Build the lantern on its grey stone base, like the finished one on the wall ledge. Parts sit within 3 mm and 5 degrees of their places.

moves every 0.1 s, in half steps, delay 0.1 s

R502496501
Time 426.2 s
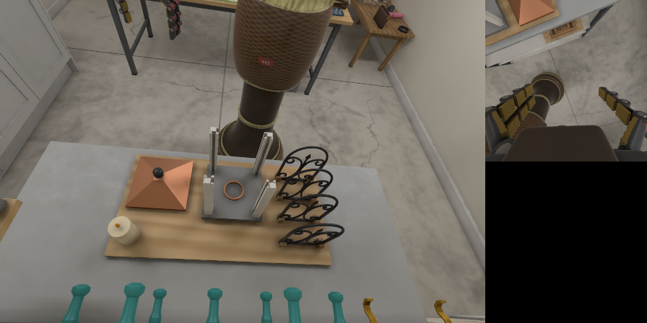C557 R446589418501600500405500531132e503441457

B502500500
B509499500
B518497500
B526495500
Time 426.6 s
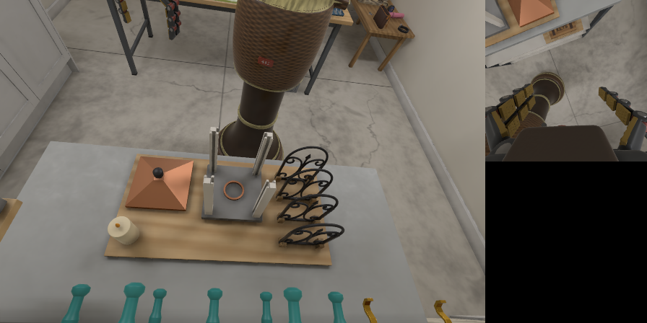C557 R444589415501600500405500531132e501441453

B531494500
B534494500
B535494500
B534495500
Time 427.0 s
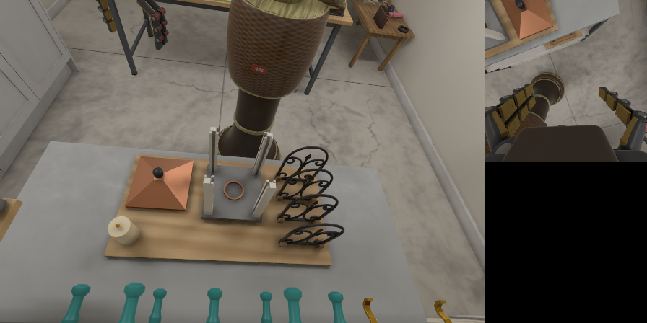C557 R438589403501600501405501531132e496442444

B530495500
B523496500
B515497500
hold
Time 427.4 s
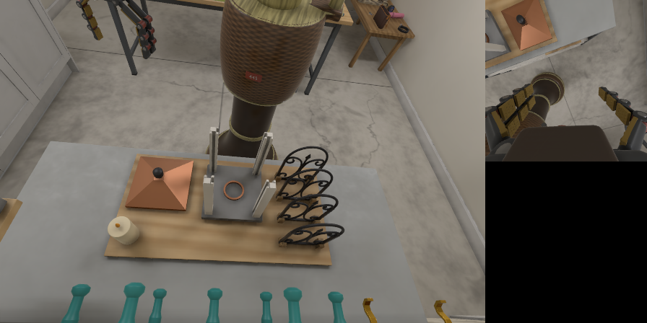C557 R432589393501600501405501531132e490441433

hold
hold
hold
hold
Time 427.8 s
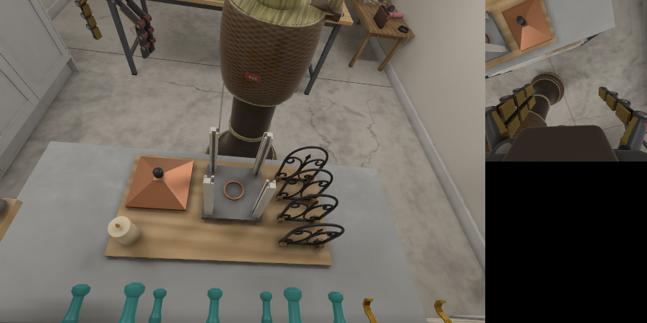C557 R433589394501600500405501531132e490441432

hold
hold
hold
hold
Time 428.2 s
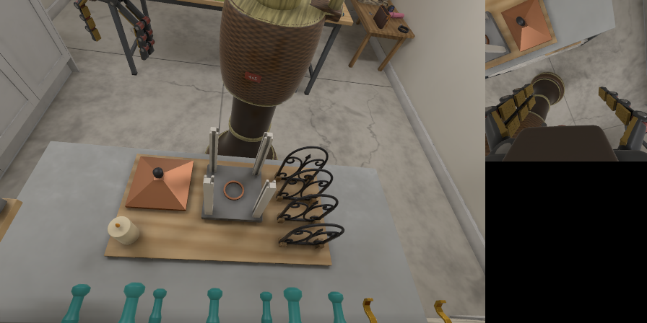C557 R432589393501600501405501531132e490441432

R504478499500500500460
R504462491500502500460
R506454461500506500460
R511460431500512500500
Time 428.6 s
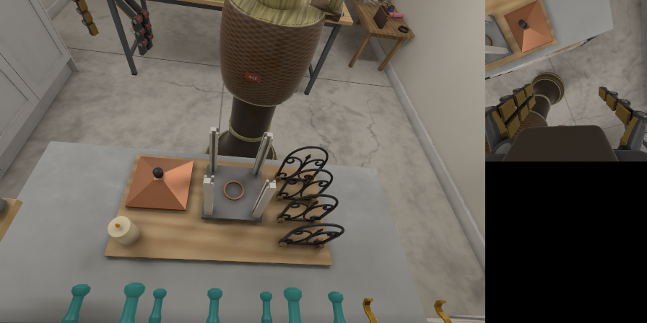C557 R433584391501600500405501532131e492440433

R513474406500518500460
R514488393500524500460
R513496391500526500460
R514496393498526501468
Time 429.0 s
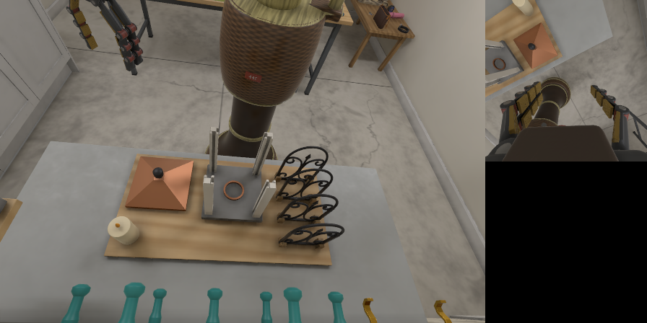C557 R435580371501600501411500545101e493441425

R514496395496526501500
R515496397498526501500
R514496395498526501500
R514496393498526501500
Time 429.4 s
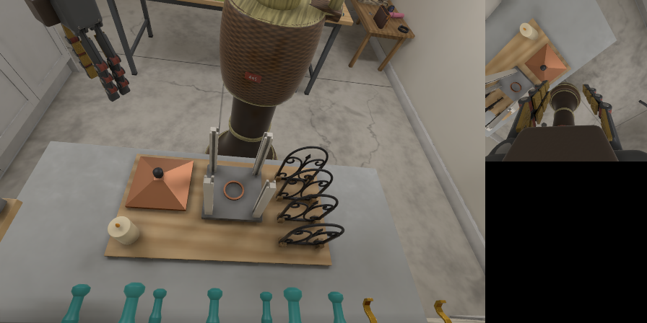C557 R437580345500600501423499564074e492449410

R516498393498526501500
R514496393496528501500
R514496395496528501500
R514496395498526501500
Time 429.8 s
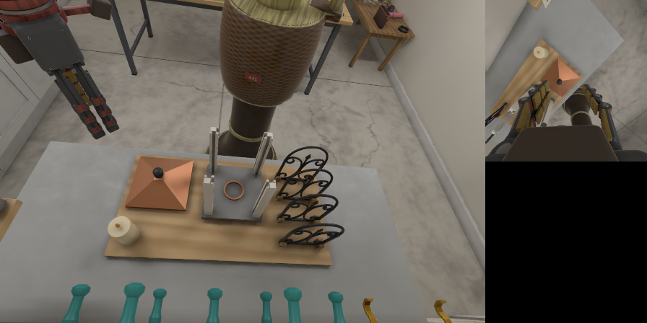C557 R439580325500600501435499576074e491455400

R514496395498526501500
R514500393498526501500
R513514398498526501500
R512534410498524501500
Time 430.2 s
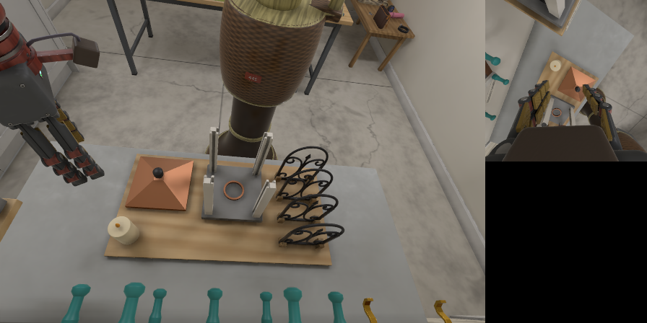C557 R442582299500600501453499588074e491471383

R508564442496518501500
R504590476496512501500
R502604499
R500604506498502501500
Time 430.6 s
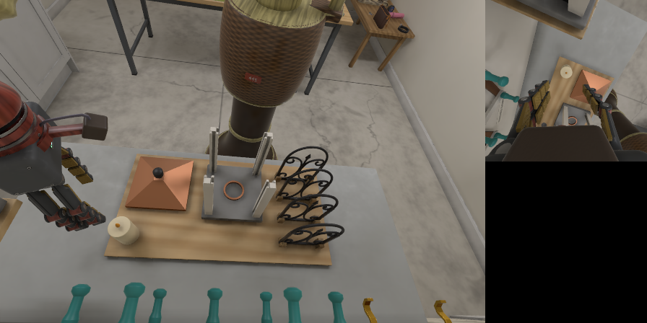C557 R443599290500600501462499593074e489485376

R500596506
R499586504
R501572504
R501560504
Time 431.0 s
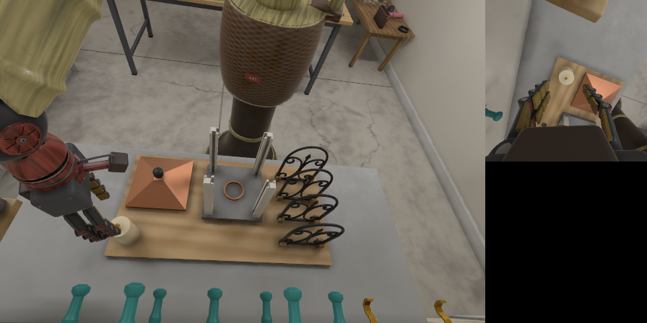C557 R443618291500600501463499593074e487497372

R501542504
R501528504
R503514503
hold
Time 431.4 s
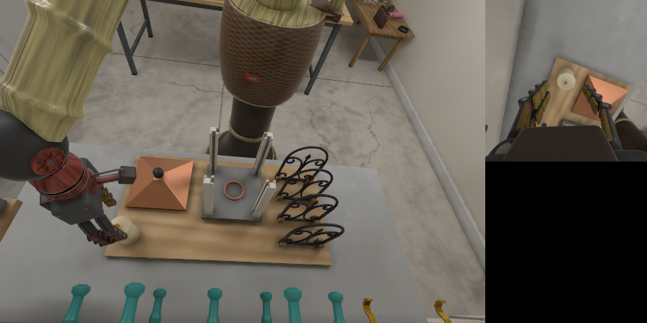C557 R443626291500600501463499593074e486501371

R502498501
hold
hold
hold
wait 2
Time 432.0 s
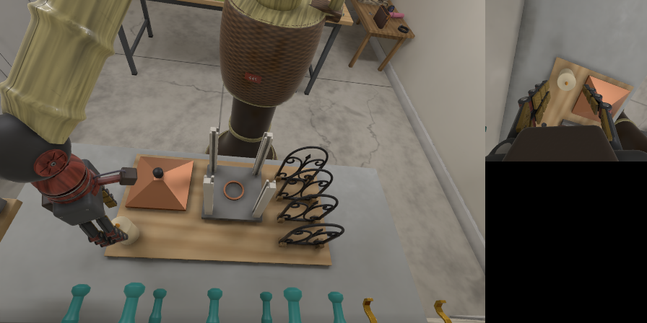C557 R443626291500600500463499593074e486502371

R503494505
R503492505
hold
hold
hold
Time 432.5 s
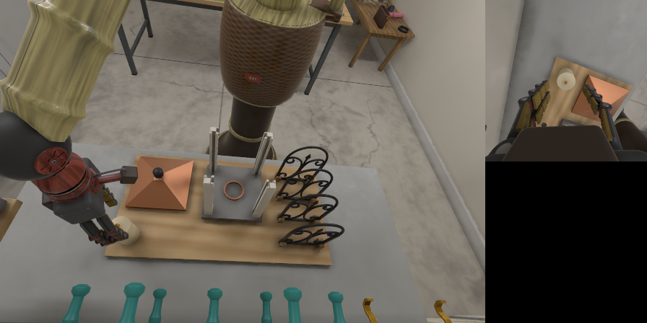C557 R443625291500600500463499593074e486501371

R499508502
R496524501
R497542503
R499550502498500501500
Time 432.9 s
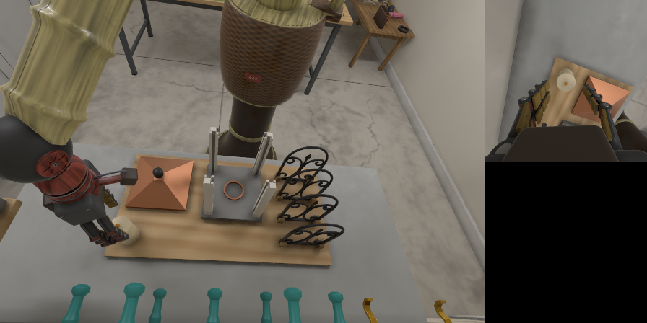C557 R442629291500600501463499593074e486505370

R501548502
R503538503
R502524501
R502514501
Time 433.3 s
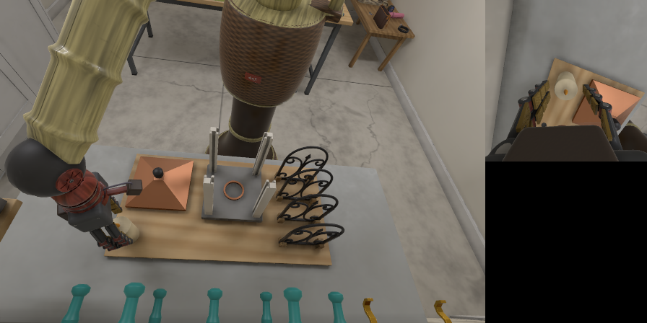C557 R442639291500600500463500593074e485512369

R501506504
hold
hold
hold
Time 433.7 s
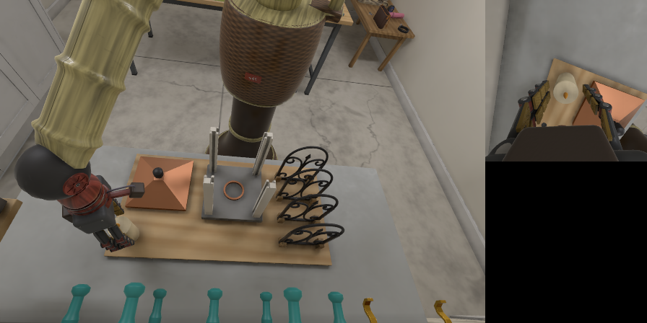C557 R442641291500600500463500593074e485513369

R502496501500500500473
hold
hold
hold
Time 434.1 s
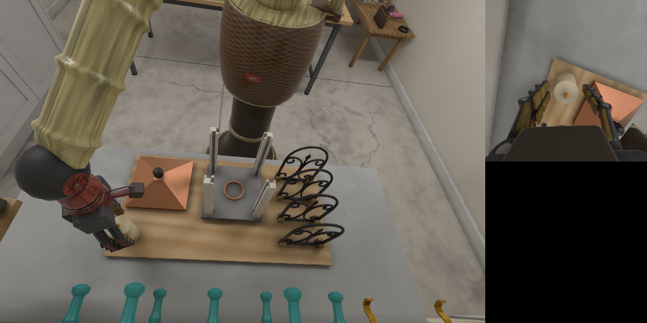C557 R442641291500600500463500593072e485513369

hold
hold
hold
hold
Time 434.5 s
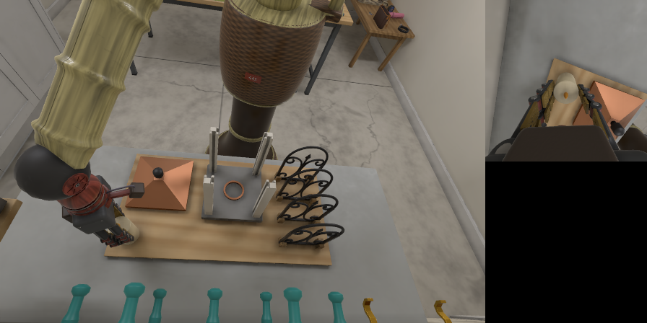C557 R442641291500600500463500593051e485513369

R503486503
R503468503500500500496
R501440502
R501412502
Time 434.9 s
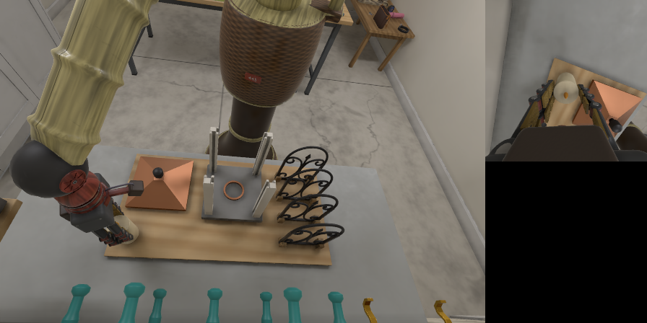C557 R442636291500600500463500593050e485508370

R501394502
R503386503
R503384503
R502380501
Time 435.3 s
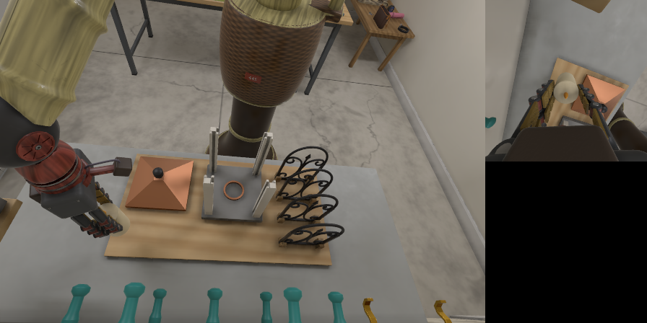C557 R442613291499600499463500593050e487492374

R501382502
R501382502
R506384507499504498500
R515386509499508498500
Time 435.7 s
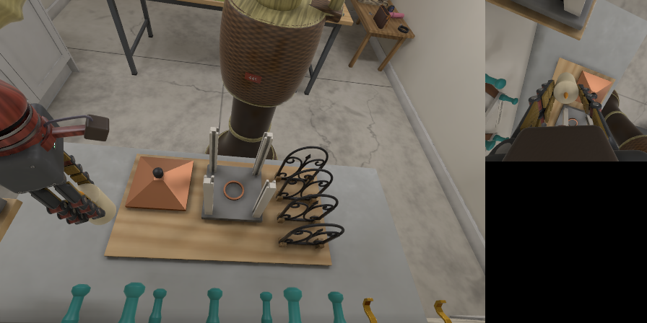C557 R442592291500600499463500593050e489482377

R536406520502512499500
R569442536502514499500
R595476548502516499500
R604488552500516500500
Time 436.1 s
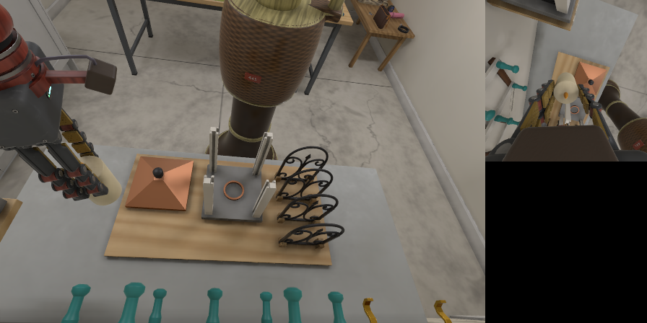C557 R452577296500600499471501596050e495468383

R606494551500514500500
R604496552501514498500
R600498553501516498500
R600498551501516498500
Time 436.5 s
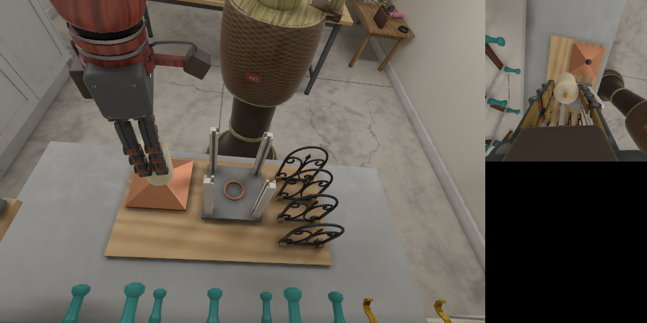C557 R477576308499600499484501599050e510452394

R600498553501516498500
R600496553501516498500
R600498553502516499500
R600500553500514500500
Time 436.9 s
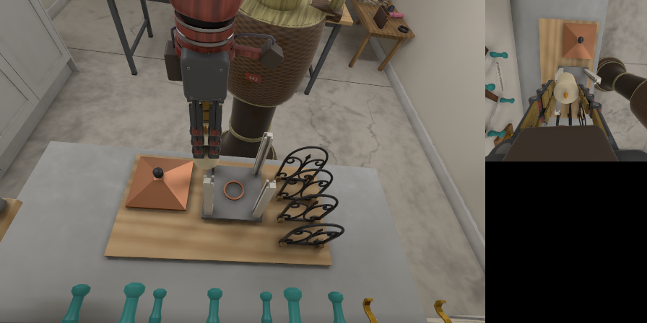C557 R495576317499600500494500600050e518446400

R586522546499512498500
R562554533501510498500
R534586520501508498500
R510604508
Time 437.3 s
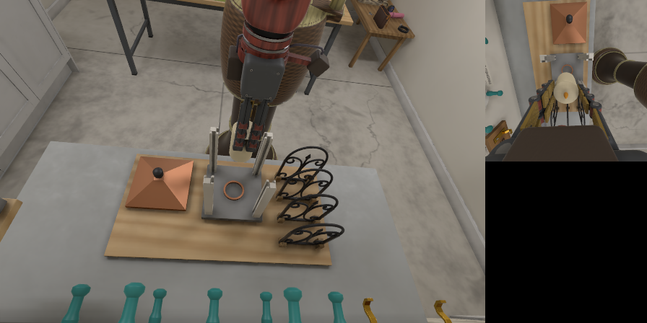C557 R513587326499600500503500600050e526445401

R499610502499500498500
R497608503
R499602504
R499592504
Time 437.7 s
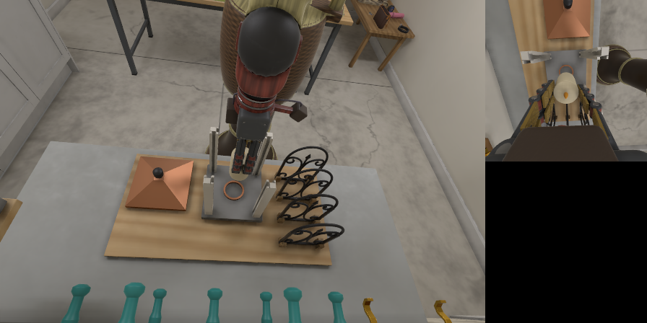C557 R513608325500600501503499600050e524455392

R499582504
R498568501
R499552502
R498536501
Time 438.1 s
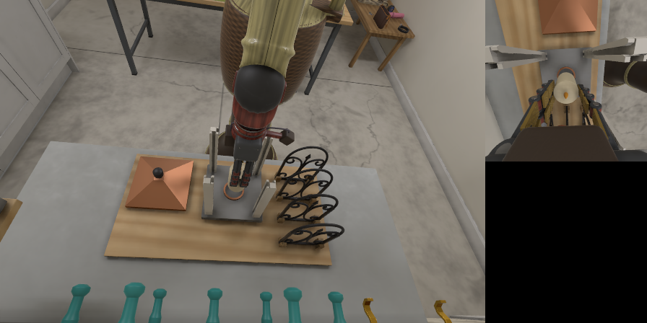C557 R513625326500600501503499600050e523466383

R499522502
R499510504
hold
hold
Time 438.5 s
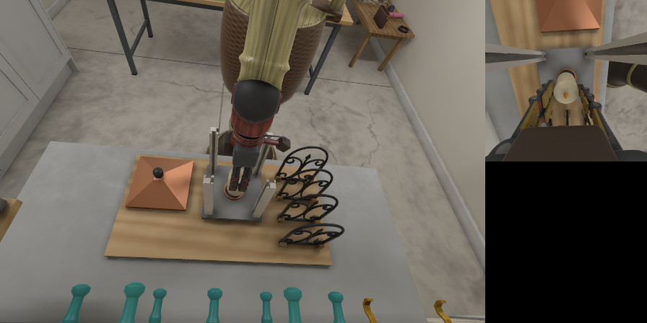C557 R513630326500600500503500600050e522471381

hold
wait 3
R497496503
hold
R496496501
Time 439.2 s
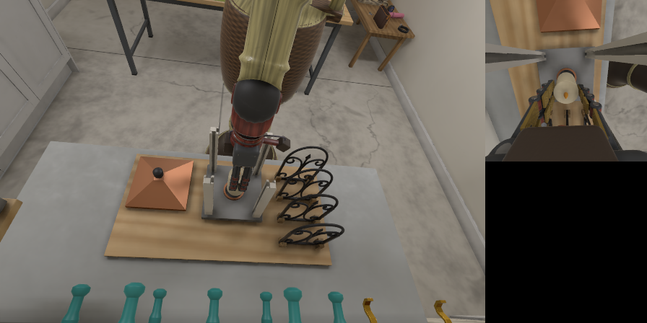C557 R513630326500600500503500600050e522471381

hold
hold
hold
R497502505
R495508505
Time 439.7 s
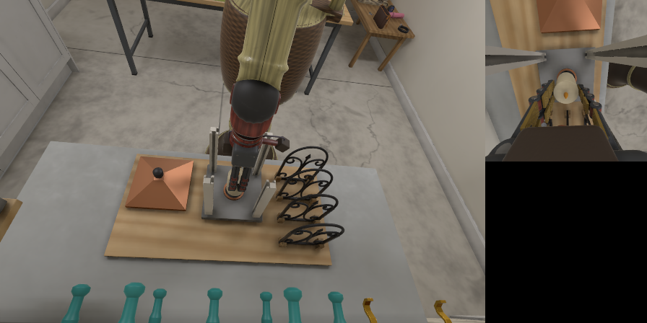C557 R512630326500600500503500600050e522471380

R495514505
R497516503
R499514502
R499510502
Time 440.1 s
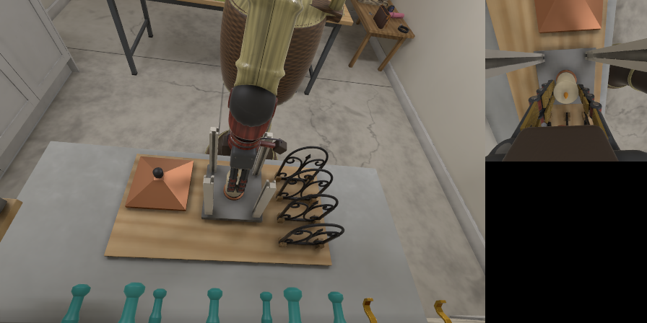C557 R512634326500600500503500600050e521474379

R499508502
R499504504
hold
R499498502
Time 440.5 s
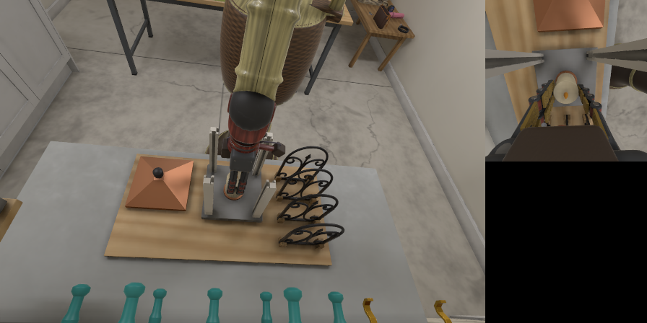C557 R512636326500600500503500600050e521475378

hold
hold
R499500502500500500513
hold
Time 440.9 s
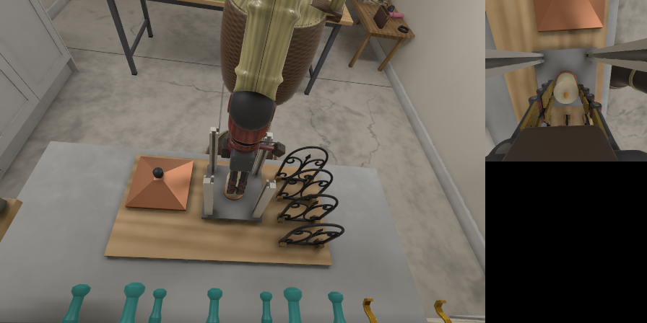C557 R512636326500600500503500600050e521475378

hold
R499498502
hold
hold
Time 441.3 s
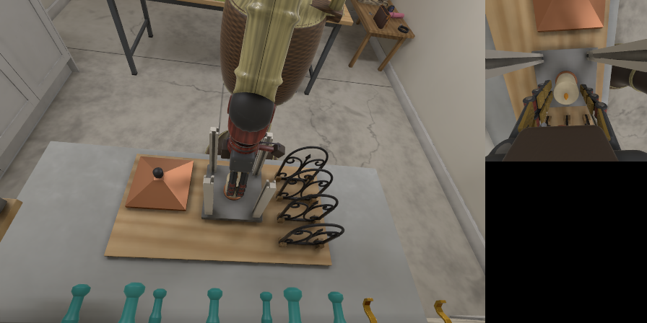C557 R512636326500600500503500600064e521475378

R499486504
R499470502
R499446502
R499422504
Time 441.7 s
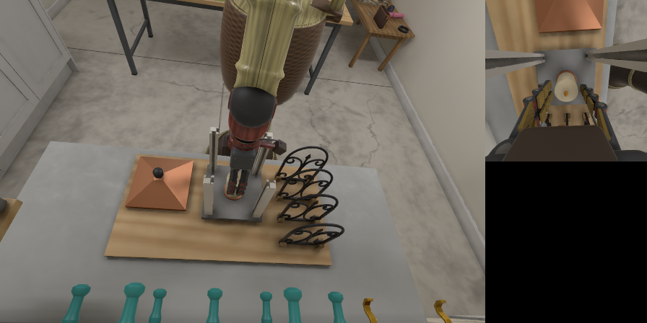C557 R512631326500600500503500600063e522471380

R499402502500500500467
R499392502
R501390502
R501390502
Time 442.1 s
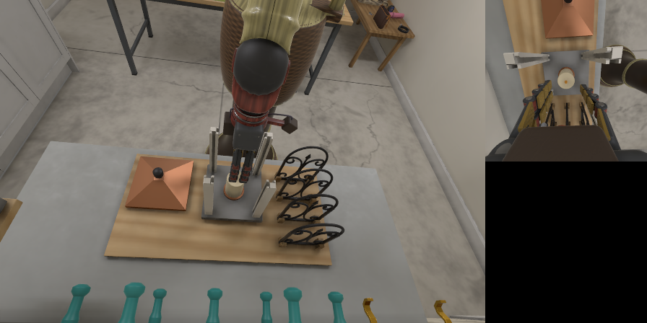C557 R512612326500600500503501600064e523460388

R517402508
R548422517499500502500
R577450528499500504500
R595474531498500507500
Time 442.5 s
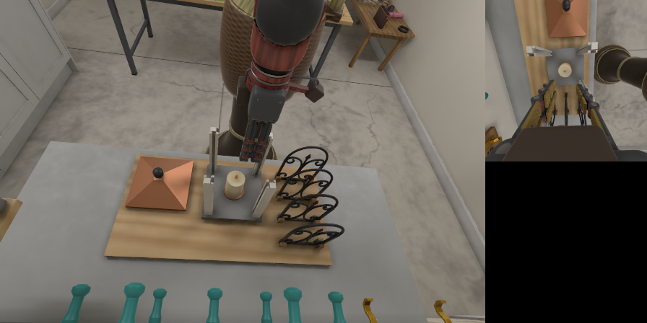C557 R518594328498600499503501600041e527448399

R601492532498500507500
R602498534498498507500
R600498534497498505500
R597498533497500505500
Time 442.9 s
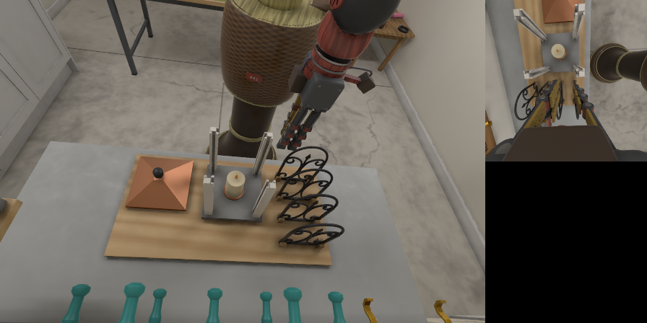C557 R542593335492600496502504600030e542443406

R591504534497500505500
R584510528497500505500
R566522522499500502500
R543534516
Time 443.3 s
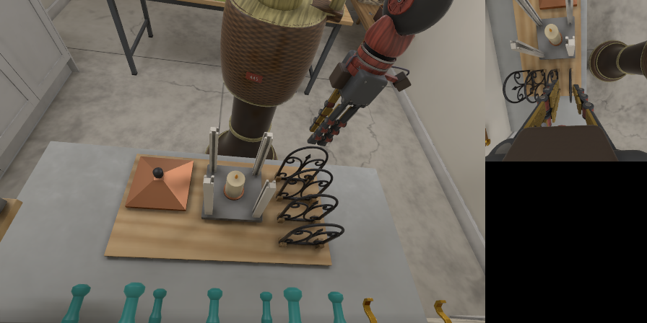C557 R559595340487599494502506600030e550443408

R521538509500500500500
R505532505
R499520504
R497508505
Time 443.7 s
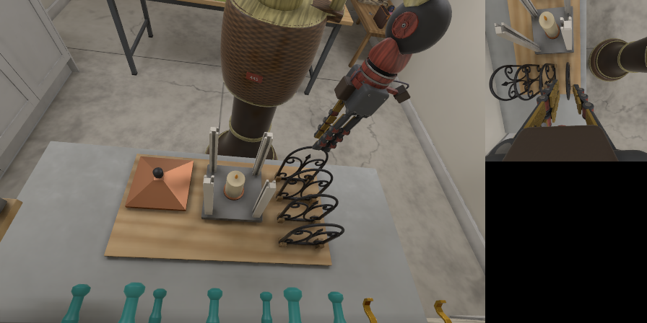C557 R563603341487599495502506600030e555448405

R499500502
hold
hold
hold
R497508503
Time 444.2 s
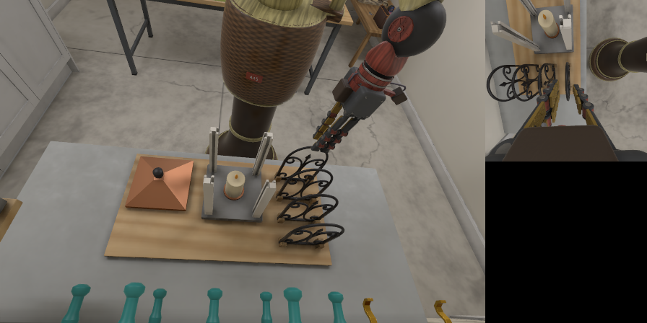C557 R563603341487599494502506600030e555449404

R495520503
R495530503
R496532501502500499486
R499526502
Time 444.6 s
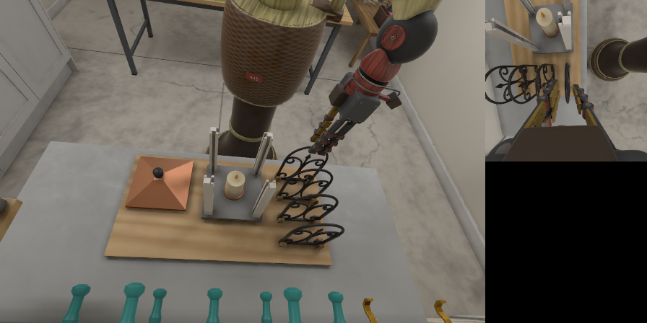C557 R562609341487599495502506600030e555452400

R499516504
R499506504
Re503500489
hold
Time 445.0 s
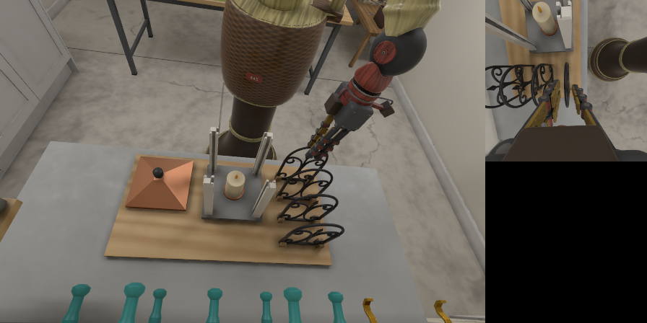C557 R562612341487599496502505600023e556454399

R499496502499500498484
hold
hold
hold
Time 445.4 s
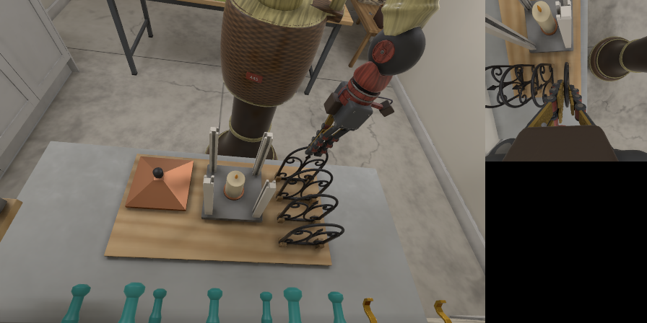C557 R562612341488599495502505600006e556454398

hold
hold
hold
hold
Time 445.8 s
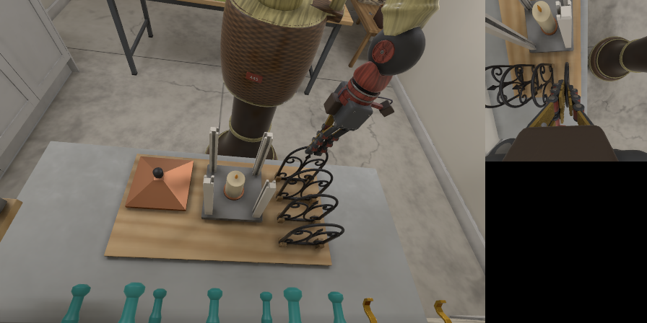C557 R562612341488599495502505600005e556454398

R499480502
R499460502
R499438502
R497424505
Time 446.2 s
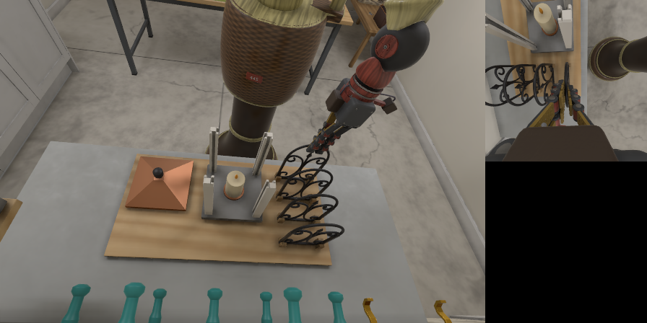C557 R563609341488599495502505600005e555451400

R497406505
R499394502501500502500
R499388504
R499388502
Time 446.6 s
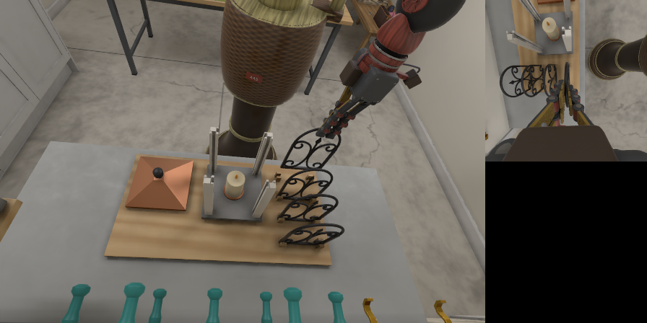C557 R562588342488599495502506600005e551439415

R499386502
R499388502
R499388502500500500500
R494390502
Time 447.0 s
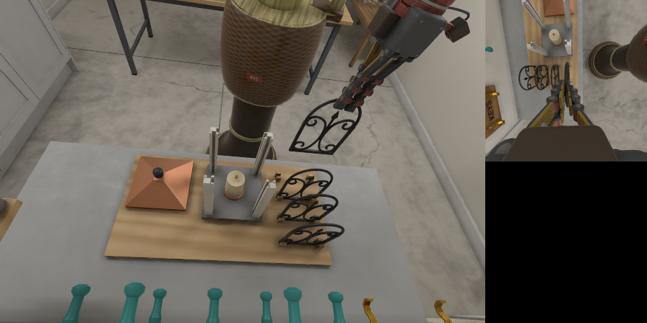C557 R562567342487599495502506600005e549432424

R474402503
R446422506
R417452505
R396480504
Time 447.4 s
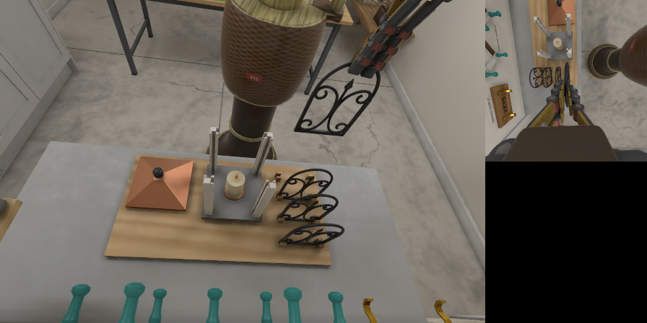C557 R555547342488599494502506600005e543426437

R390494506
R390498506
R392498507
R398498506
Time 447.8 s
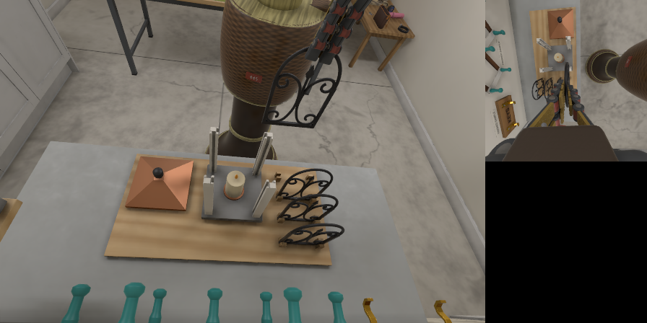C557 R535546342489599495502505600005e539426438

R408502505
R423510505499498502500
R446522506
R468530504499500502500
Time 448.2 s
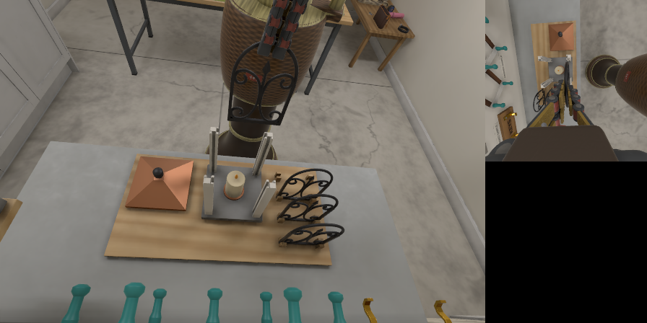C557 R515547343489599494501506600005e534426438

R488528503
R496520501
R499508502
hold
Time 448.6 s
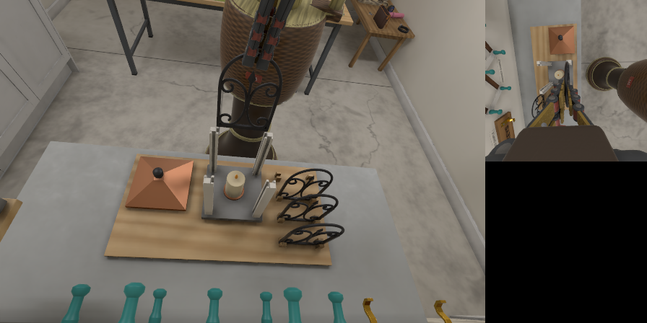C557 R512553343488599494501506600005e533427435

hold
hold
hold
hold
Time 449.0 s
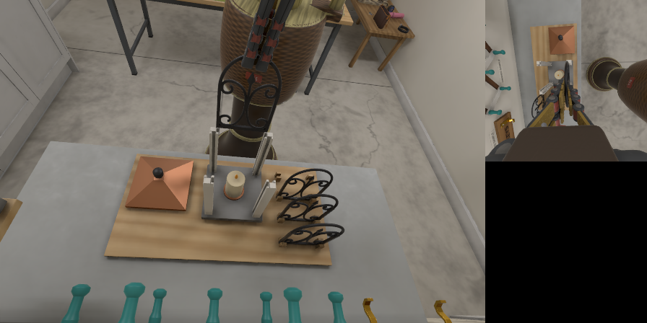C557 R512553343488599494501506600005e533427435

hold
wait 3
R502502506
R503506505
R502512506
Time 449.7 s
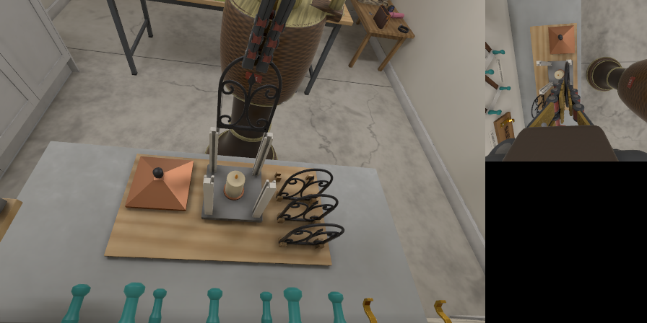C557 R513554343488599494501506600005e533427435

R499514504
R499518504
R499518502
R499512504
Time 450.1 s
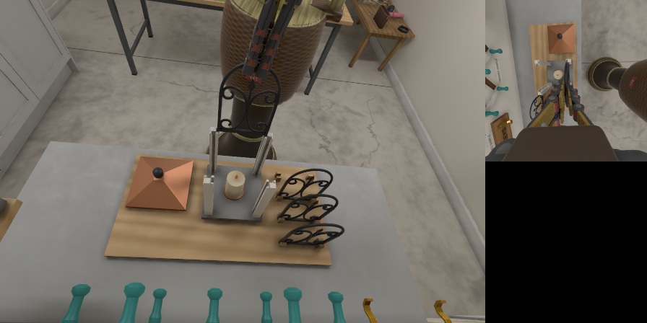C557 R513558343488599494501506600005e533428433

hold
hold
hold
R499510502
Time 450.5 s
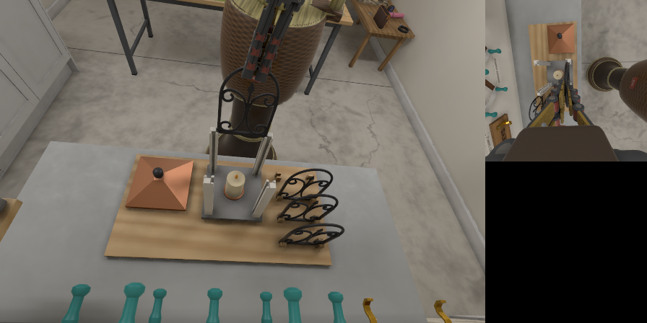C557 R513559344487599494501506600005e533428433

R498530501
R498556501
R497574503
R497590503
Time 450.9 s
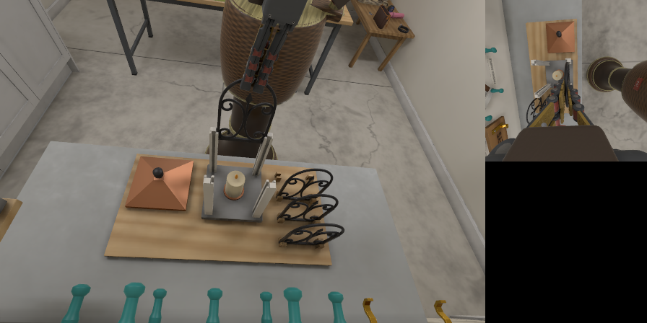C557 R513568343487599494501506600005e533430428

R499598502499500498500
R499604504e488544422
R499602504e488548422
R499592504e490550430
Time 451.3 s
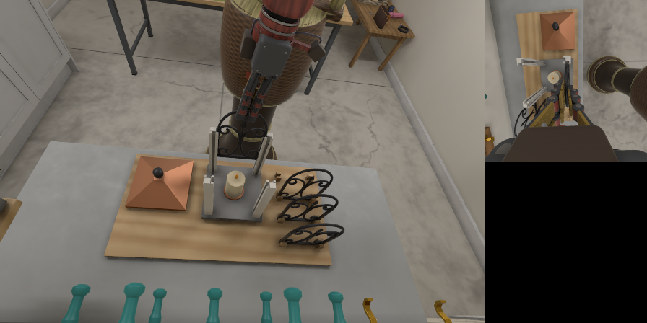C557 R513589343488599495501505600005e530438415

R499580504500500500500e491548440
R499558504
R499538502
R499520502
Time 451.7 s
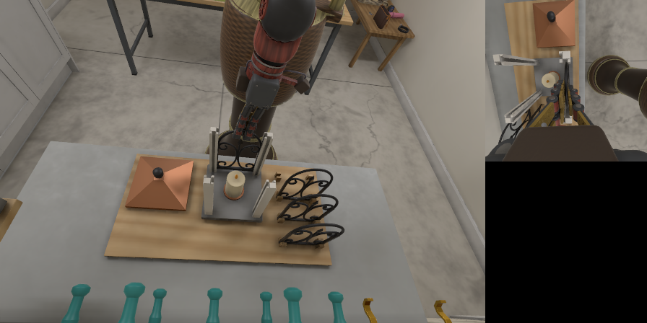C557 R513606343488599495502505600005e529448403

R499510504
R499504504
hold
hold
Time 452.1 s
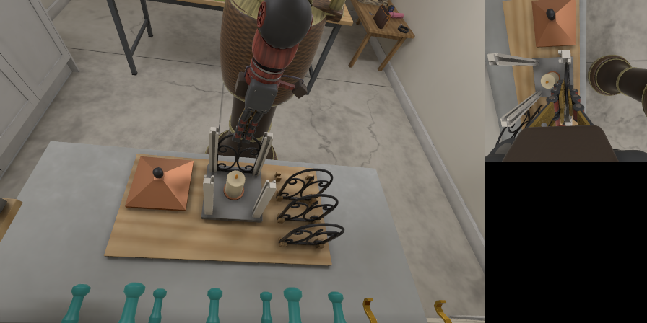C557 R513607343488599495502505600005e528449402

R499502502500500500520
hold
hold
hold
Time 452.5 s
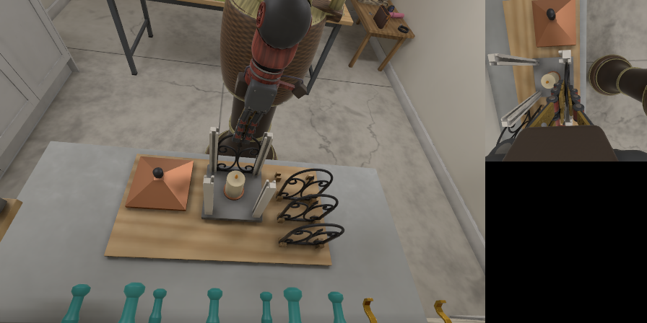C557 R512607343488599495502505600005e528449402

R499500504
hold
hold
hold
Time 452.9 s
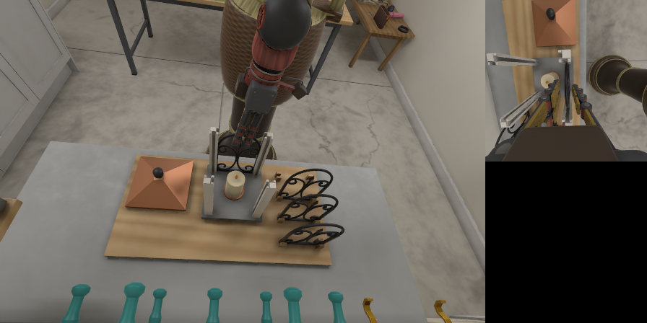C557 R513608343488599495502505600026e528449401

R499488502
R499470502
R506448498500500500504
R520428489
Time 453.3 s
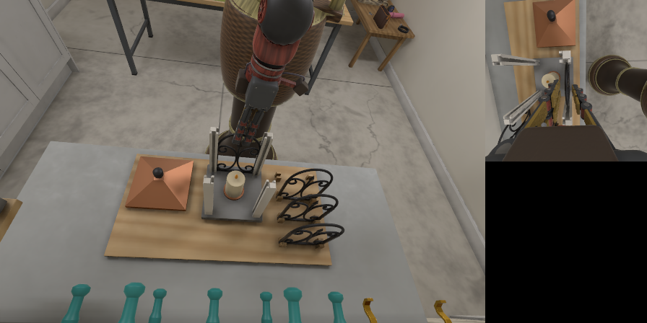C557 R513604343488599495502505600026e529448403

R542432471
R566458452
R583484439
R589496436
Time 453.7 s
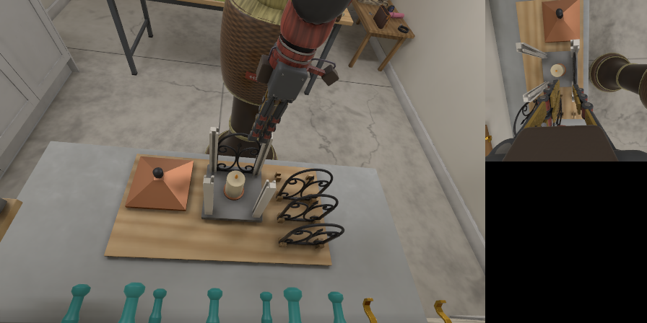C557 R526593334487599495502505600030e536444405

R589496436
R586496441
R586496441
R586496441
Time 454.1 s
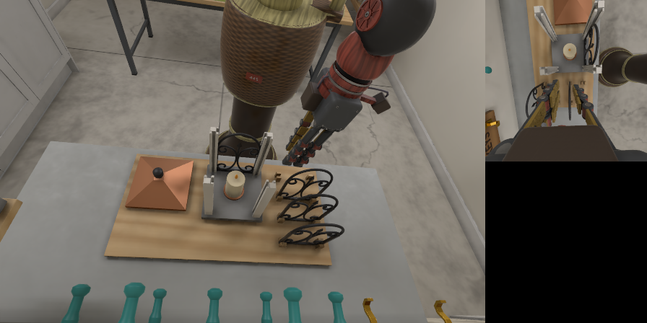C557 R542593322487599496502504600030e542448399

R582502442
R573510448498500499500
R556522461
R535534476
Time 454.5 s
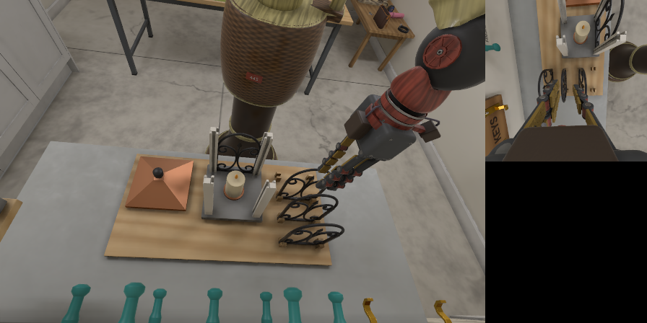C557 R560596308487599495502505600030e553456389

R518538489
R504532499
R499522502
R499508502
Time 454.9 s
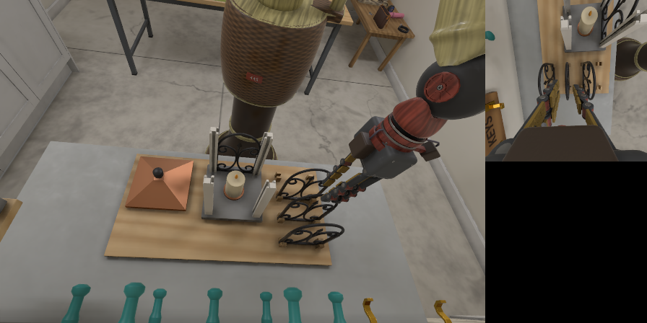C557 R562603307487599495502505600030e554461385

R499500502
hold
hold
R497508503
R494520502500502500500
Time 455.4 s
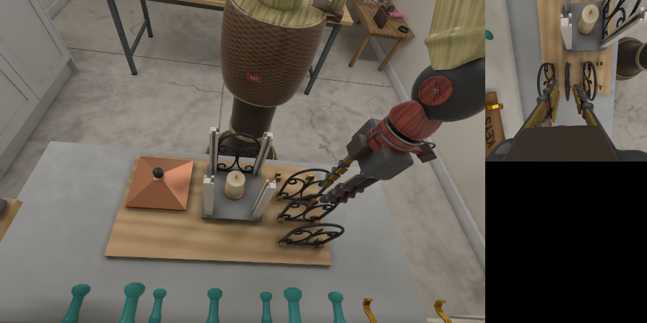C557 R562604306488599495502506600030e554462384

R494528502
R496528501500500500486
R499522502
R499514504
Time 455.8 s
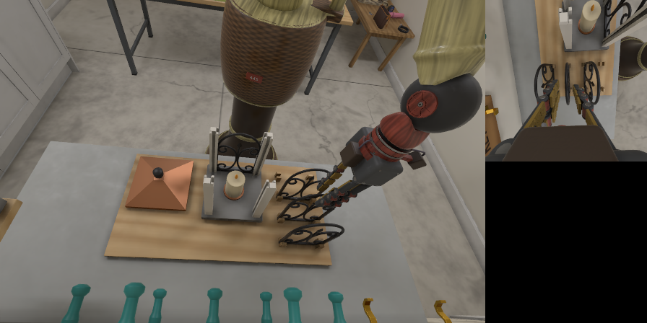C557 R562611306487599495502505600030e555466382

R499504504
hold
hold
R499496502500500500483
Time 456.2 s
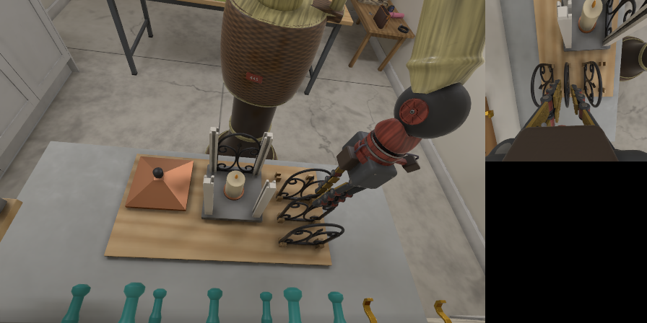C557 R562612306487599495502505600016e555467381

hold
hold
hold
R499496502
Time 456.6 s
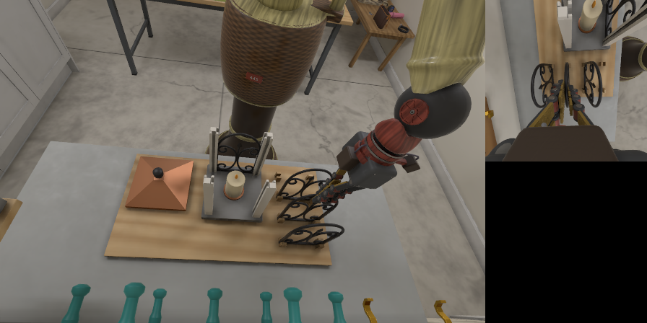C557 R562612306487599495502505600006e555467381

hold
hold
hold
R499480502
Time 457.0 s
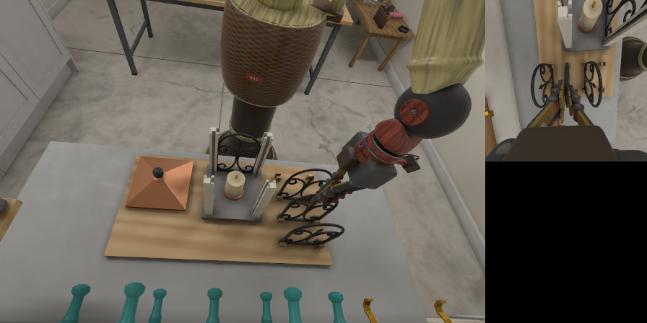C557 R562612306487599495502505600005e555467381

R499460502
R499436502
R498422507
R499404504
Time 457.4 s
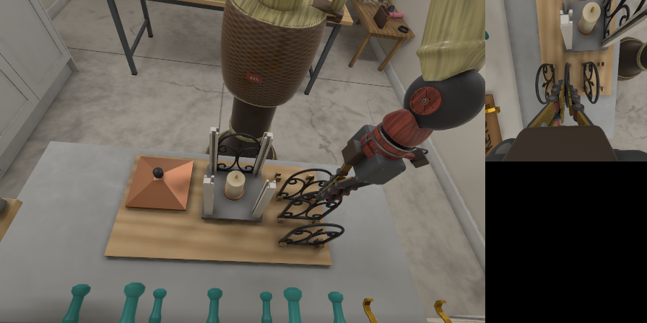C557 R562606306487599495502505600005e554463384

R499394502
R499388502
R499388502
R499388502
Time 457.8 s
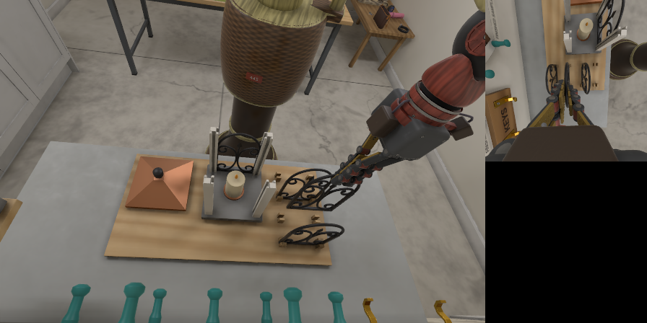C557 R562585306487599495502506600005e553452393

R499388502
R497388505
R493390504
R472404503
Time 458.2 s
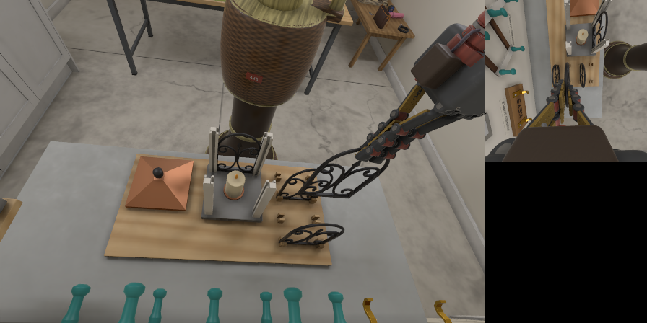C557 R562559306487599495502505600005e550441404

R445424504
R415454506
R396480506
R388496506
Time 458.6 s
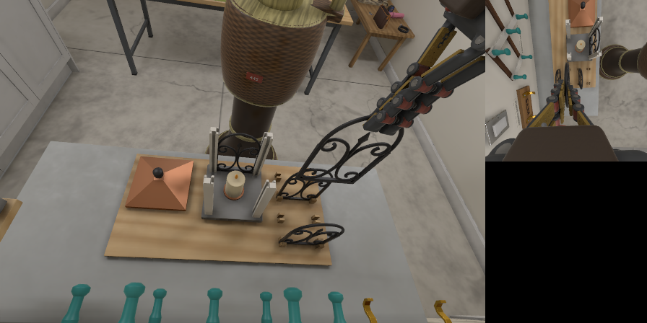C557 R552546307488599495502505600005e545437407

R390498506499500502500
R395498509
R401496509
R411500507
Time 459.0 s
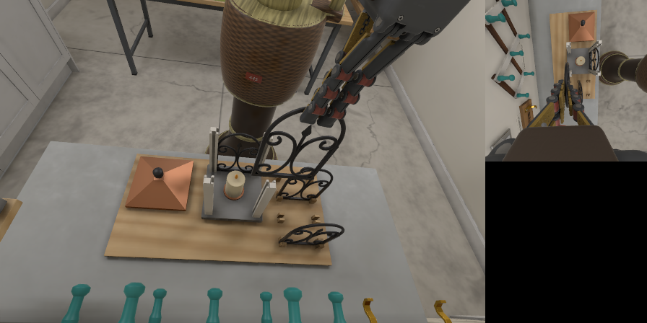C557 R529547307488599495502505600005e537436409

R423508505
R447522503
R470528504
R488526503
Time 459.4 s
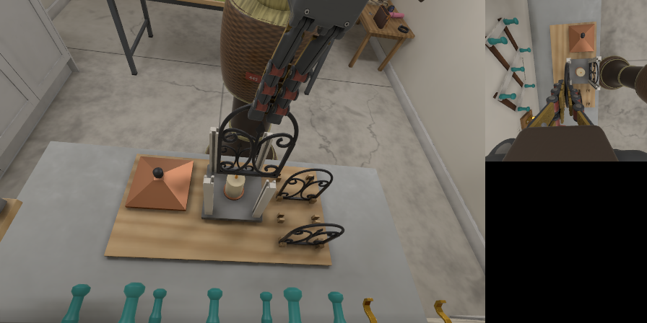C557 R512550308488599495502505600005e531438408

R497518505
R500508506
hold
R497496503
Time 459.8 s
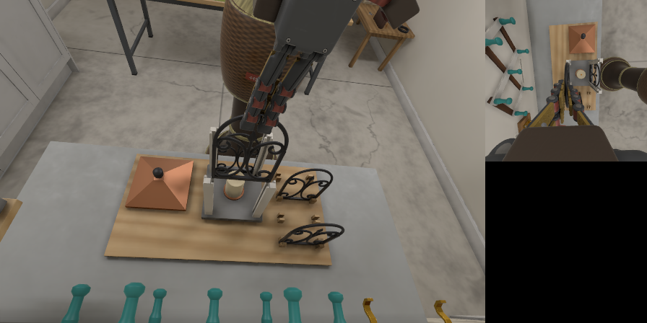C557 R512554308487599495502505600005e531438407

hold
hold
hold
hold
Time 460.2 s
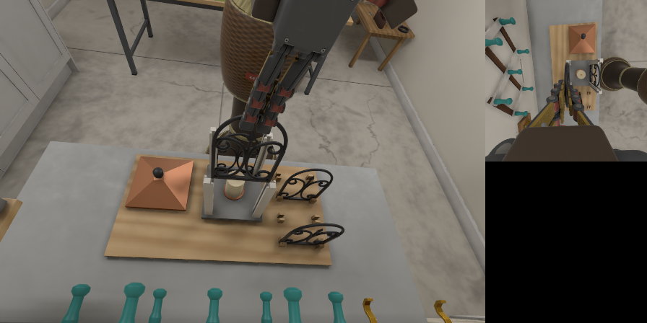C557 R511554308487599495502505600005e531438407

hold
hold
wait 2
R499502502
R499506504
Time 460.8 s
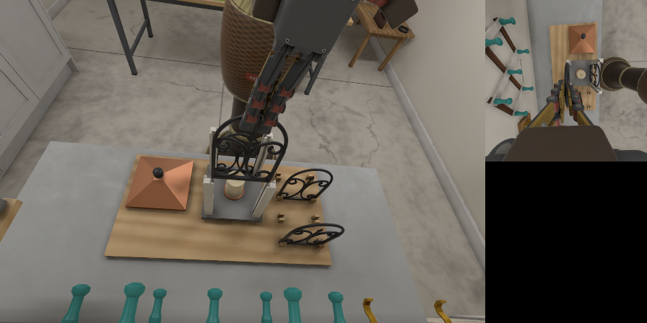C557 R512554308487599495502505600005e531438407

R499510504
R499512504
R499514504
R499516502
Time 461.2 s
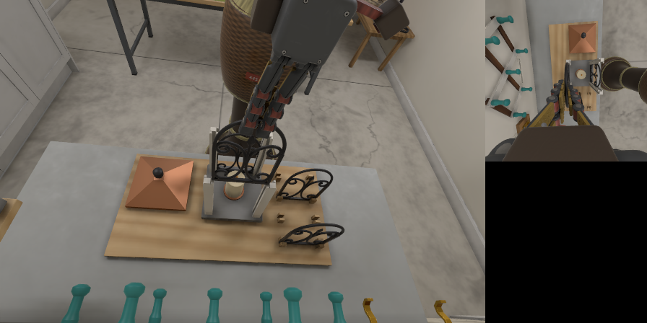C557 R512557308487599495502505600005e531439405

R499524502
R499536502
R499556504
R499574504
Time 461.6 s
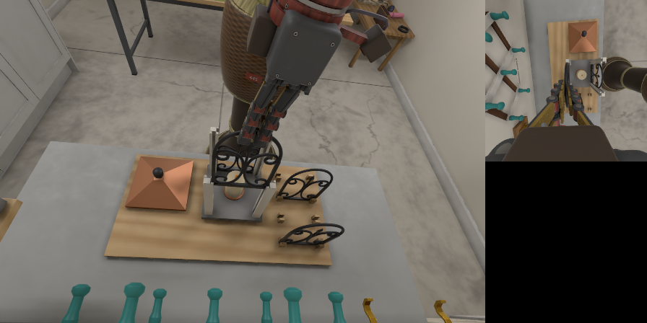C557 R512564308487599495502505600005e531441403

R499590504
R499598502
R499602502
R499602504
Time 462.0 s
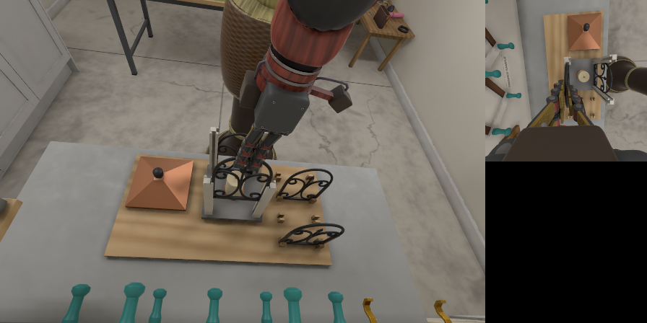C557 R512587308487599496502505600005e529451393

R499592504
R499578504
R499556504
R499538504
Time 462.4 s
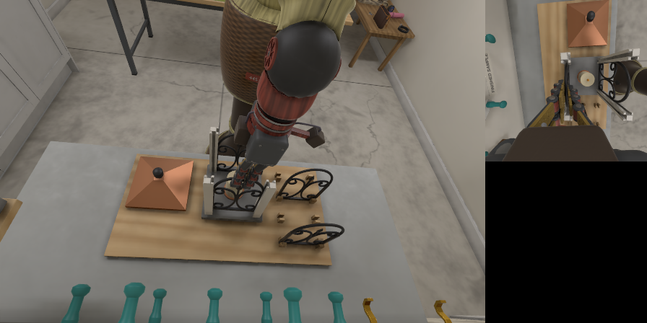C557 R512604309487599495502505600005e529460386

R499520502
R499510502
R499504502
hold
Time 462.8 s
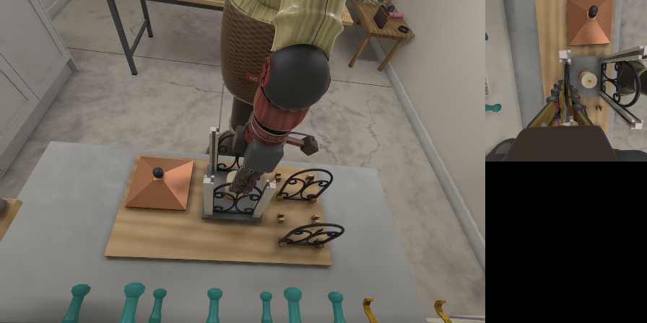C557 R512607308487599495502506600005e528462385

hold
R499502504500500500520
hold
hold
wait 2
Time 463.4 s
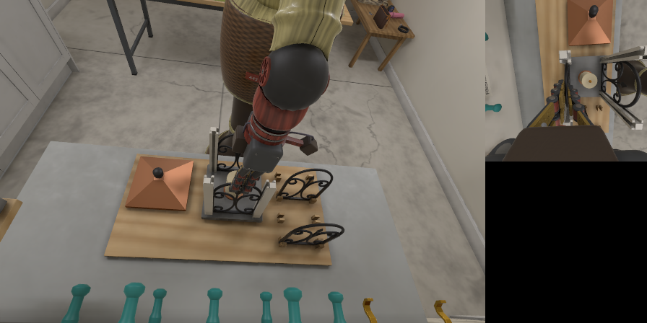C557 R512608308487599494502506600005e528462385

hold
hold
hold
R499484504
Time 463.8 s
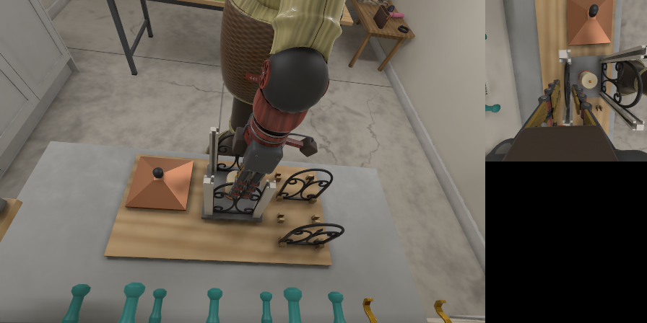C557 R512608308487599495502506600026e528462385

R499468504
R508446506500500500504
R523426510
R552430518
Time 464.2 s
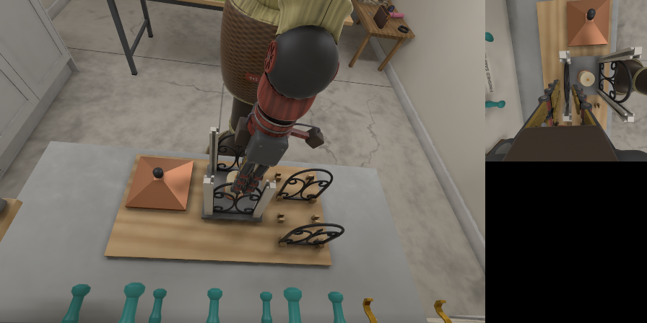C557 R514599309487599494502506600026e530456389

R582456528
R602484536
R608494536
R608498536
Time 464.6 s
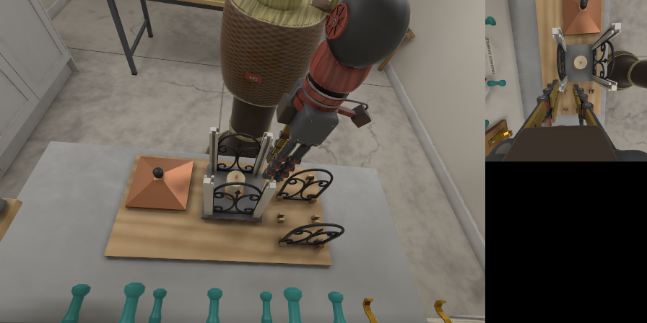C557 R531593315487599494502506600030e537451394

R607498537
R601502538501498498500
R593508534
R575520526
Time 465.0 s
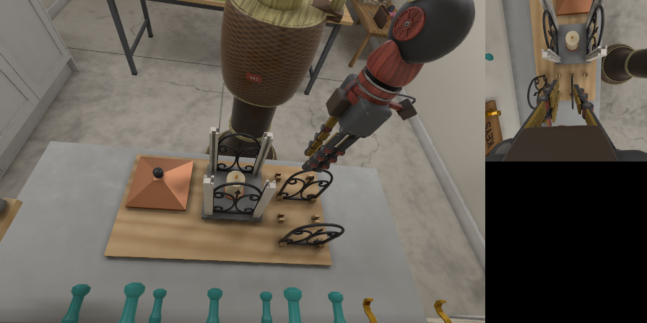C557 R553594321486599495501506600030e548449398

R550536518
R525540510
R508536506
R501522504
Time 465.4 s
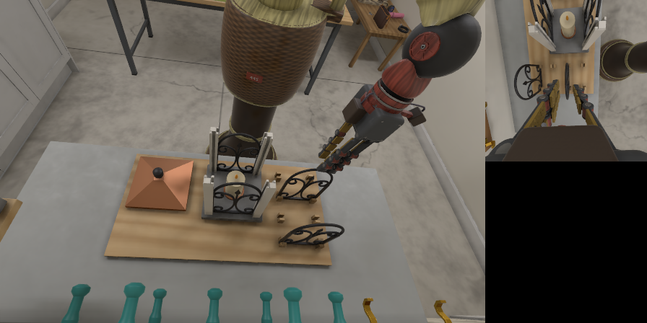C557 R563602324487599495501505600030e554454395

R499510502
hold
hold
R499496504
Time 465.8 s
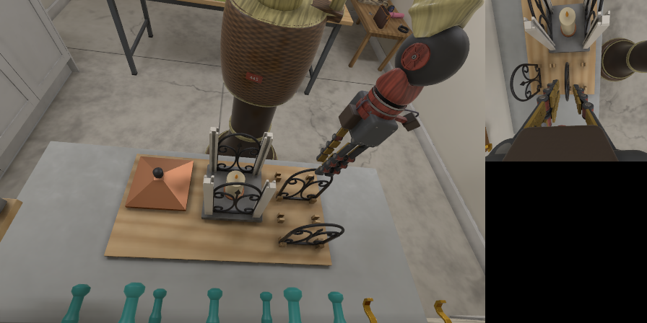C557 R563604324487599495501505600030e555455395

hold
hold
R496508501
R494520500
R494528502500502500500
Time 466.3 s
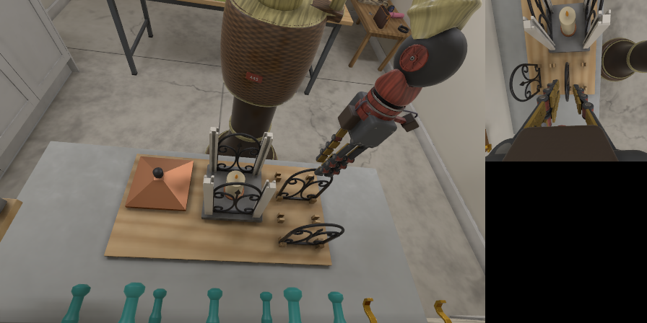C557 R563605324487599495501505600030e555455394

R496530501500502500486
R499522502
R499514502
hold
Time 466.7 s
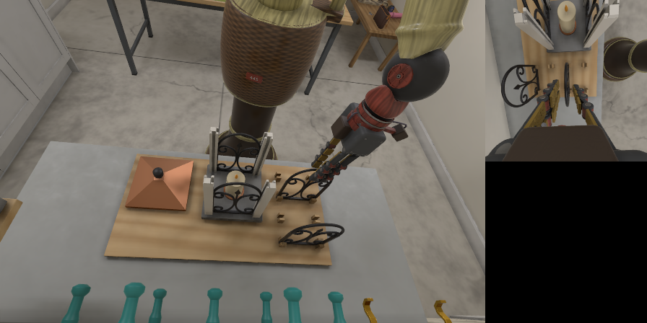C557 R562611324487599495502505600028e555459391

hold
hold
R499496502498500501484
hold
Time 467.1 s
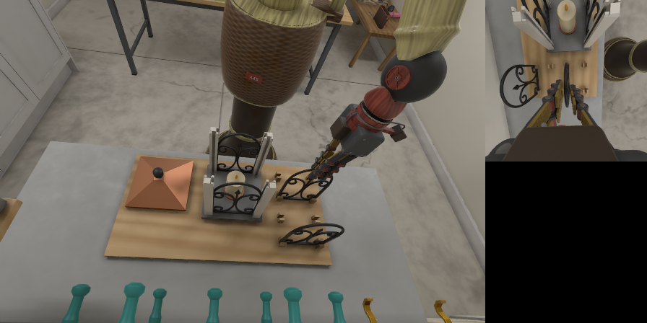C557 R562612324487599495502505600015e555460391

hold
hold
hold
hold
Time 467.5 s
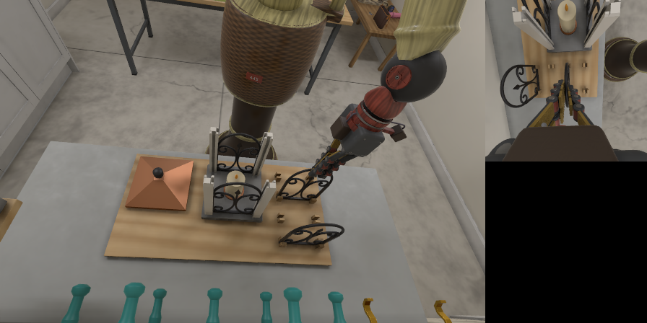C557 R562612324487599495502506600005e555460391

hold
hold
R499480504
R499460504
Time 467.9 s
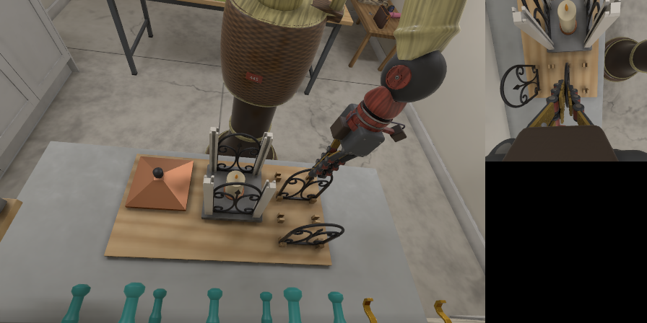C557 R562612324487599495502506600005e555460391

R499434502
R499420504502498499500
R499412504502490499500
R499414502500480500500
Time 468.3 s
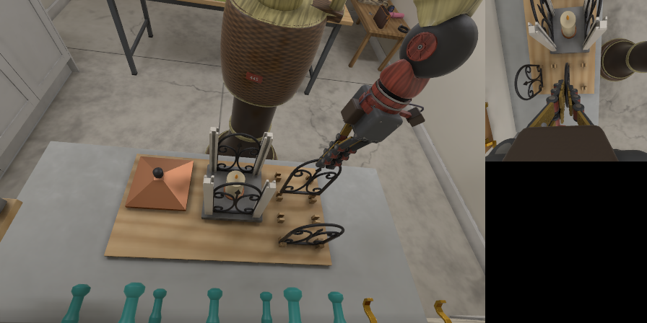C557 R562598324487599494501506600005e554453397

R498420501500472500500
R499430502500466500500
R499436502500462500500
R497438503500460500500
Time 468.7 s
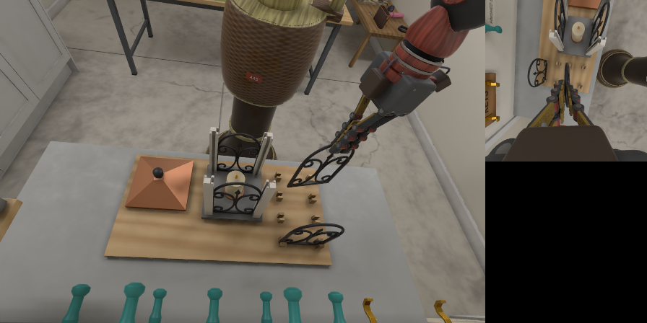C557 R562581324489599491475506597005e551442407

R499438502500462500500
R499436502500462500500
R499438504500462500500
R499438502500462500500
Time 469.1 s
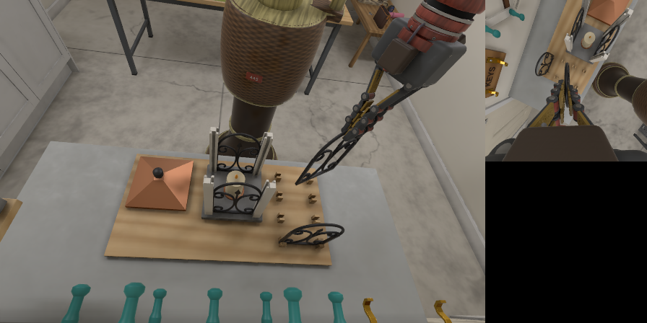C557 R562569324493599488449507586005e548437415

R499436502500462500500
R499436502500460500500
R499438502500460500500
R497438503500462500500
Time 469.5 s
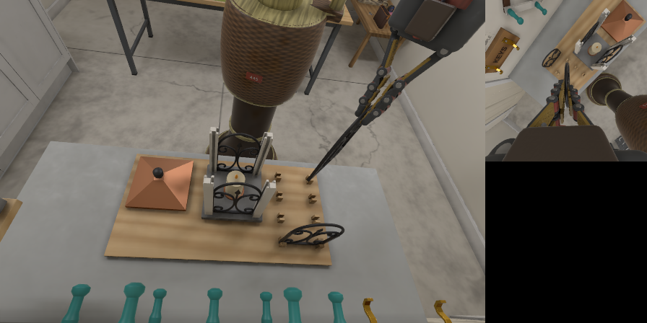C557 R562556324496599486427507568005e546432422

R486444504500462500500
R472450503501462502500
R456466505500462500500
R446480506500462500500
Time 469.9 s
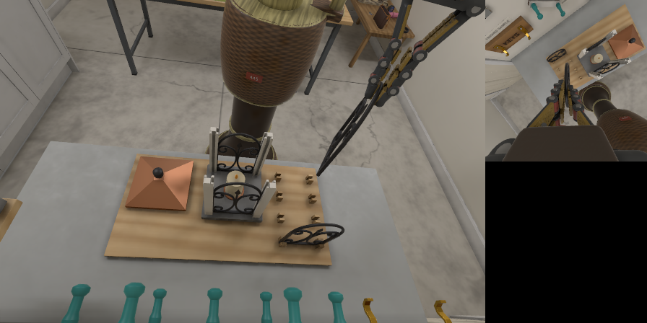C557 R557547324500599486411507545005e543429427

R440492507500462500500
R439494505501462502500
R437496506501460502500
R436496506501462502500
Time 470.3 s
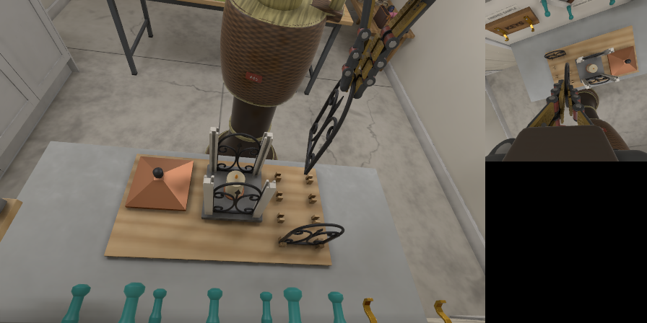C557 R545546325505599487402507518005e539429428

R429502506500470500500
R427508506498480501500
R442520507499490502500
R465528507
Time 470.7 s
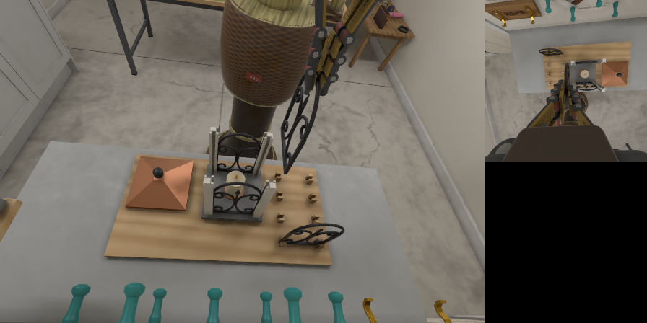C557 R532548325507599487400507502005e535429427

R485528504501500502500
R497520503
R501508502
hold
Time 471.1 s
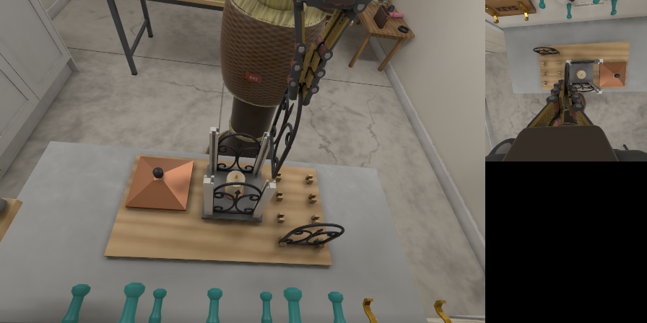C557 R529553325506599488400506502005e534431425

R497496505
hold
hold
hold
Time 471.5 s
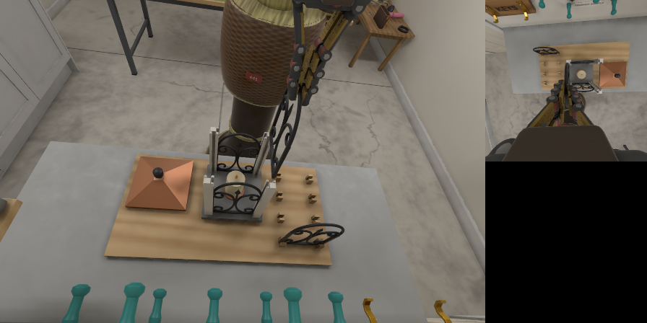C557 R529553326506599488400506502005e534431425

hold
hold
hold
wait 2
R499502502
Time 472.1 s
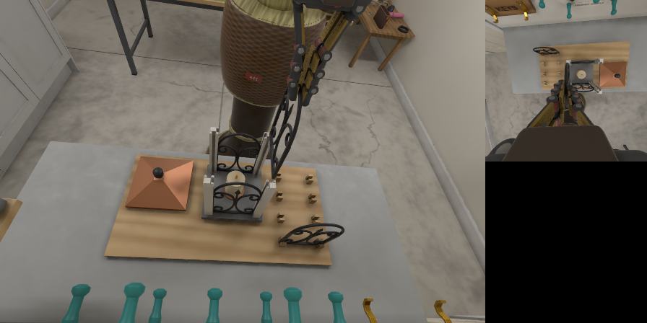C557 R529553325506599488400506502005e534431425

R496506501
R496510501
R499510502
R499512504
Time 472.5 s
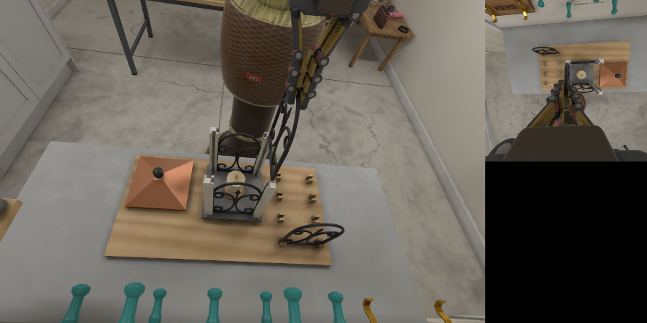C557 R529556325506599488400506502005e533431424

R499514504
R499524504e497506474
R499536504
R499556502
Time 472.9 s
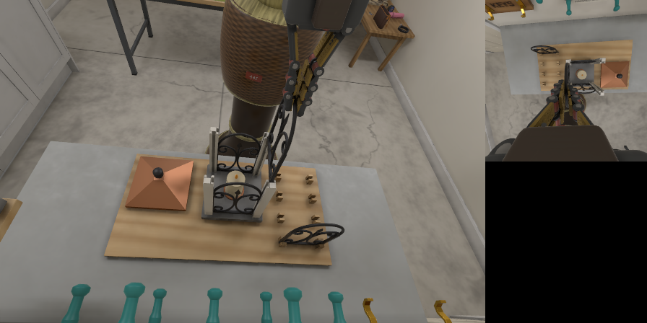C557 R529560325506599488400506502005e533432421

R499576504
R499590504
R499598504
R499604504498500499500
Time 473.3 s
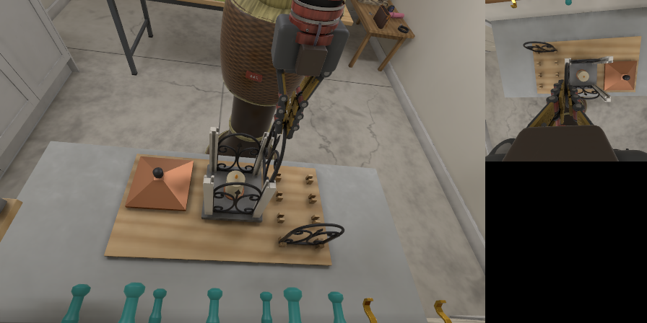C557 R529578325506599488400506502005e532437413

R499602504
R498592507
R498578507498500501500
R499556504
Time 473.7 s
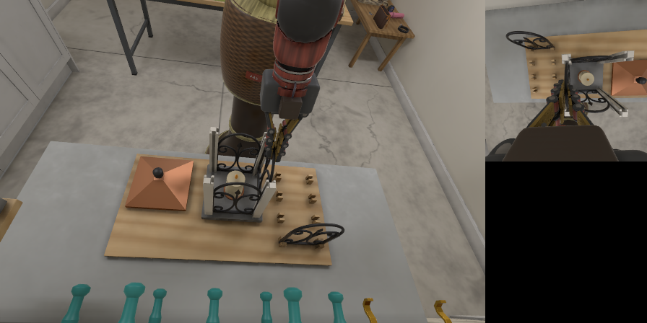C557 R529601326506599487400507502005e531449400

R499538504
R499520504
R499510502
R499502502
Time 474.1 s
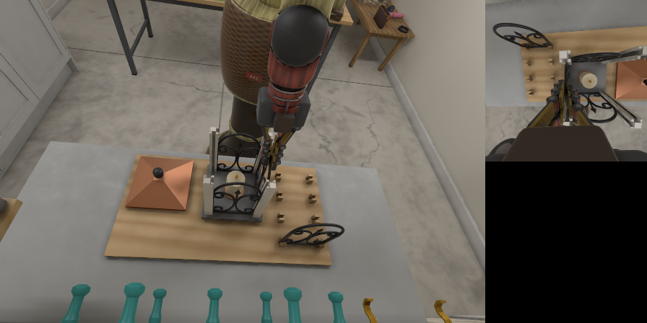C557 R529607326506599487400507502005e531452397

hold
hold
R499502504500500500520
hold
hold
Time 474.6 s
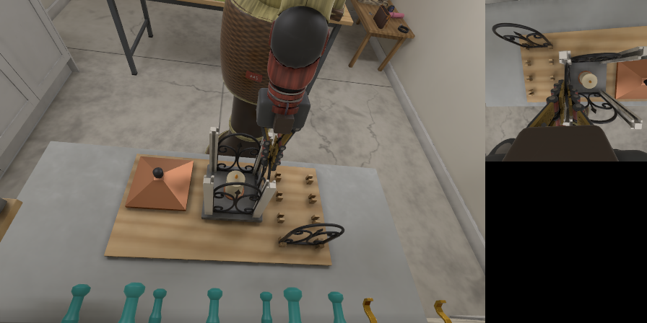C557 R529607326506599487400507502005e531452396

hold
hold
R499494502
hold
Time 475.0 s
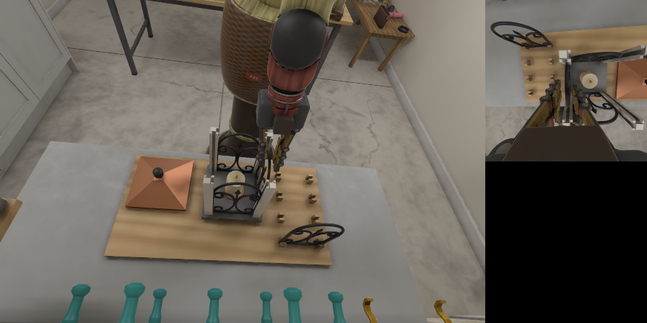C557 R529608326506599487400507502026e531453396

hold
R499486502
R499468502
R501448498500498500504
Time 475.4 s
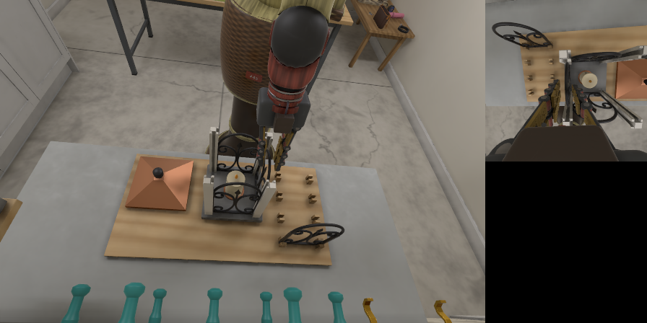C557 R529606326506599487400507502026e531452396

R507436494500492500500
R515442486500482500500
R523460476500470500500
R527480470500464500500
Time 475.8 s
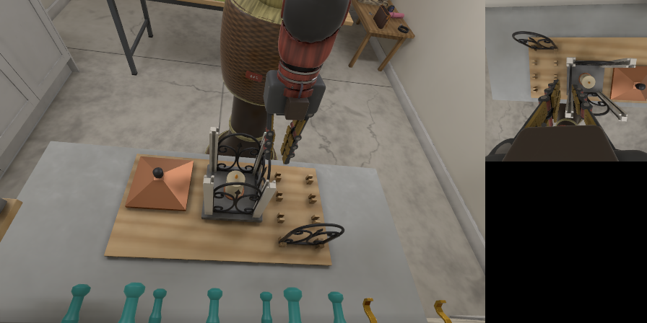C557 R532595324507599487400506493028e532447401

R527490468500462500500
R525492471500462500500
R526494475499460498500
R526494475499460498500
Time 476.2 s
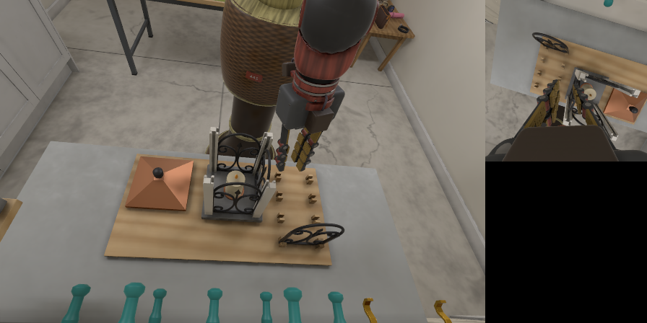C557 R538593316510599490406506466030e534449398

R526496473500462500500
R525496471498462501500
R527498470498462499500
R528496472499462498500
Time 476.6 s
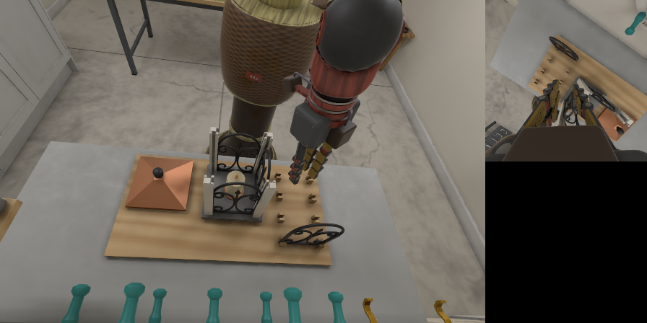C557 R544593309513599494422507438030e536453392

R526496473500462500500
R526496473498462501500
R526496473498462499500
R526496473499462498500
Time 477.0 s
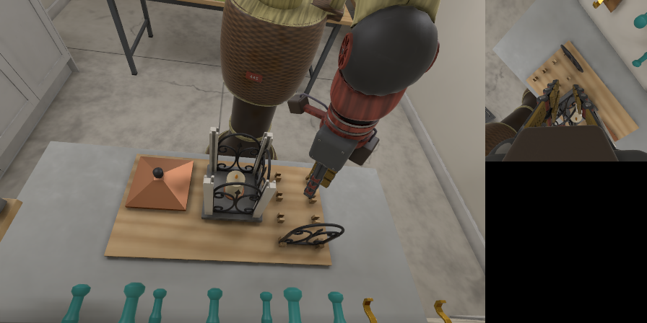C557 R550593302515599498443507418030e538457386

R526498473500462500500
R525498471498462501500
R526500473498462501500
R526504473500462500500
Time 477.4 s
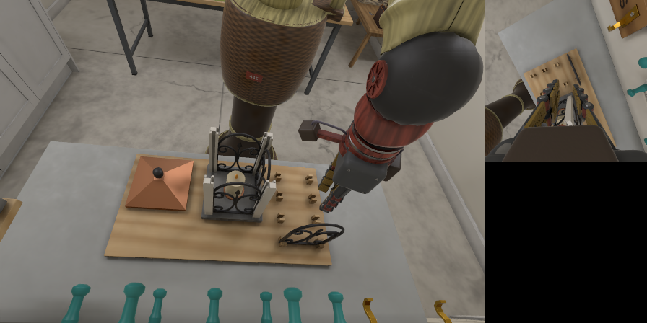C557 R556594296514599502468507406030e541463381

R524508473499462498500
R523520476499464498500
R518532481498470499500
R513536488498478501500
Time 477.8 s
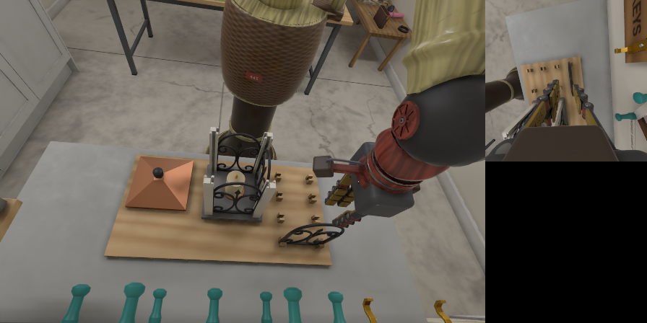C557 R561597290514599506491508401030e543469376

R505532497
R499522502
R497510505
hold
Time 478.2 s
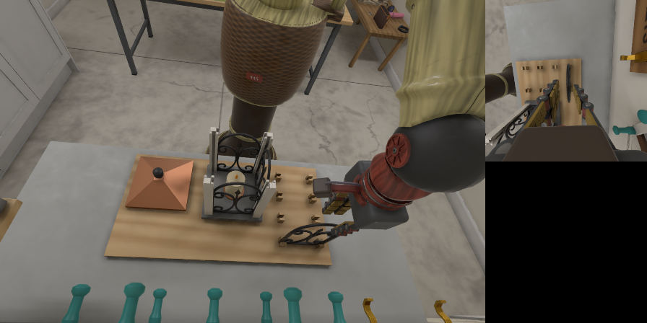C557 R562604289513599507498507400030e545475372

hold
R499496502
hold
hold
R496506501
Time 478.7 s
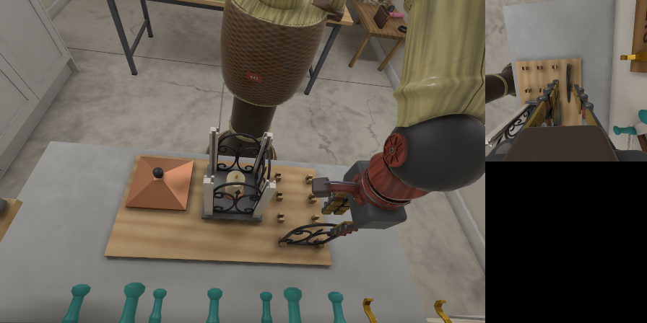C557 R562604289513599507498507400030e545475372

R496516499
R496526499
R496528501499498498486
R497524505
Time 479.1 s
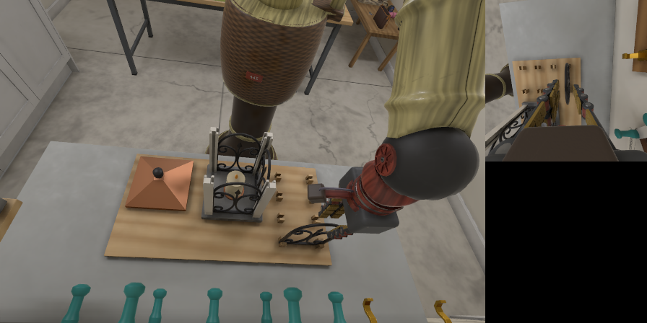C557 R561609288514599507498507400030e545477370

R499512504
R499502502
R499498504
hold
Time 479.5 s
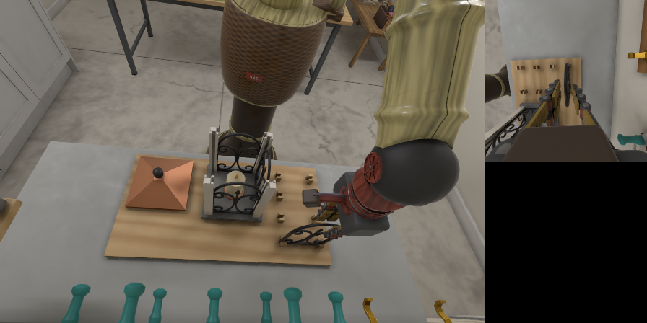C557 R561612289514599507499507400020e544480369

R499496502500500500484
hold
hold
hold
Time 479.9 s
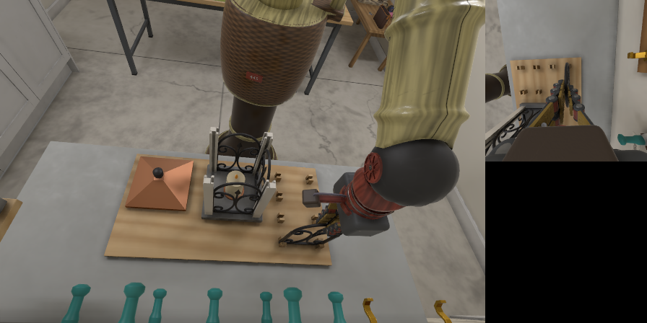C557 R561612288514599507498507400006e544480369

R499496504
hold
hold
hold
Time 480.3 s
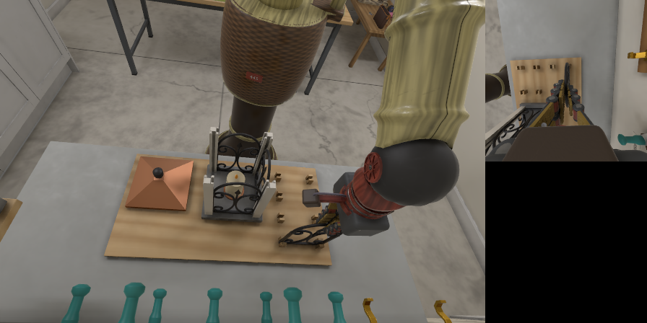C557 R561612289514599507498507400005e544480369

R499480502
R499460502
R499436502
R499420504500502500500
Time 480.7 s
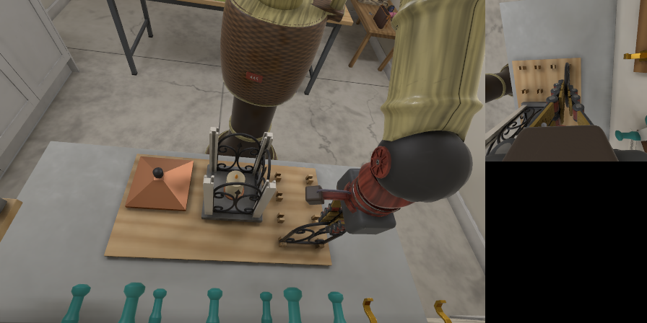C557 R561607288514599507498507400005e544478370

R499402504500506500500
R499392504500514500500
R499392502500524500500
R499398502501530502500
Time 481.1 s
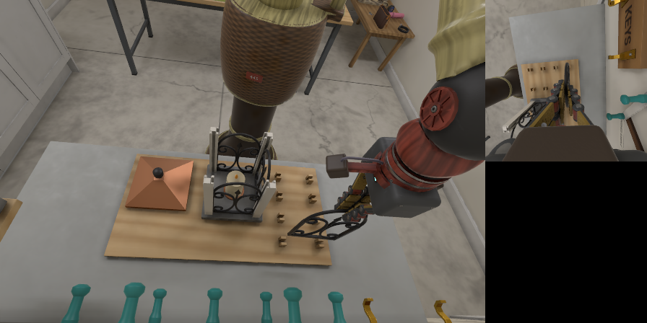C557 R561588289514599505491506401005e544467376

R499402502502534501500
R499406502502538499500
R497408503500538500500
R497406503500538500500
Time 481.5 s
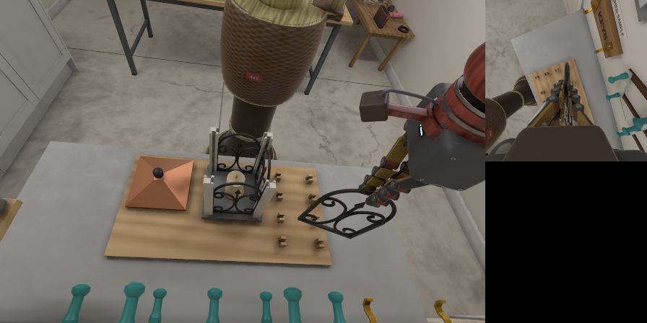C557 R561568288515599501466507406005e543457384

R498408507502538499500
R492412508500538500500
R468432521500536500500
R441456536500536500500
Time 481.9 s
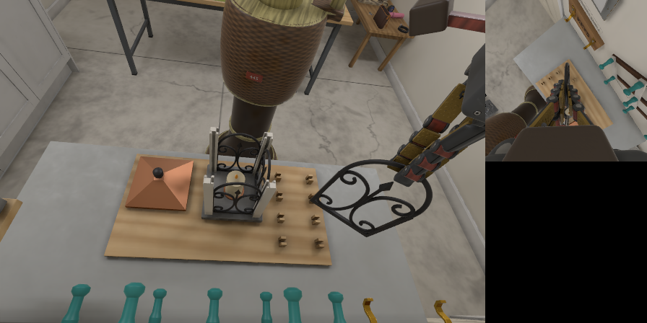C557 R559548290514599497439506421005e542446393

R425478544502538499500
R419490546500538500500
R421496545500538500500
R423498547500538500500
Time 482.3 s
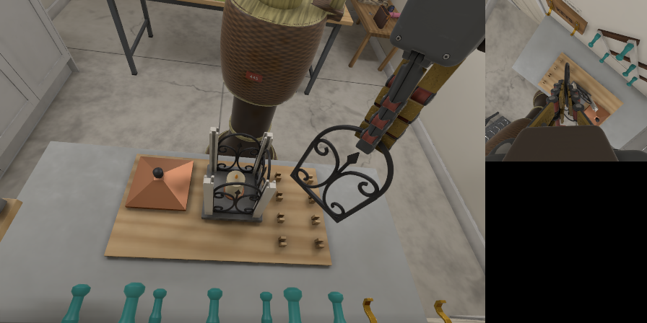C557 R545546298513599493421506438005e537441401

R423496547502538501500
R421496547502536501500
R421496547501536502500
R419498548501538502500
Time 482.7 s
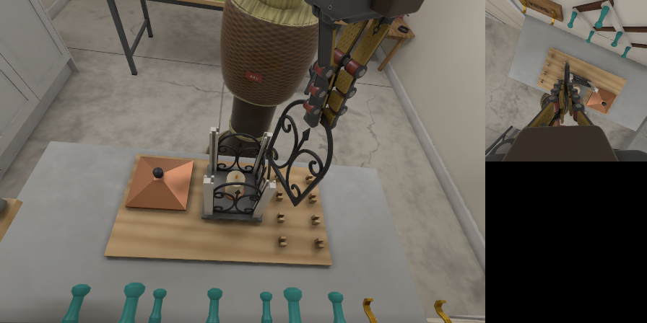C557 R529546307511599491408507462005e532436410

R419496548501538502500
R419496548501538502500
R417496548501534502500
R416498551502530499500
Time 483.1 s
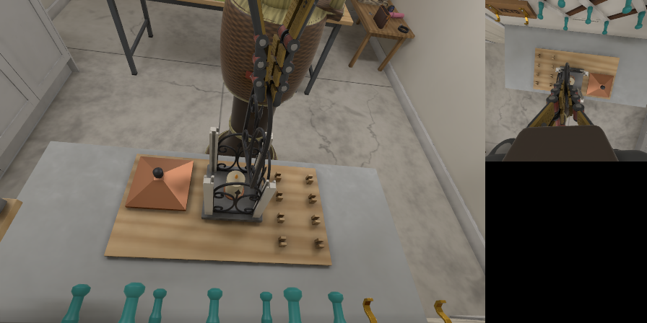C557 R510546318507599488401506492005e527432420

R421502547502520499500
R432510540501510502500
R453520527
R473528517
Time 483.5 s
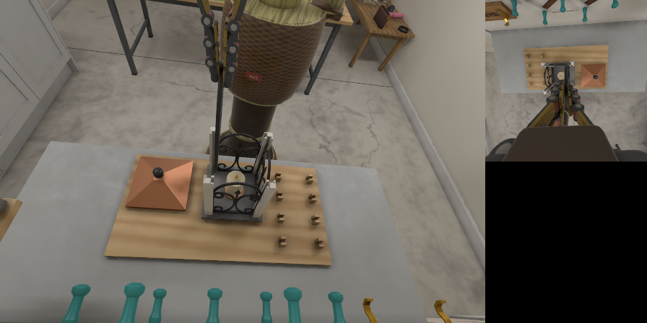C557 R496548325506599487400506502005e523431423

R490528509
R497520505500500500500
hold
hold
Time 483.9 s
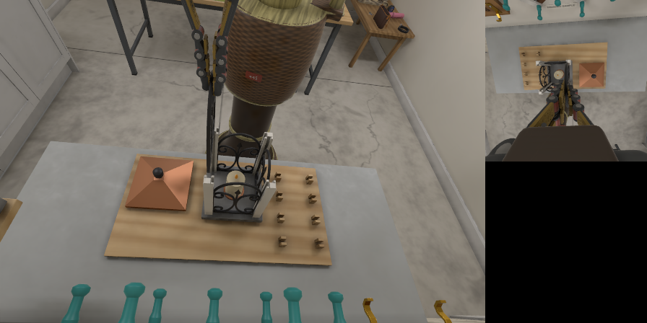C557 R494554326506599488400506502005e522433422

hold
hold
hold
hold
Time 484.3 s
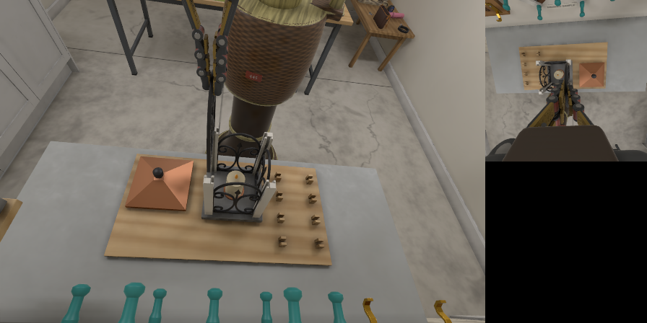C557 R494553327506599488400506502005e522433422

hold
hold
hold
R502502499
R503508497500502500500
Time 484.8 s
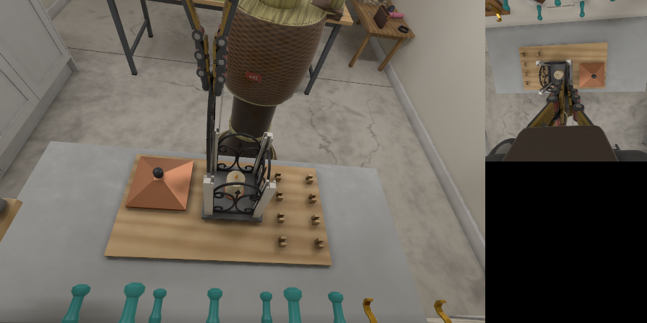C557 R494554326506599488400506502005e522433422

R501514498
R501516502
R499516504
R499516504
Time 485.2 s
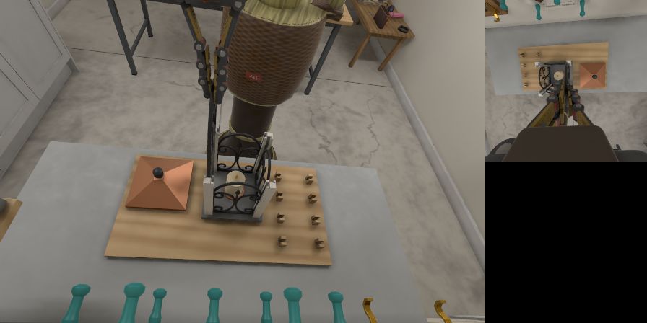C557 R495557326506599488400506502005e521434420

R499524504
R499538504
R499558504
R497572503
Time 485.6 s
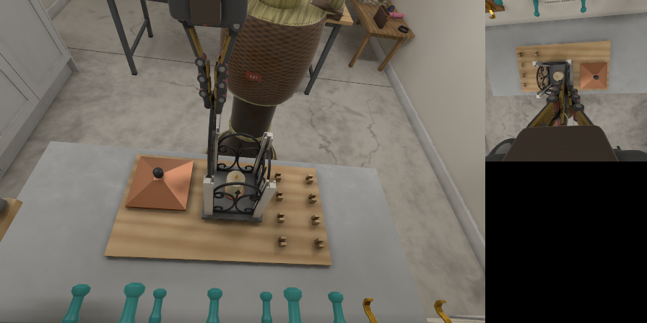C557 R495564326506599488400506502005e521436417

R497590503
R497600505
R499604504
R499600504
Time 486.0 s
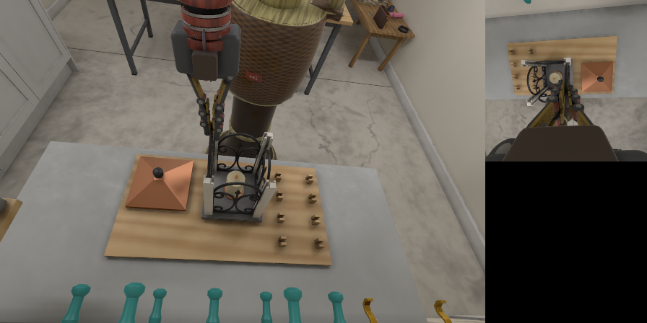C557 R495587326506599488400506502005e516445406

R499592504
R499580504
R499558504
R499538504
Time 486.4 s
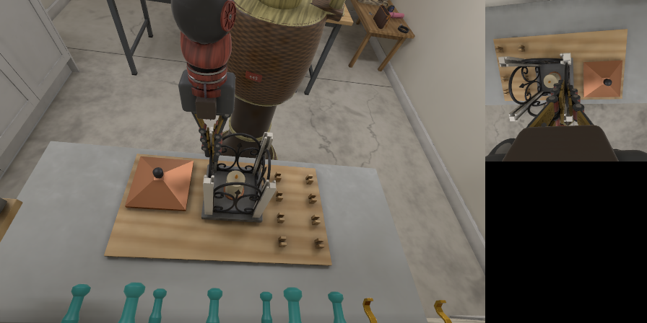C557 R495605326506599488400506502005e513454398

R499520504
R499512504499500498500
hold
R499508502500500500500
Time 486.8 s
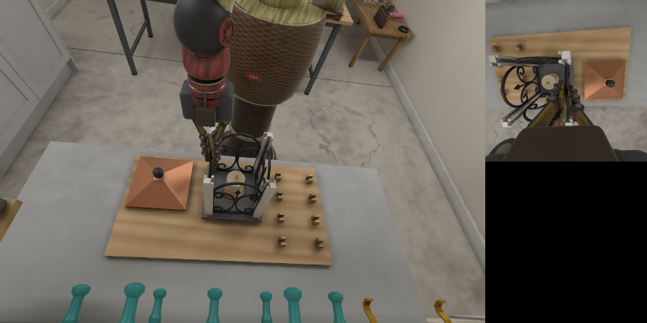C557 R495607326506599487400507502005e513456397

hold
hold
R501508502500500500520
hold
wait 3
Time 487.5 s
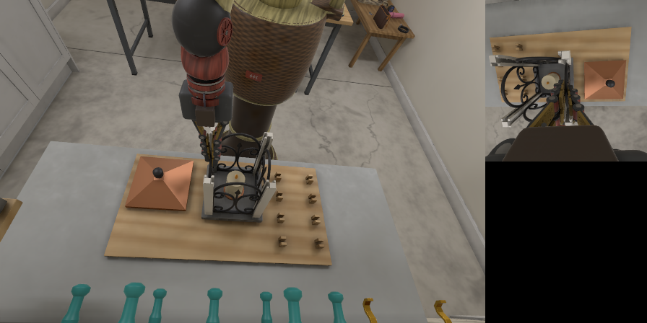C557 R495607326506599487400507502006e512457396

hold
hold
hold
R500490506
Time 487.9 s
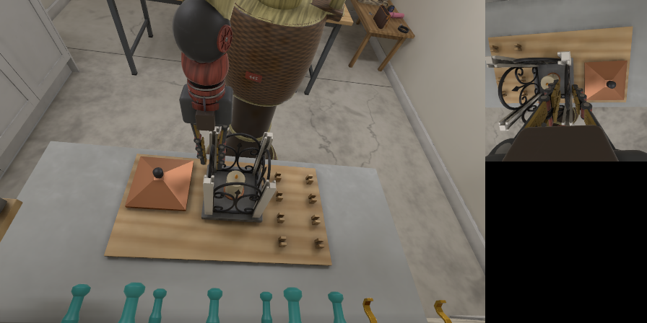C557 R495609326506599487400507502026e512456397

R499476504
R495458503500500500524
R478438504502500501500
R456428507504500501500
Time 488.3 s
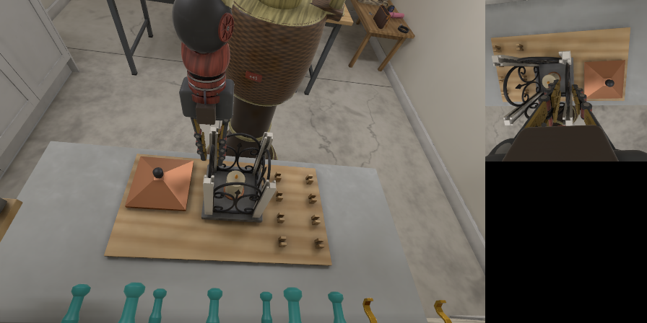C557 R495604327506599487400507502026e513454399

R425444513507500502500
R399472516507500504500
R385494517510500506500
R383506518510500506500
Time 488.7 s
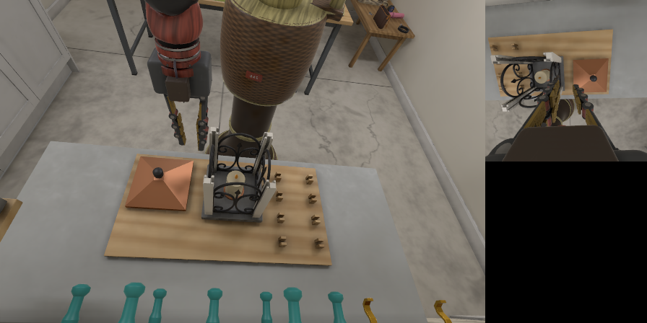C557 R481594329504599491400505502033e509450403

R395526517510500506500
R413550516510500506500
R451580511508500506500
R483600506
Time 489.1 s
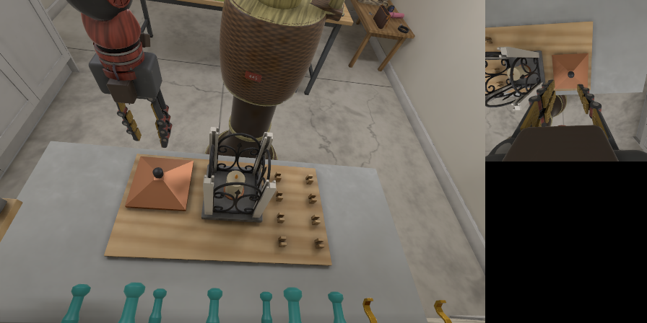C557 R457601332501600499400501502050e496461397

R503604503
R504594501
R505580503
R502566501
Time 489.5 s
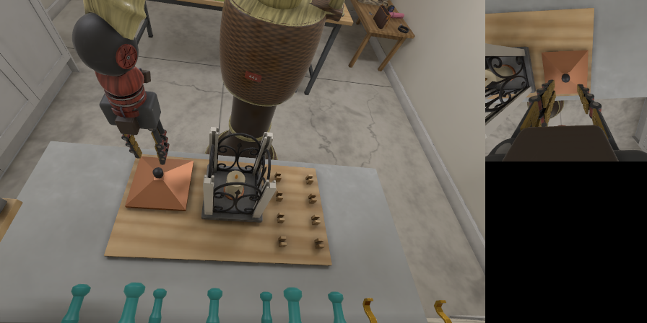C557 R456622332500600500400500502050e491473390

R502546501
R502532501
R501516502
R503506503500500500500
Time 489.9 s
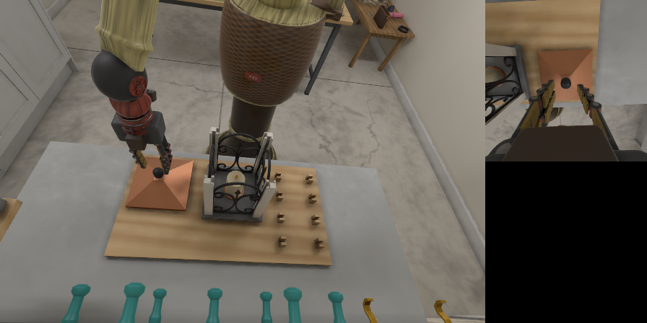C557 R456632332500600500400500502050e490479387

R503500503
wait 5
R502496501
hold
hold
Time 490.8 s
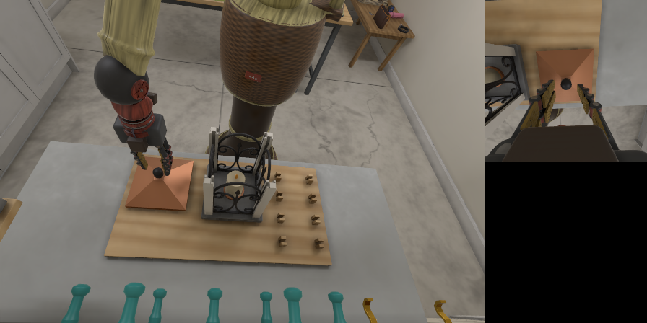C557 R457633332500600500400500502050e490479387

hold
R502510499
R501524498
R502534499
R500534500
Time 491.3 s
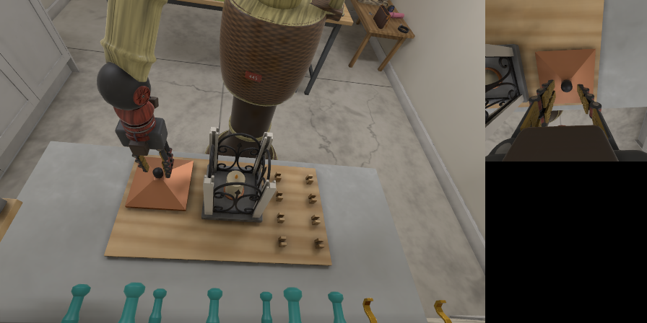C557 R457637331500600500400500502050e489483385

R502526501
R503516503500500500500
hold
R501498502
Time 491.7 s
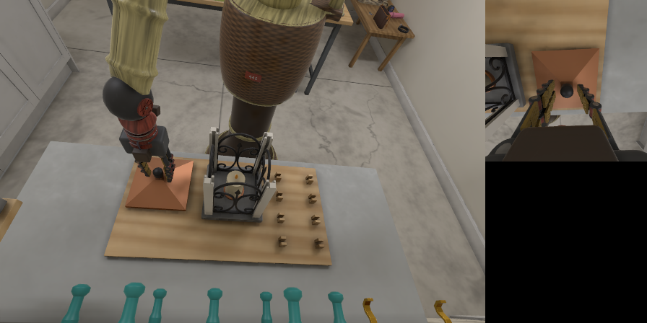C557 R457642331500600501400500502050e488486384

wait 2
R501496502500500500460
R501496502500500500460
R501496502500500500460
hold
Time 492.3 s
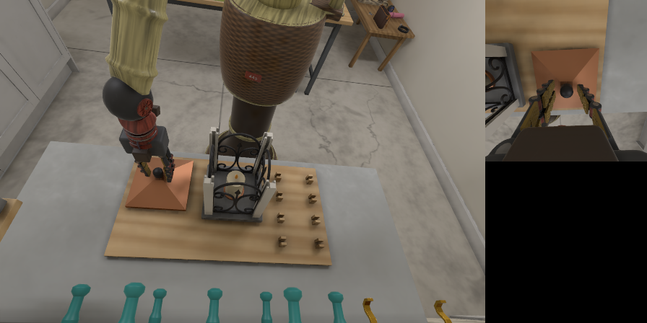C557 R457642331500600501400500502049e488486384

R502498501500500500460
R502498501500500500461
hold
hold
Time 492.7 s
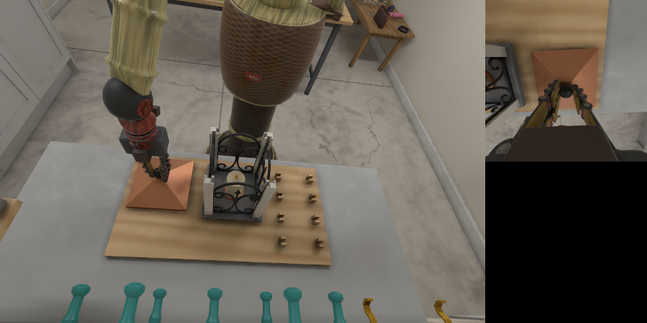C557 R457642331500600501400500502027e488486384

R501496502
hold
R501486502
R501470502
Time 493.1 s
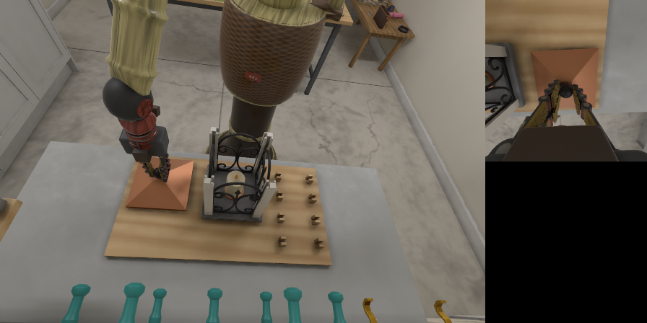C557 R457642331500600501400500502026e488486384

R501446502
R503422503
R503404503
R502392501
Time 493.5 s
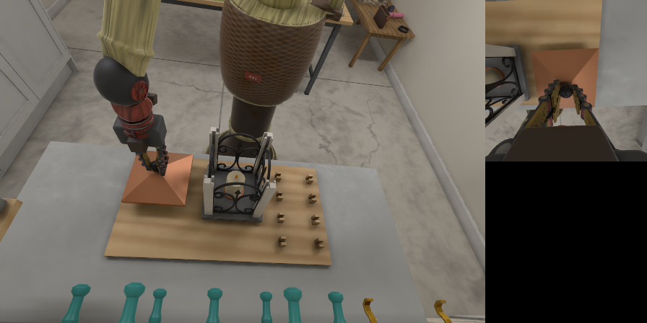C557 R457627331500600500400500502026e491475388

R502388501
R500386500
R500386500
R501386502
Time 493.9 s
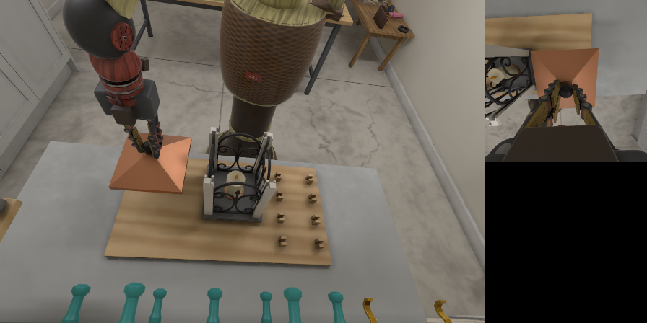C557 R457607331500600500400500502026e495464394

R502384501
R503386503
R525402500
R561432495
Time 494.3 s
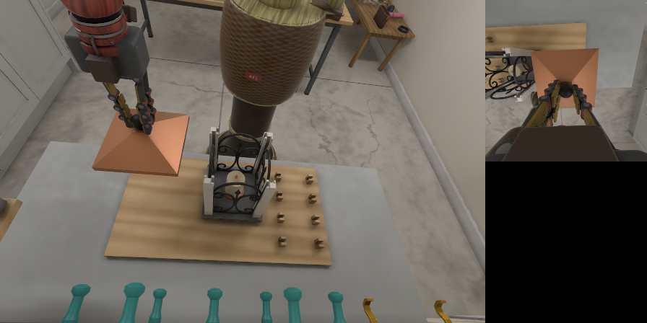C557 R458582331500600500400500502026e502449404

R593462492
R609482488
R613494489
R611498490
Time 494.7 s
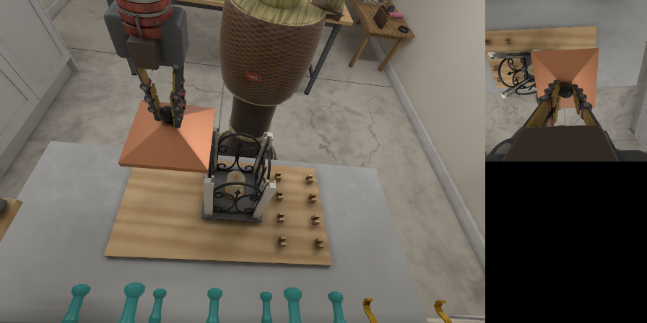C557 R476578329499600501400499502026e510445406

R608496493
R604496494
R596496494
R583500495
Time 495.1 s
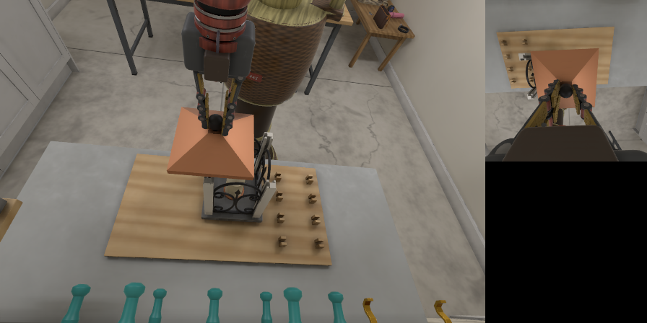C557 R501578327499600501400499502026e522442406

R565508496
R547516496
R527520499
R511518501
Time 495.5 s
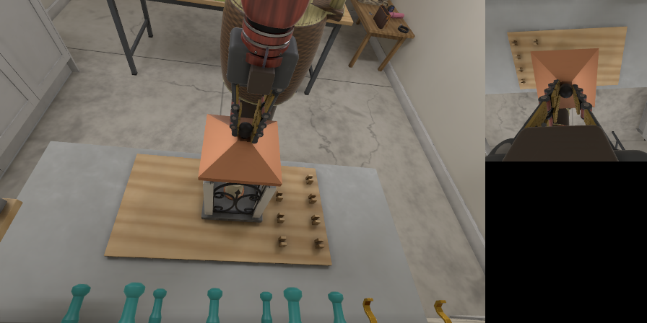C557 R512581326500600501400500502026e526443405

R501512502
hold
hold
R499494504
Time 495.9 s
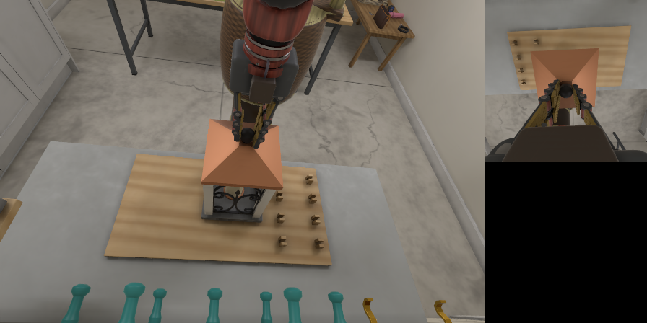C557 R513584325500600501400500502026e526444403

hold
hold
hold
R497496503
R495496503
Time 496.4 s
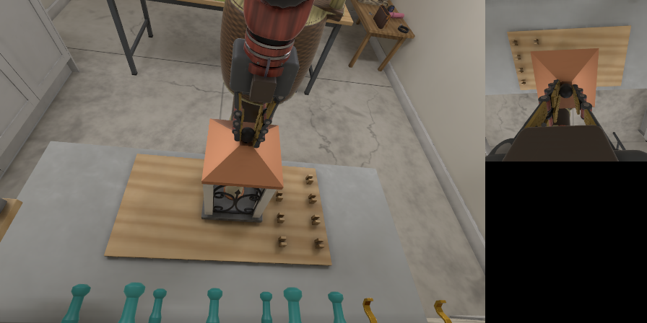C557 R513584326500600501400500502026e526444403

hold
hold
hold
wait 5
R499502504
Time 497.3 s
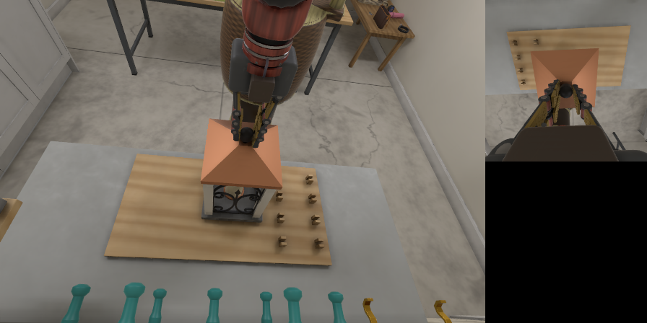C557 R512584326500600501400500502026e526444403

R497508505
R497512505
R497512503
R499512502
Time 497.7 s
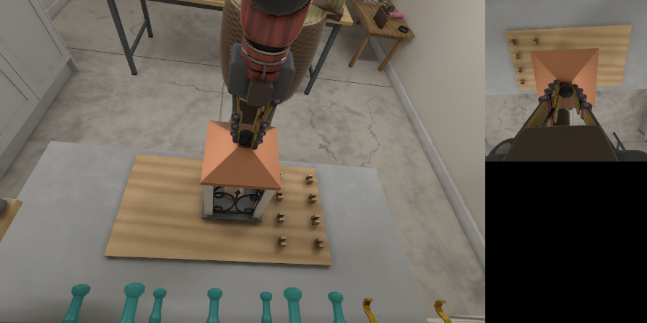C557 R512587326500600501400500502026e526446402

R499510504
R499506504
R499504504
hold
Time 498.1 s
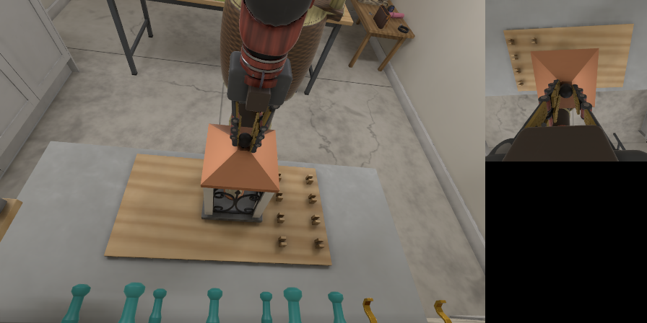C557 R512589326500600501400500502026e526447401

hold
R499500502500500500516
hold
hold
hold
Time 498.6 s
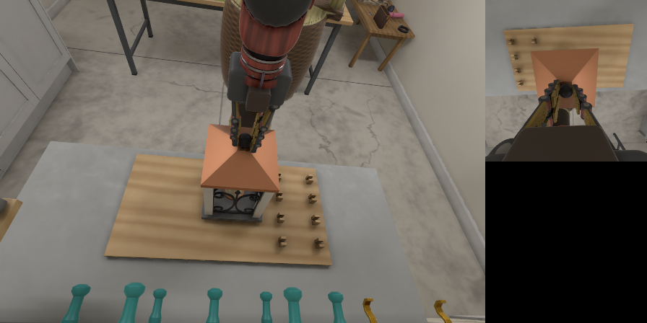C557 R512589326500600501400500502026e526447401

hold
hold
hold
hold
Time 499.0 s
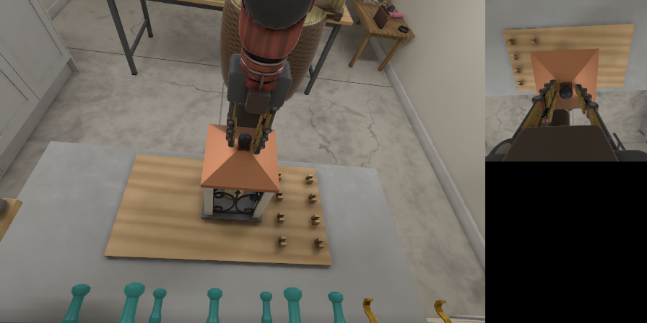C557 R512590326500600501400500502042e526447401

R499486504500500500540
R499468502500500500540
R500440506500500500540
R501414512500500500540
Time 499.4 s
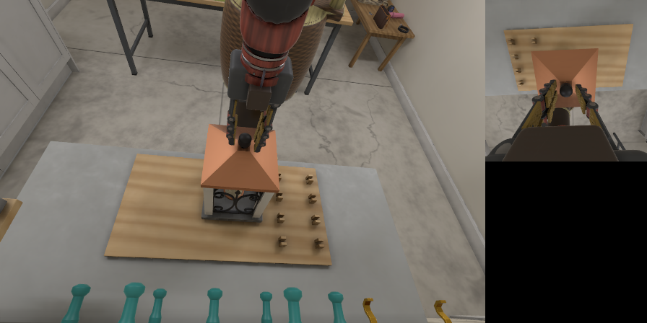C557 R512586326500600501400500502042e526444404

R505412536500500500540
R510436572500500500540
R516462595500500500540
R517476597500500500540
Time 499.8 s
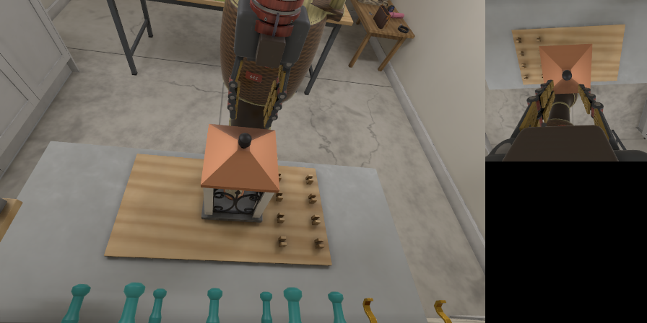C557 R513572333500600500400500502059e528437415

R512486579502500499540
R508492554502500499534
R503494528
hold
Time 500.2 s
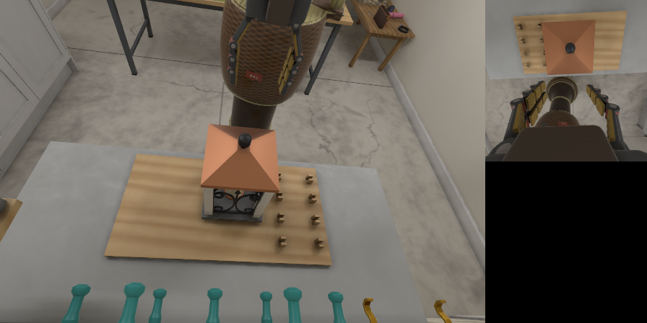C557 R517568350499600500400499502098e531431429

hold
R499498504
hold
hold
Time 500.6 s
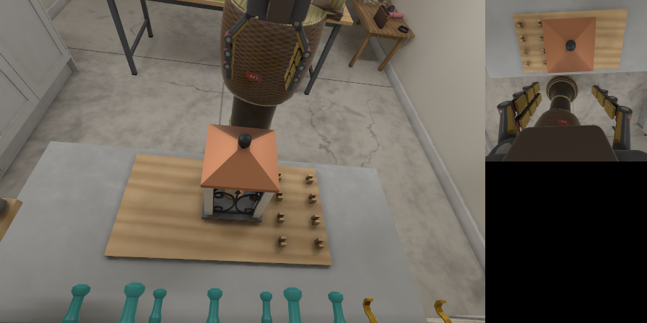C557 R517568350500600501400500502110e531431429

hold
R497496505
hold
hold
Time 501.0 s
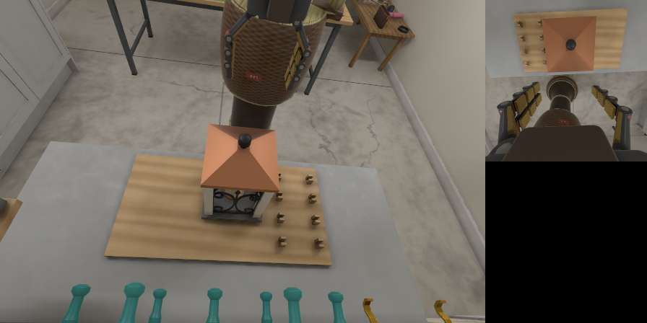C557 R517568351500600501400500502110e531431430

hold
hold
hold
hold
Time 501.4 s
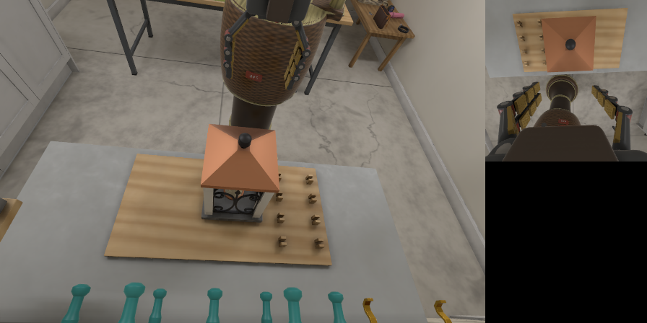C557 R517568351500600501400500502110e531431430

hold
hold
hold
hold
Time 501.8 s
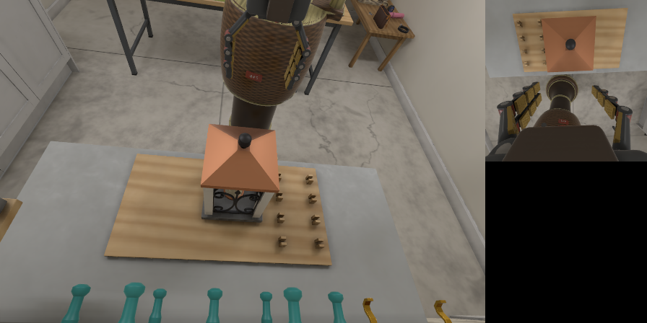C557 R517568351500600501400500502110e531431430

done
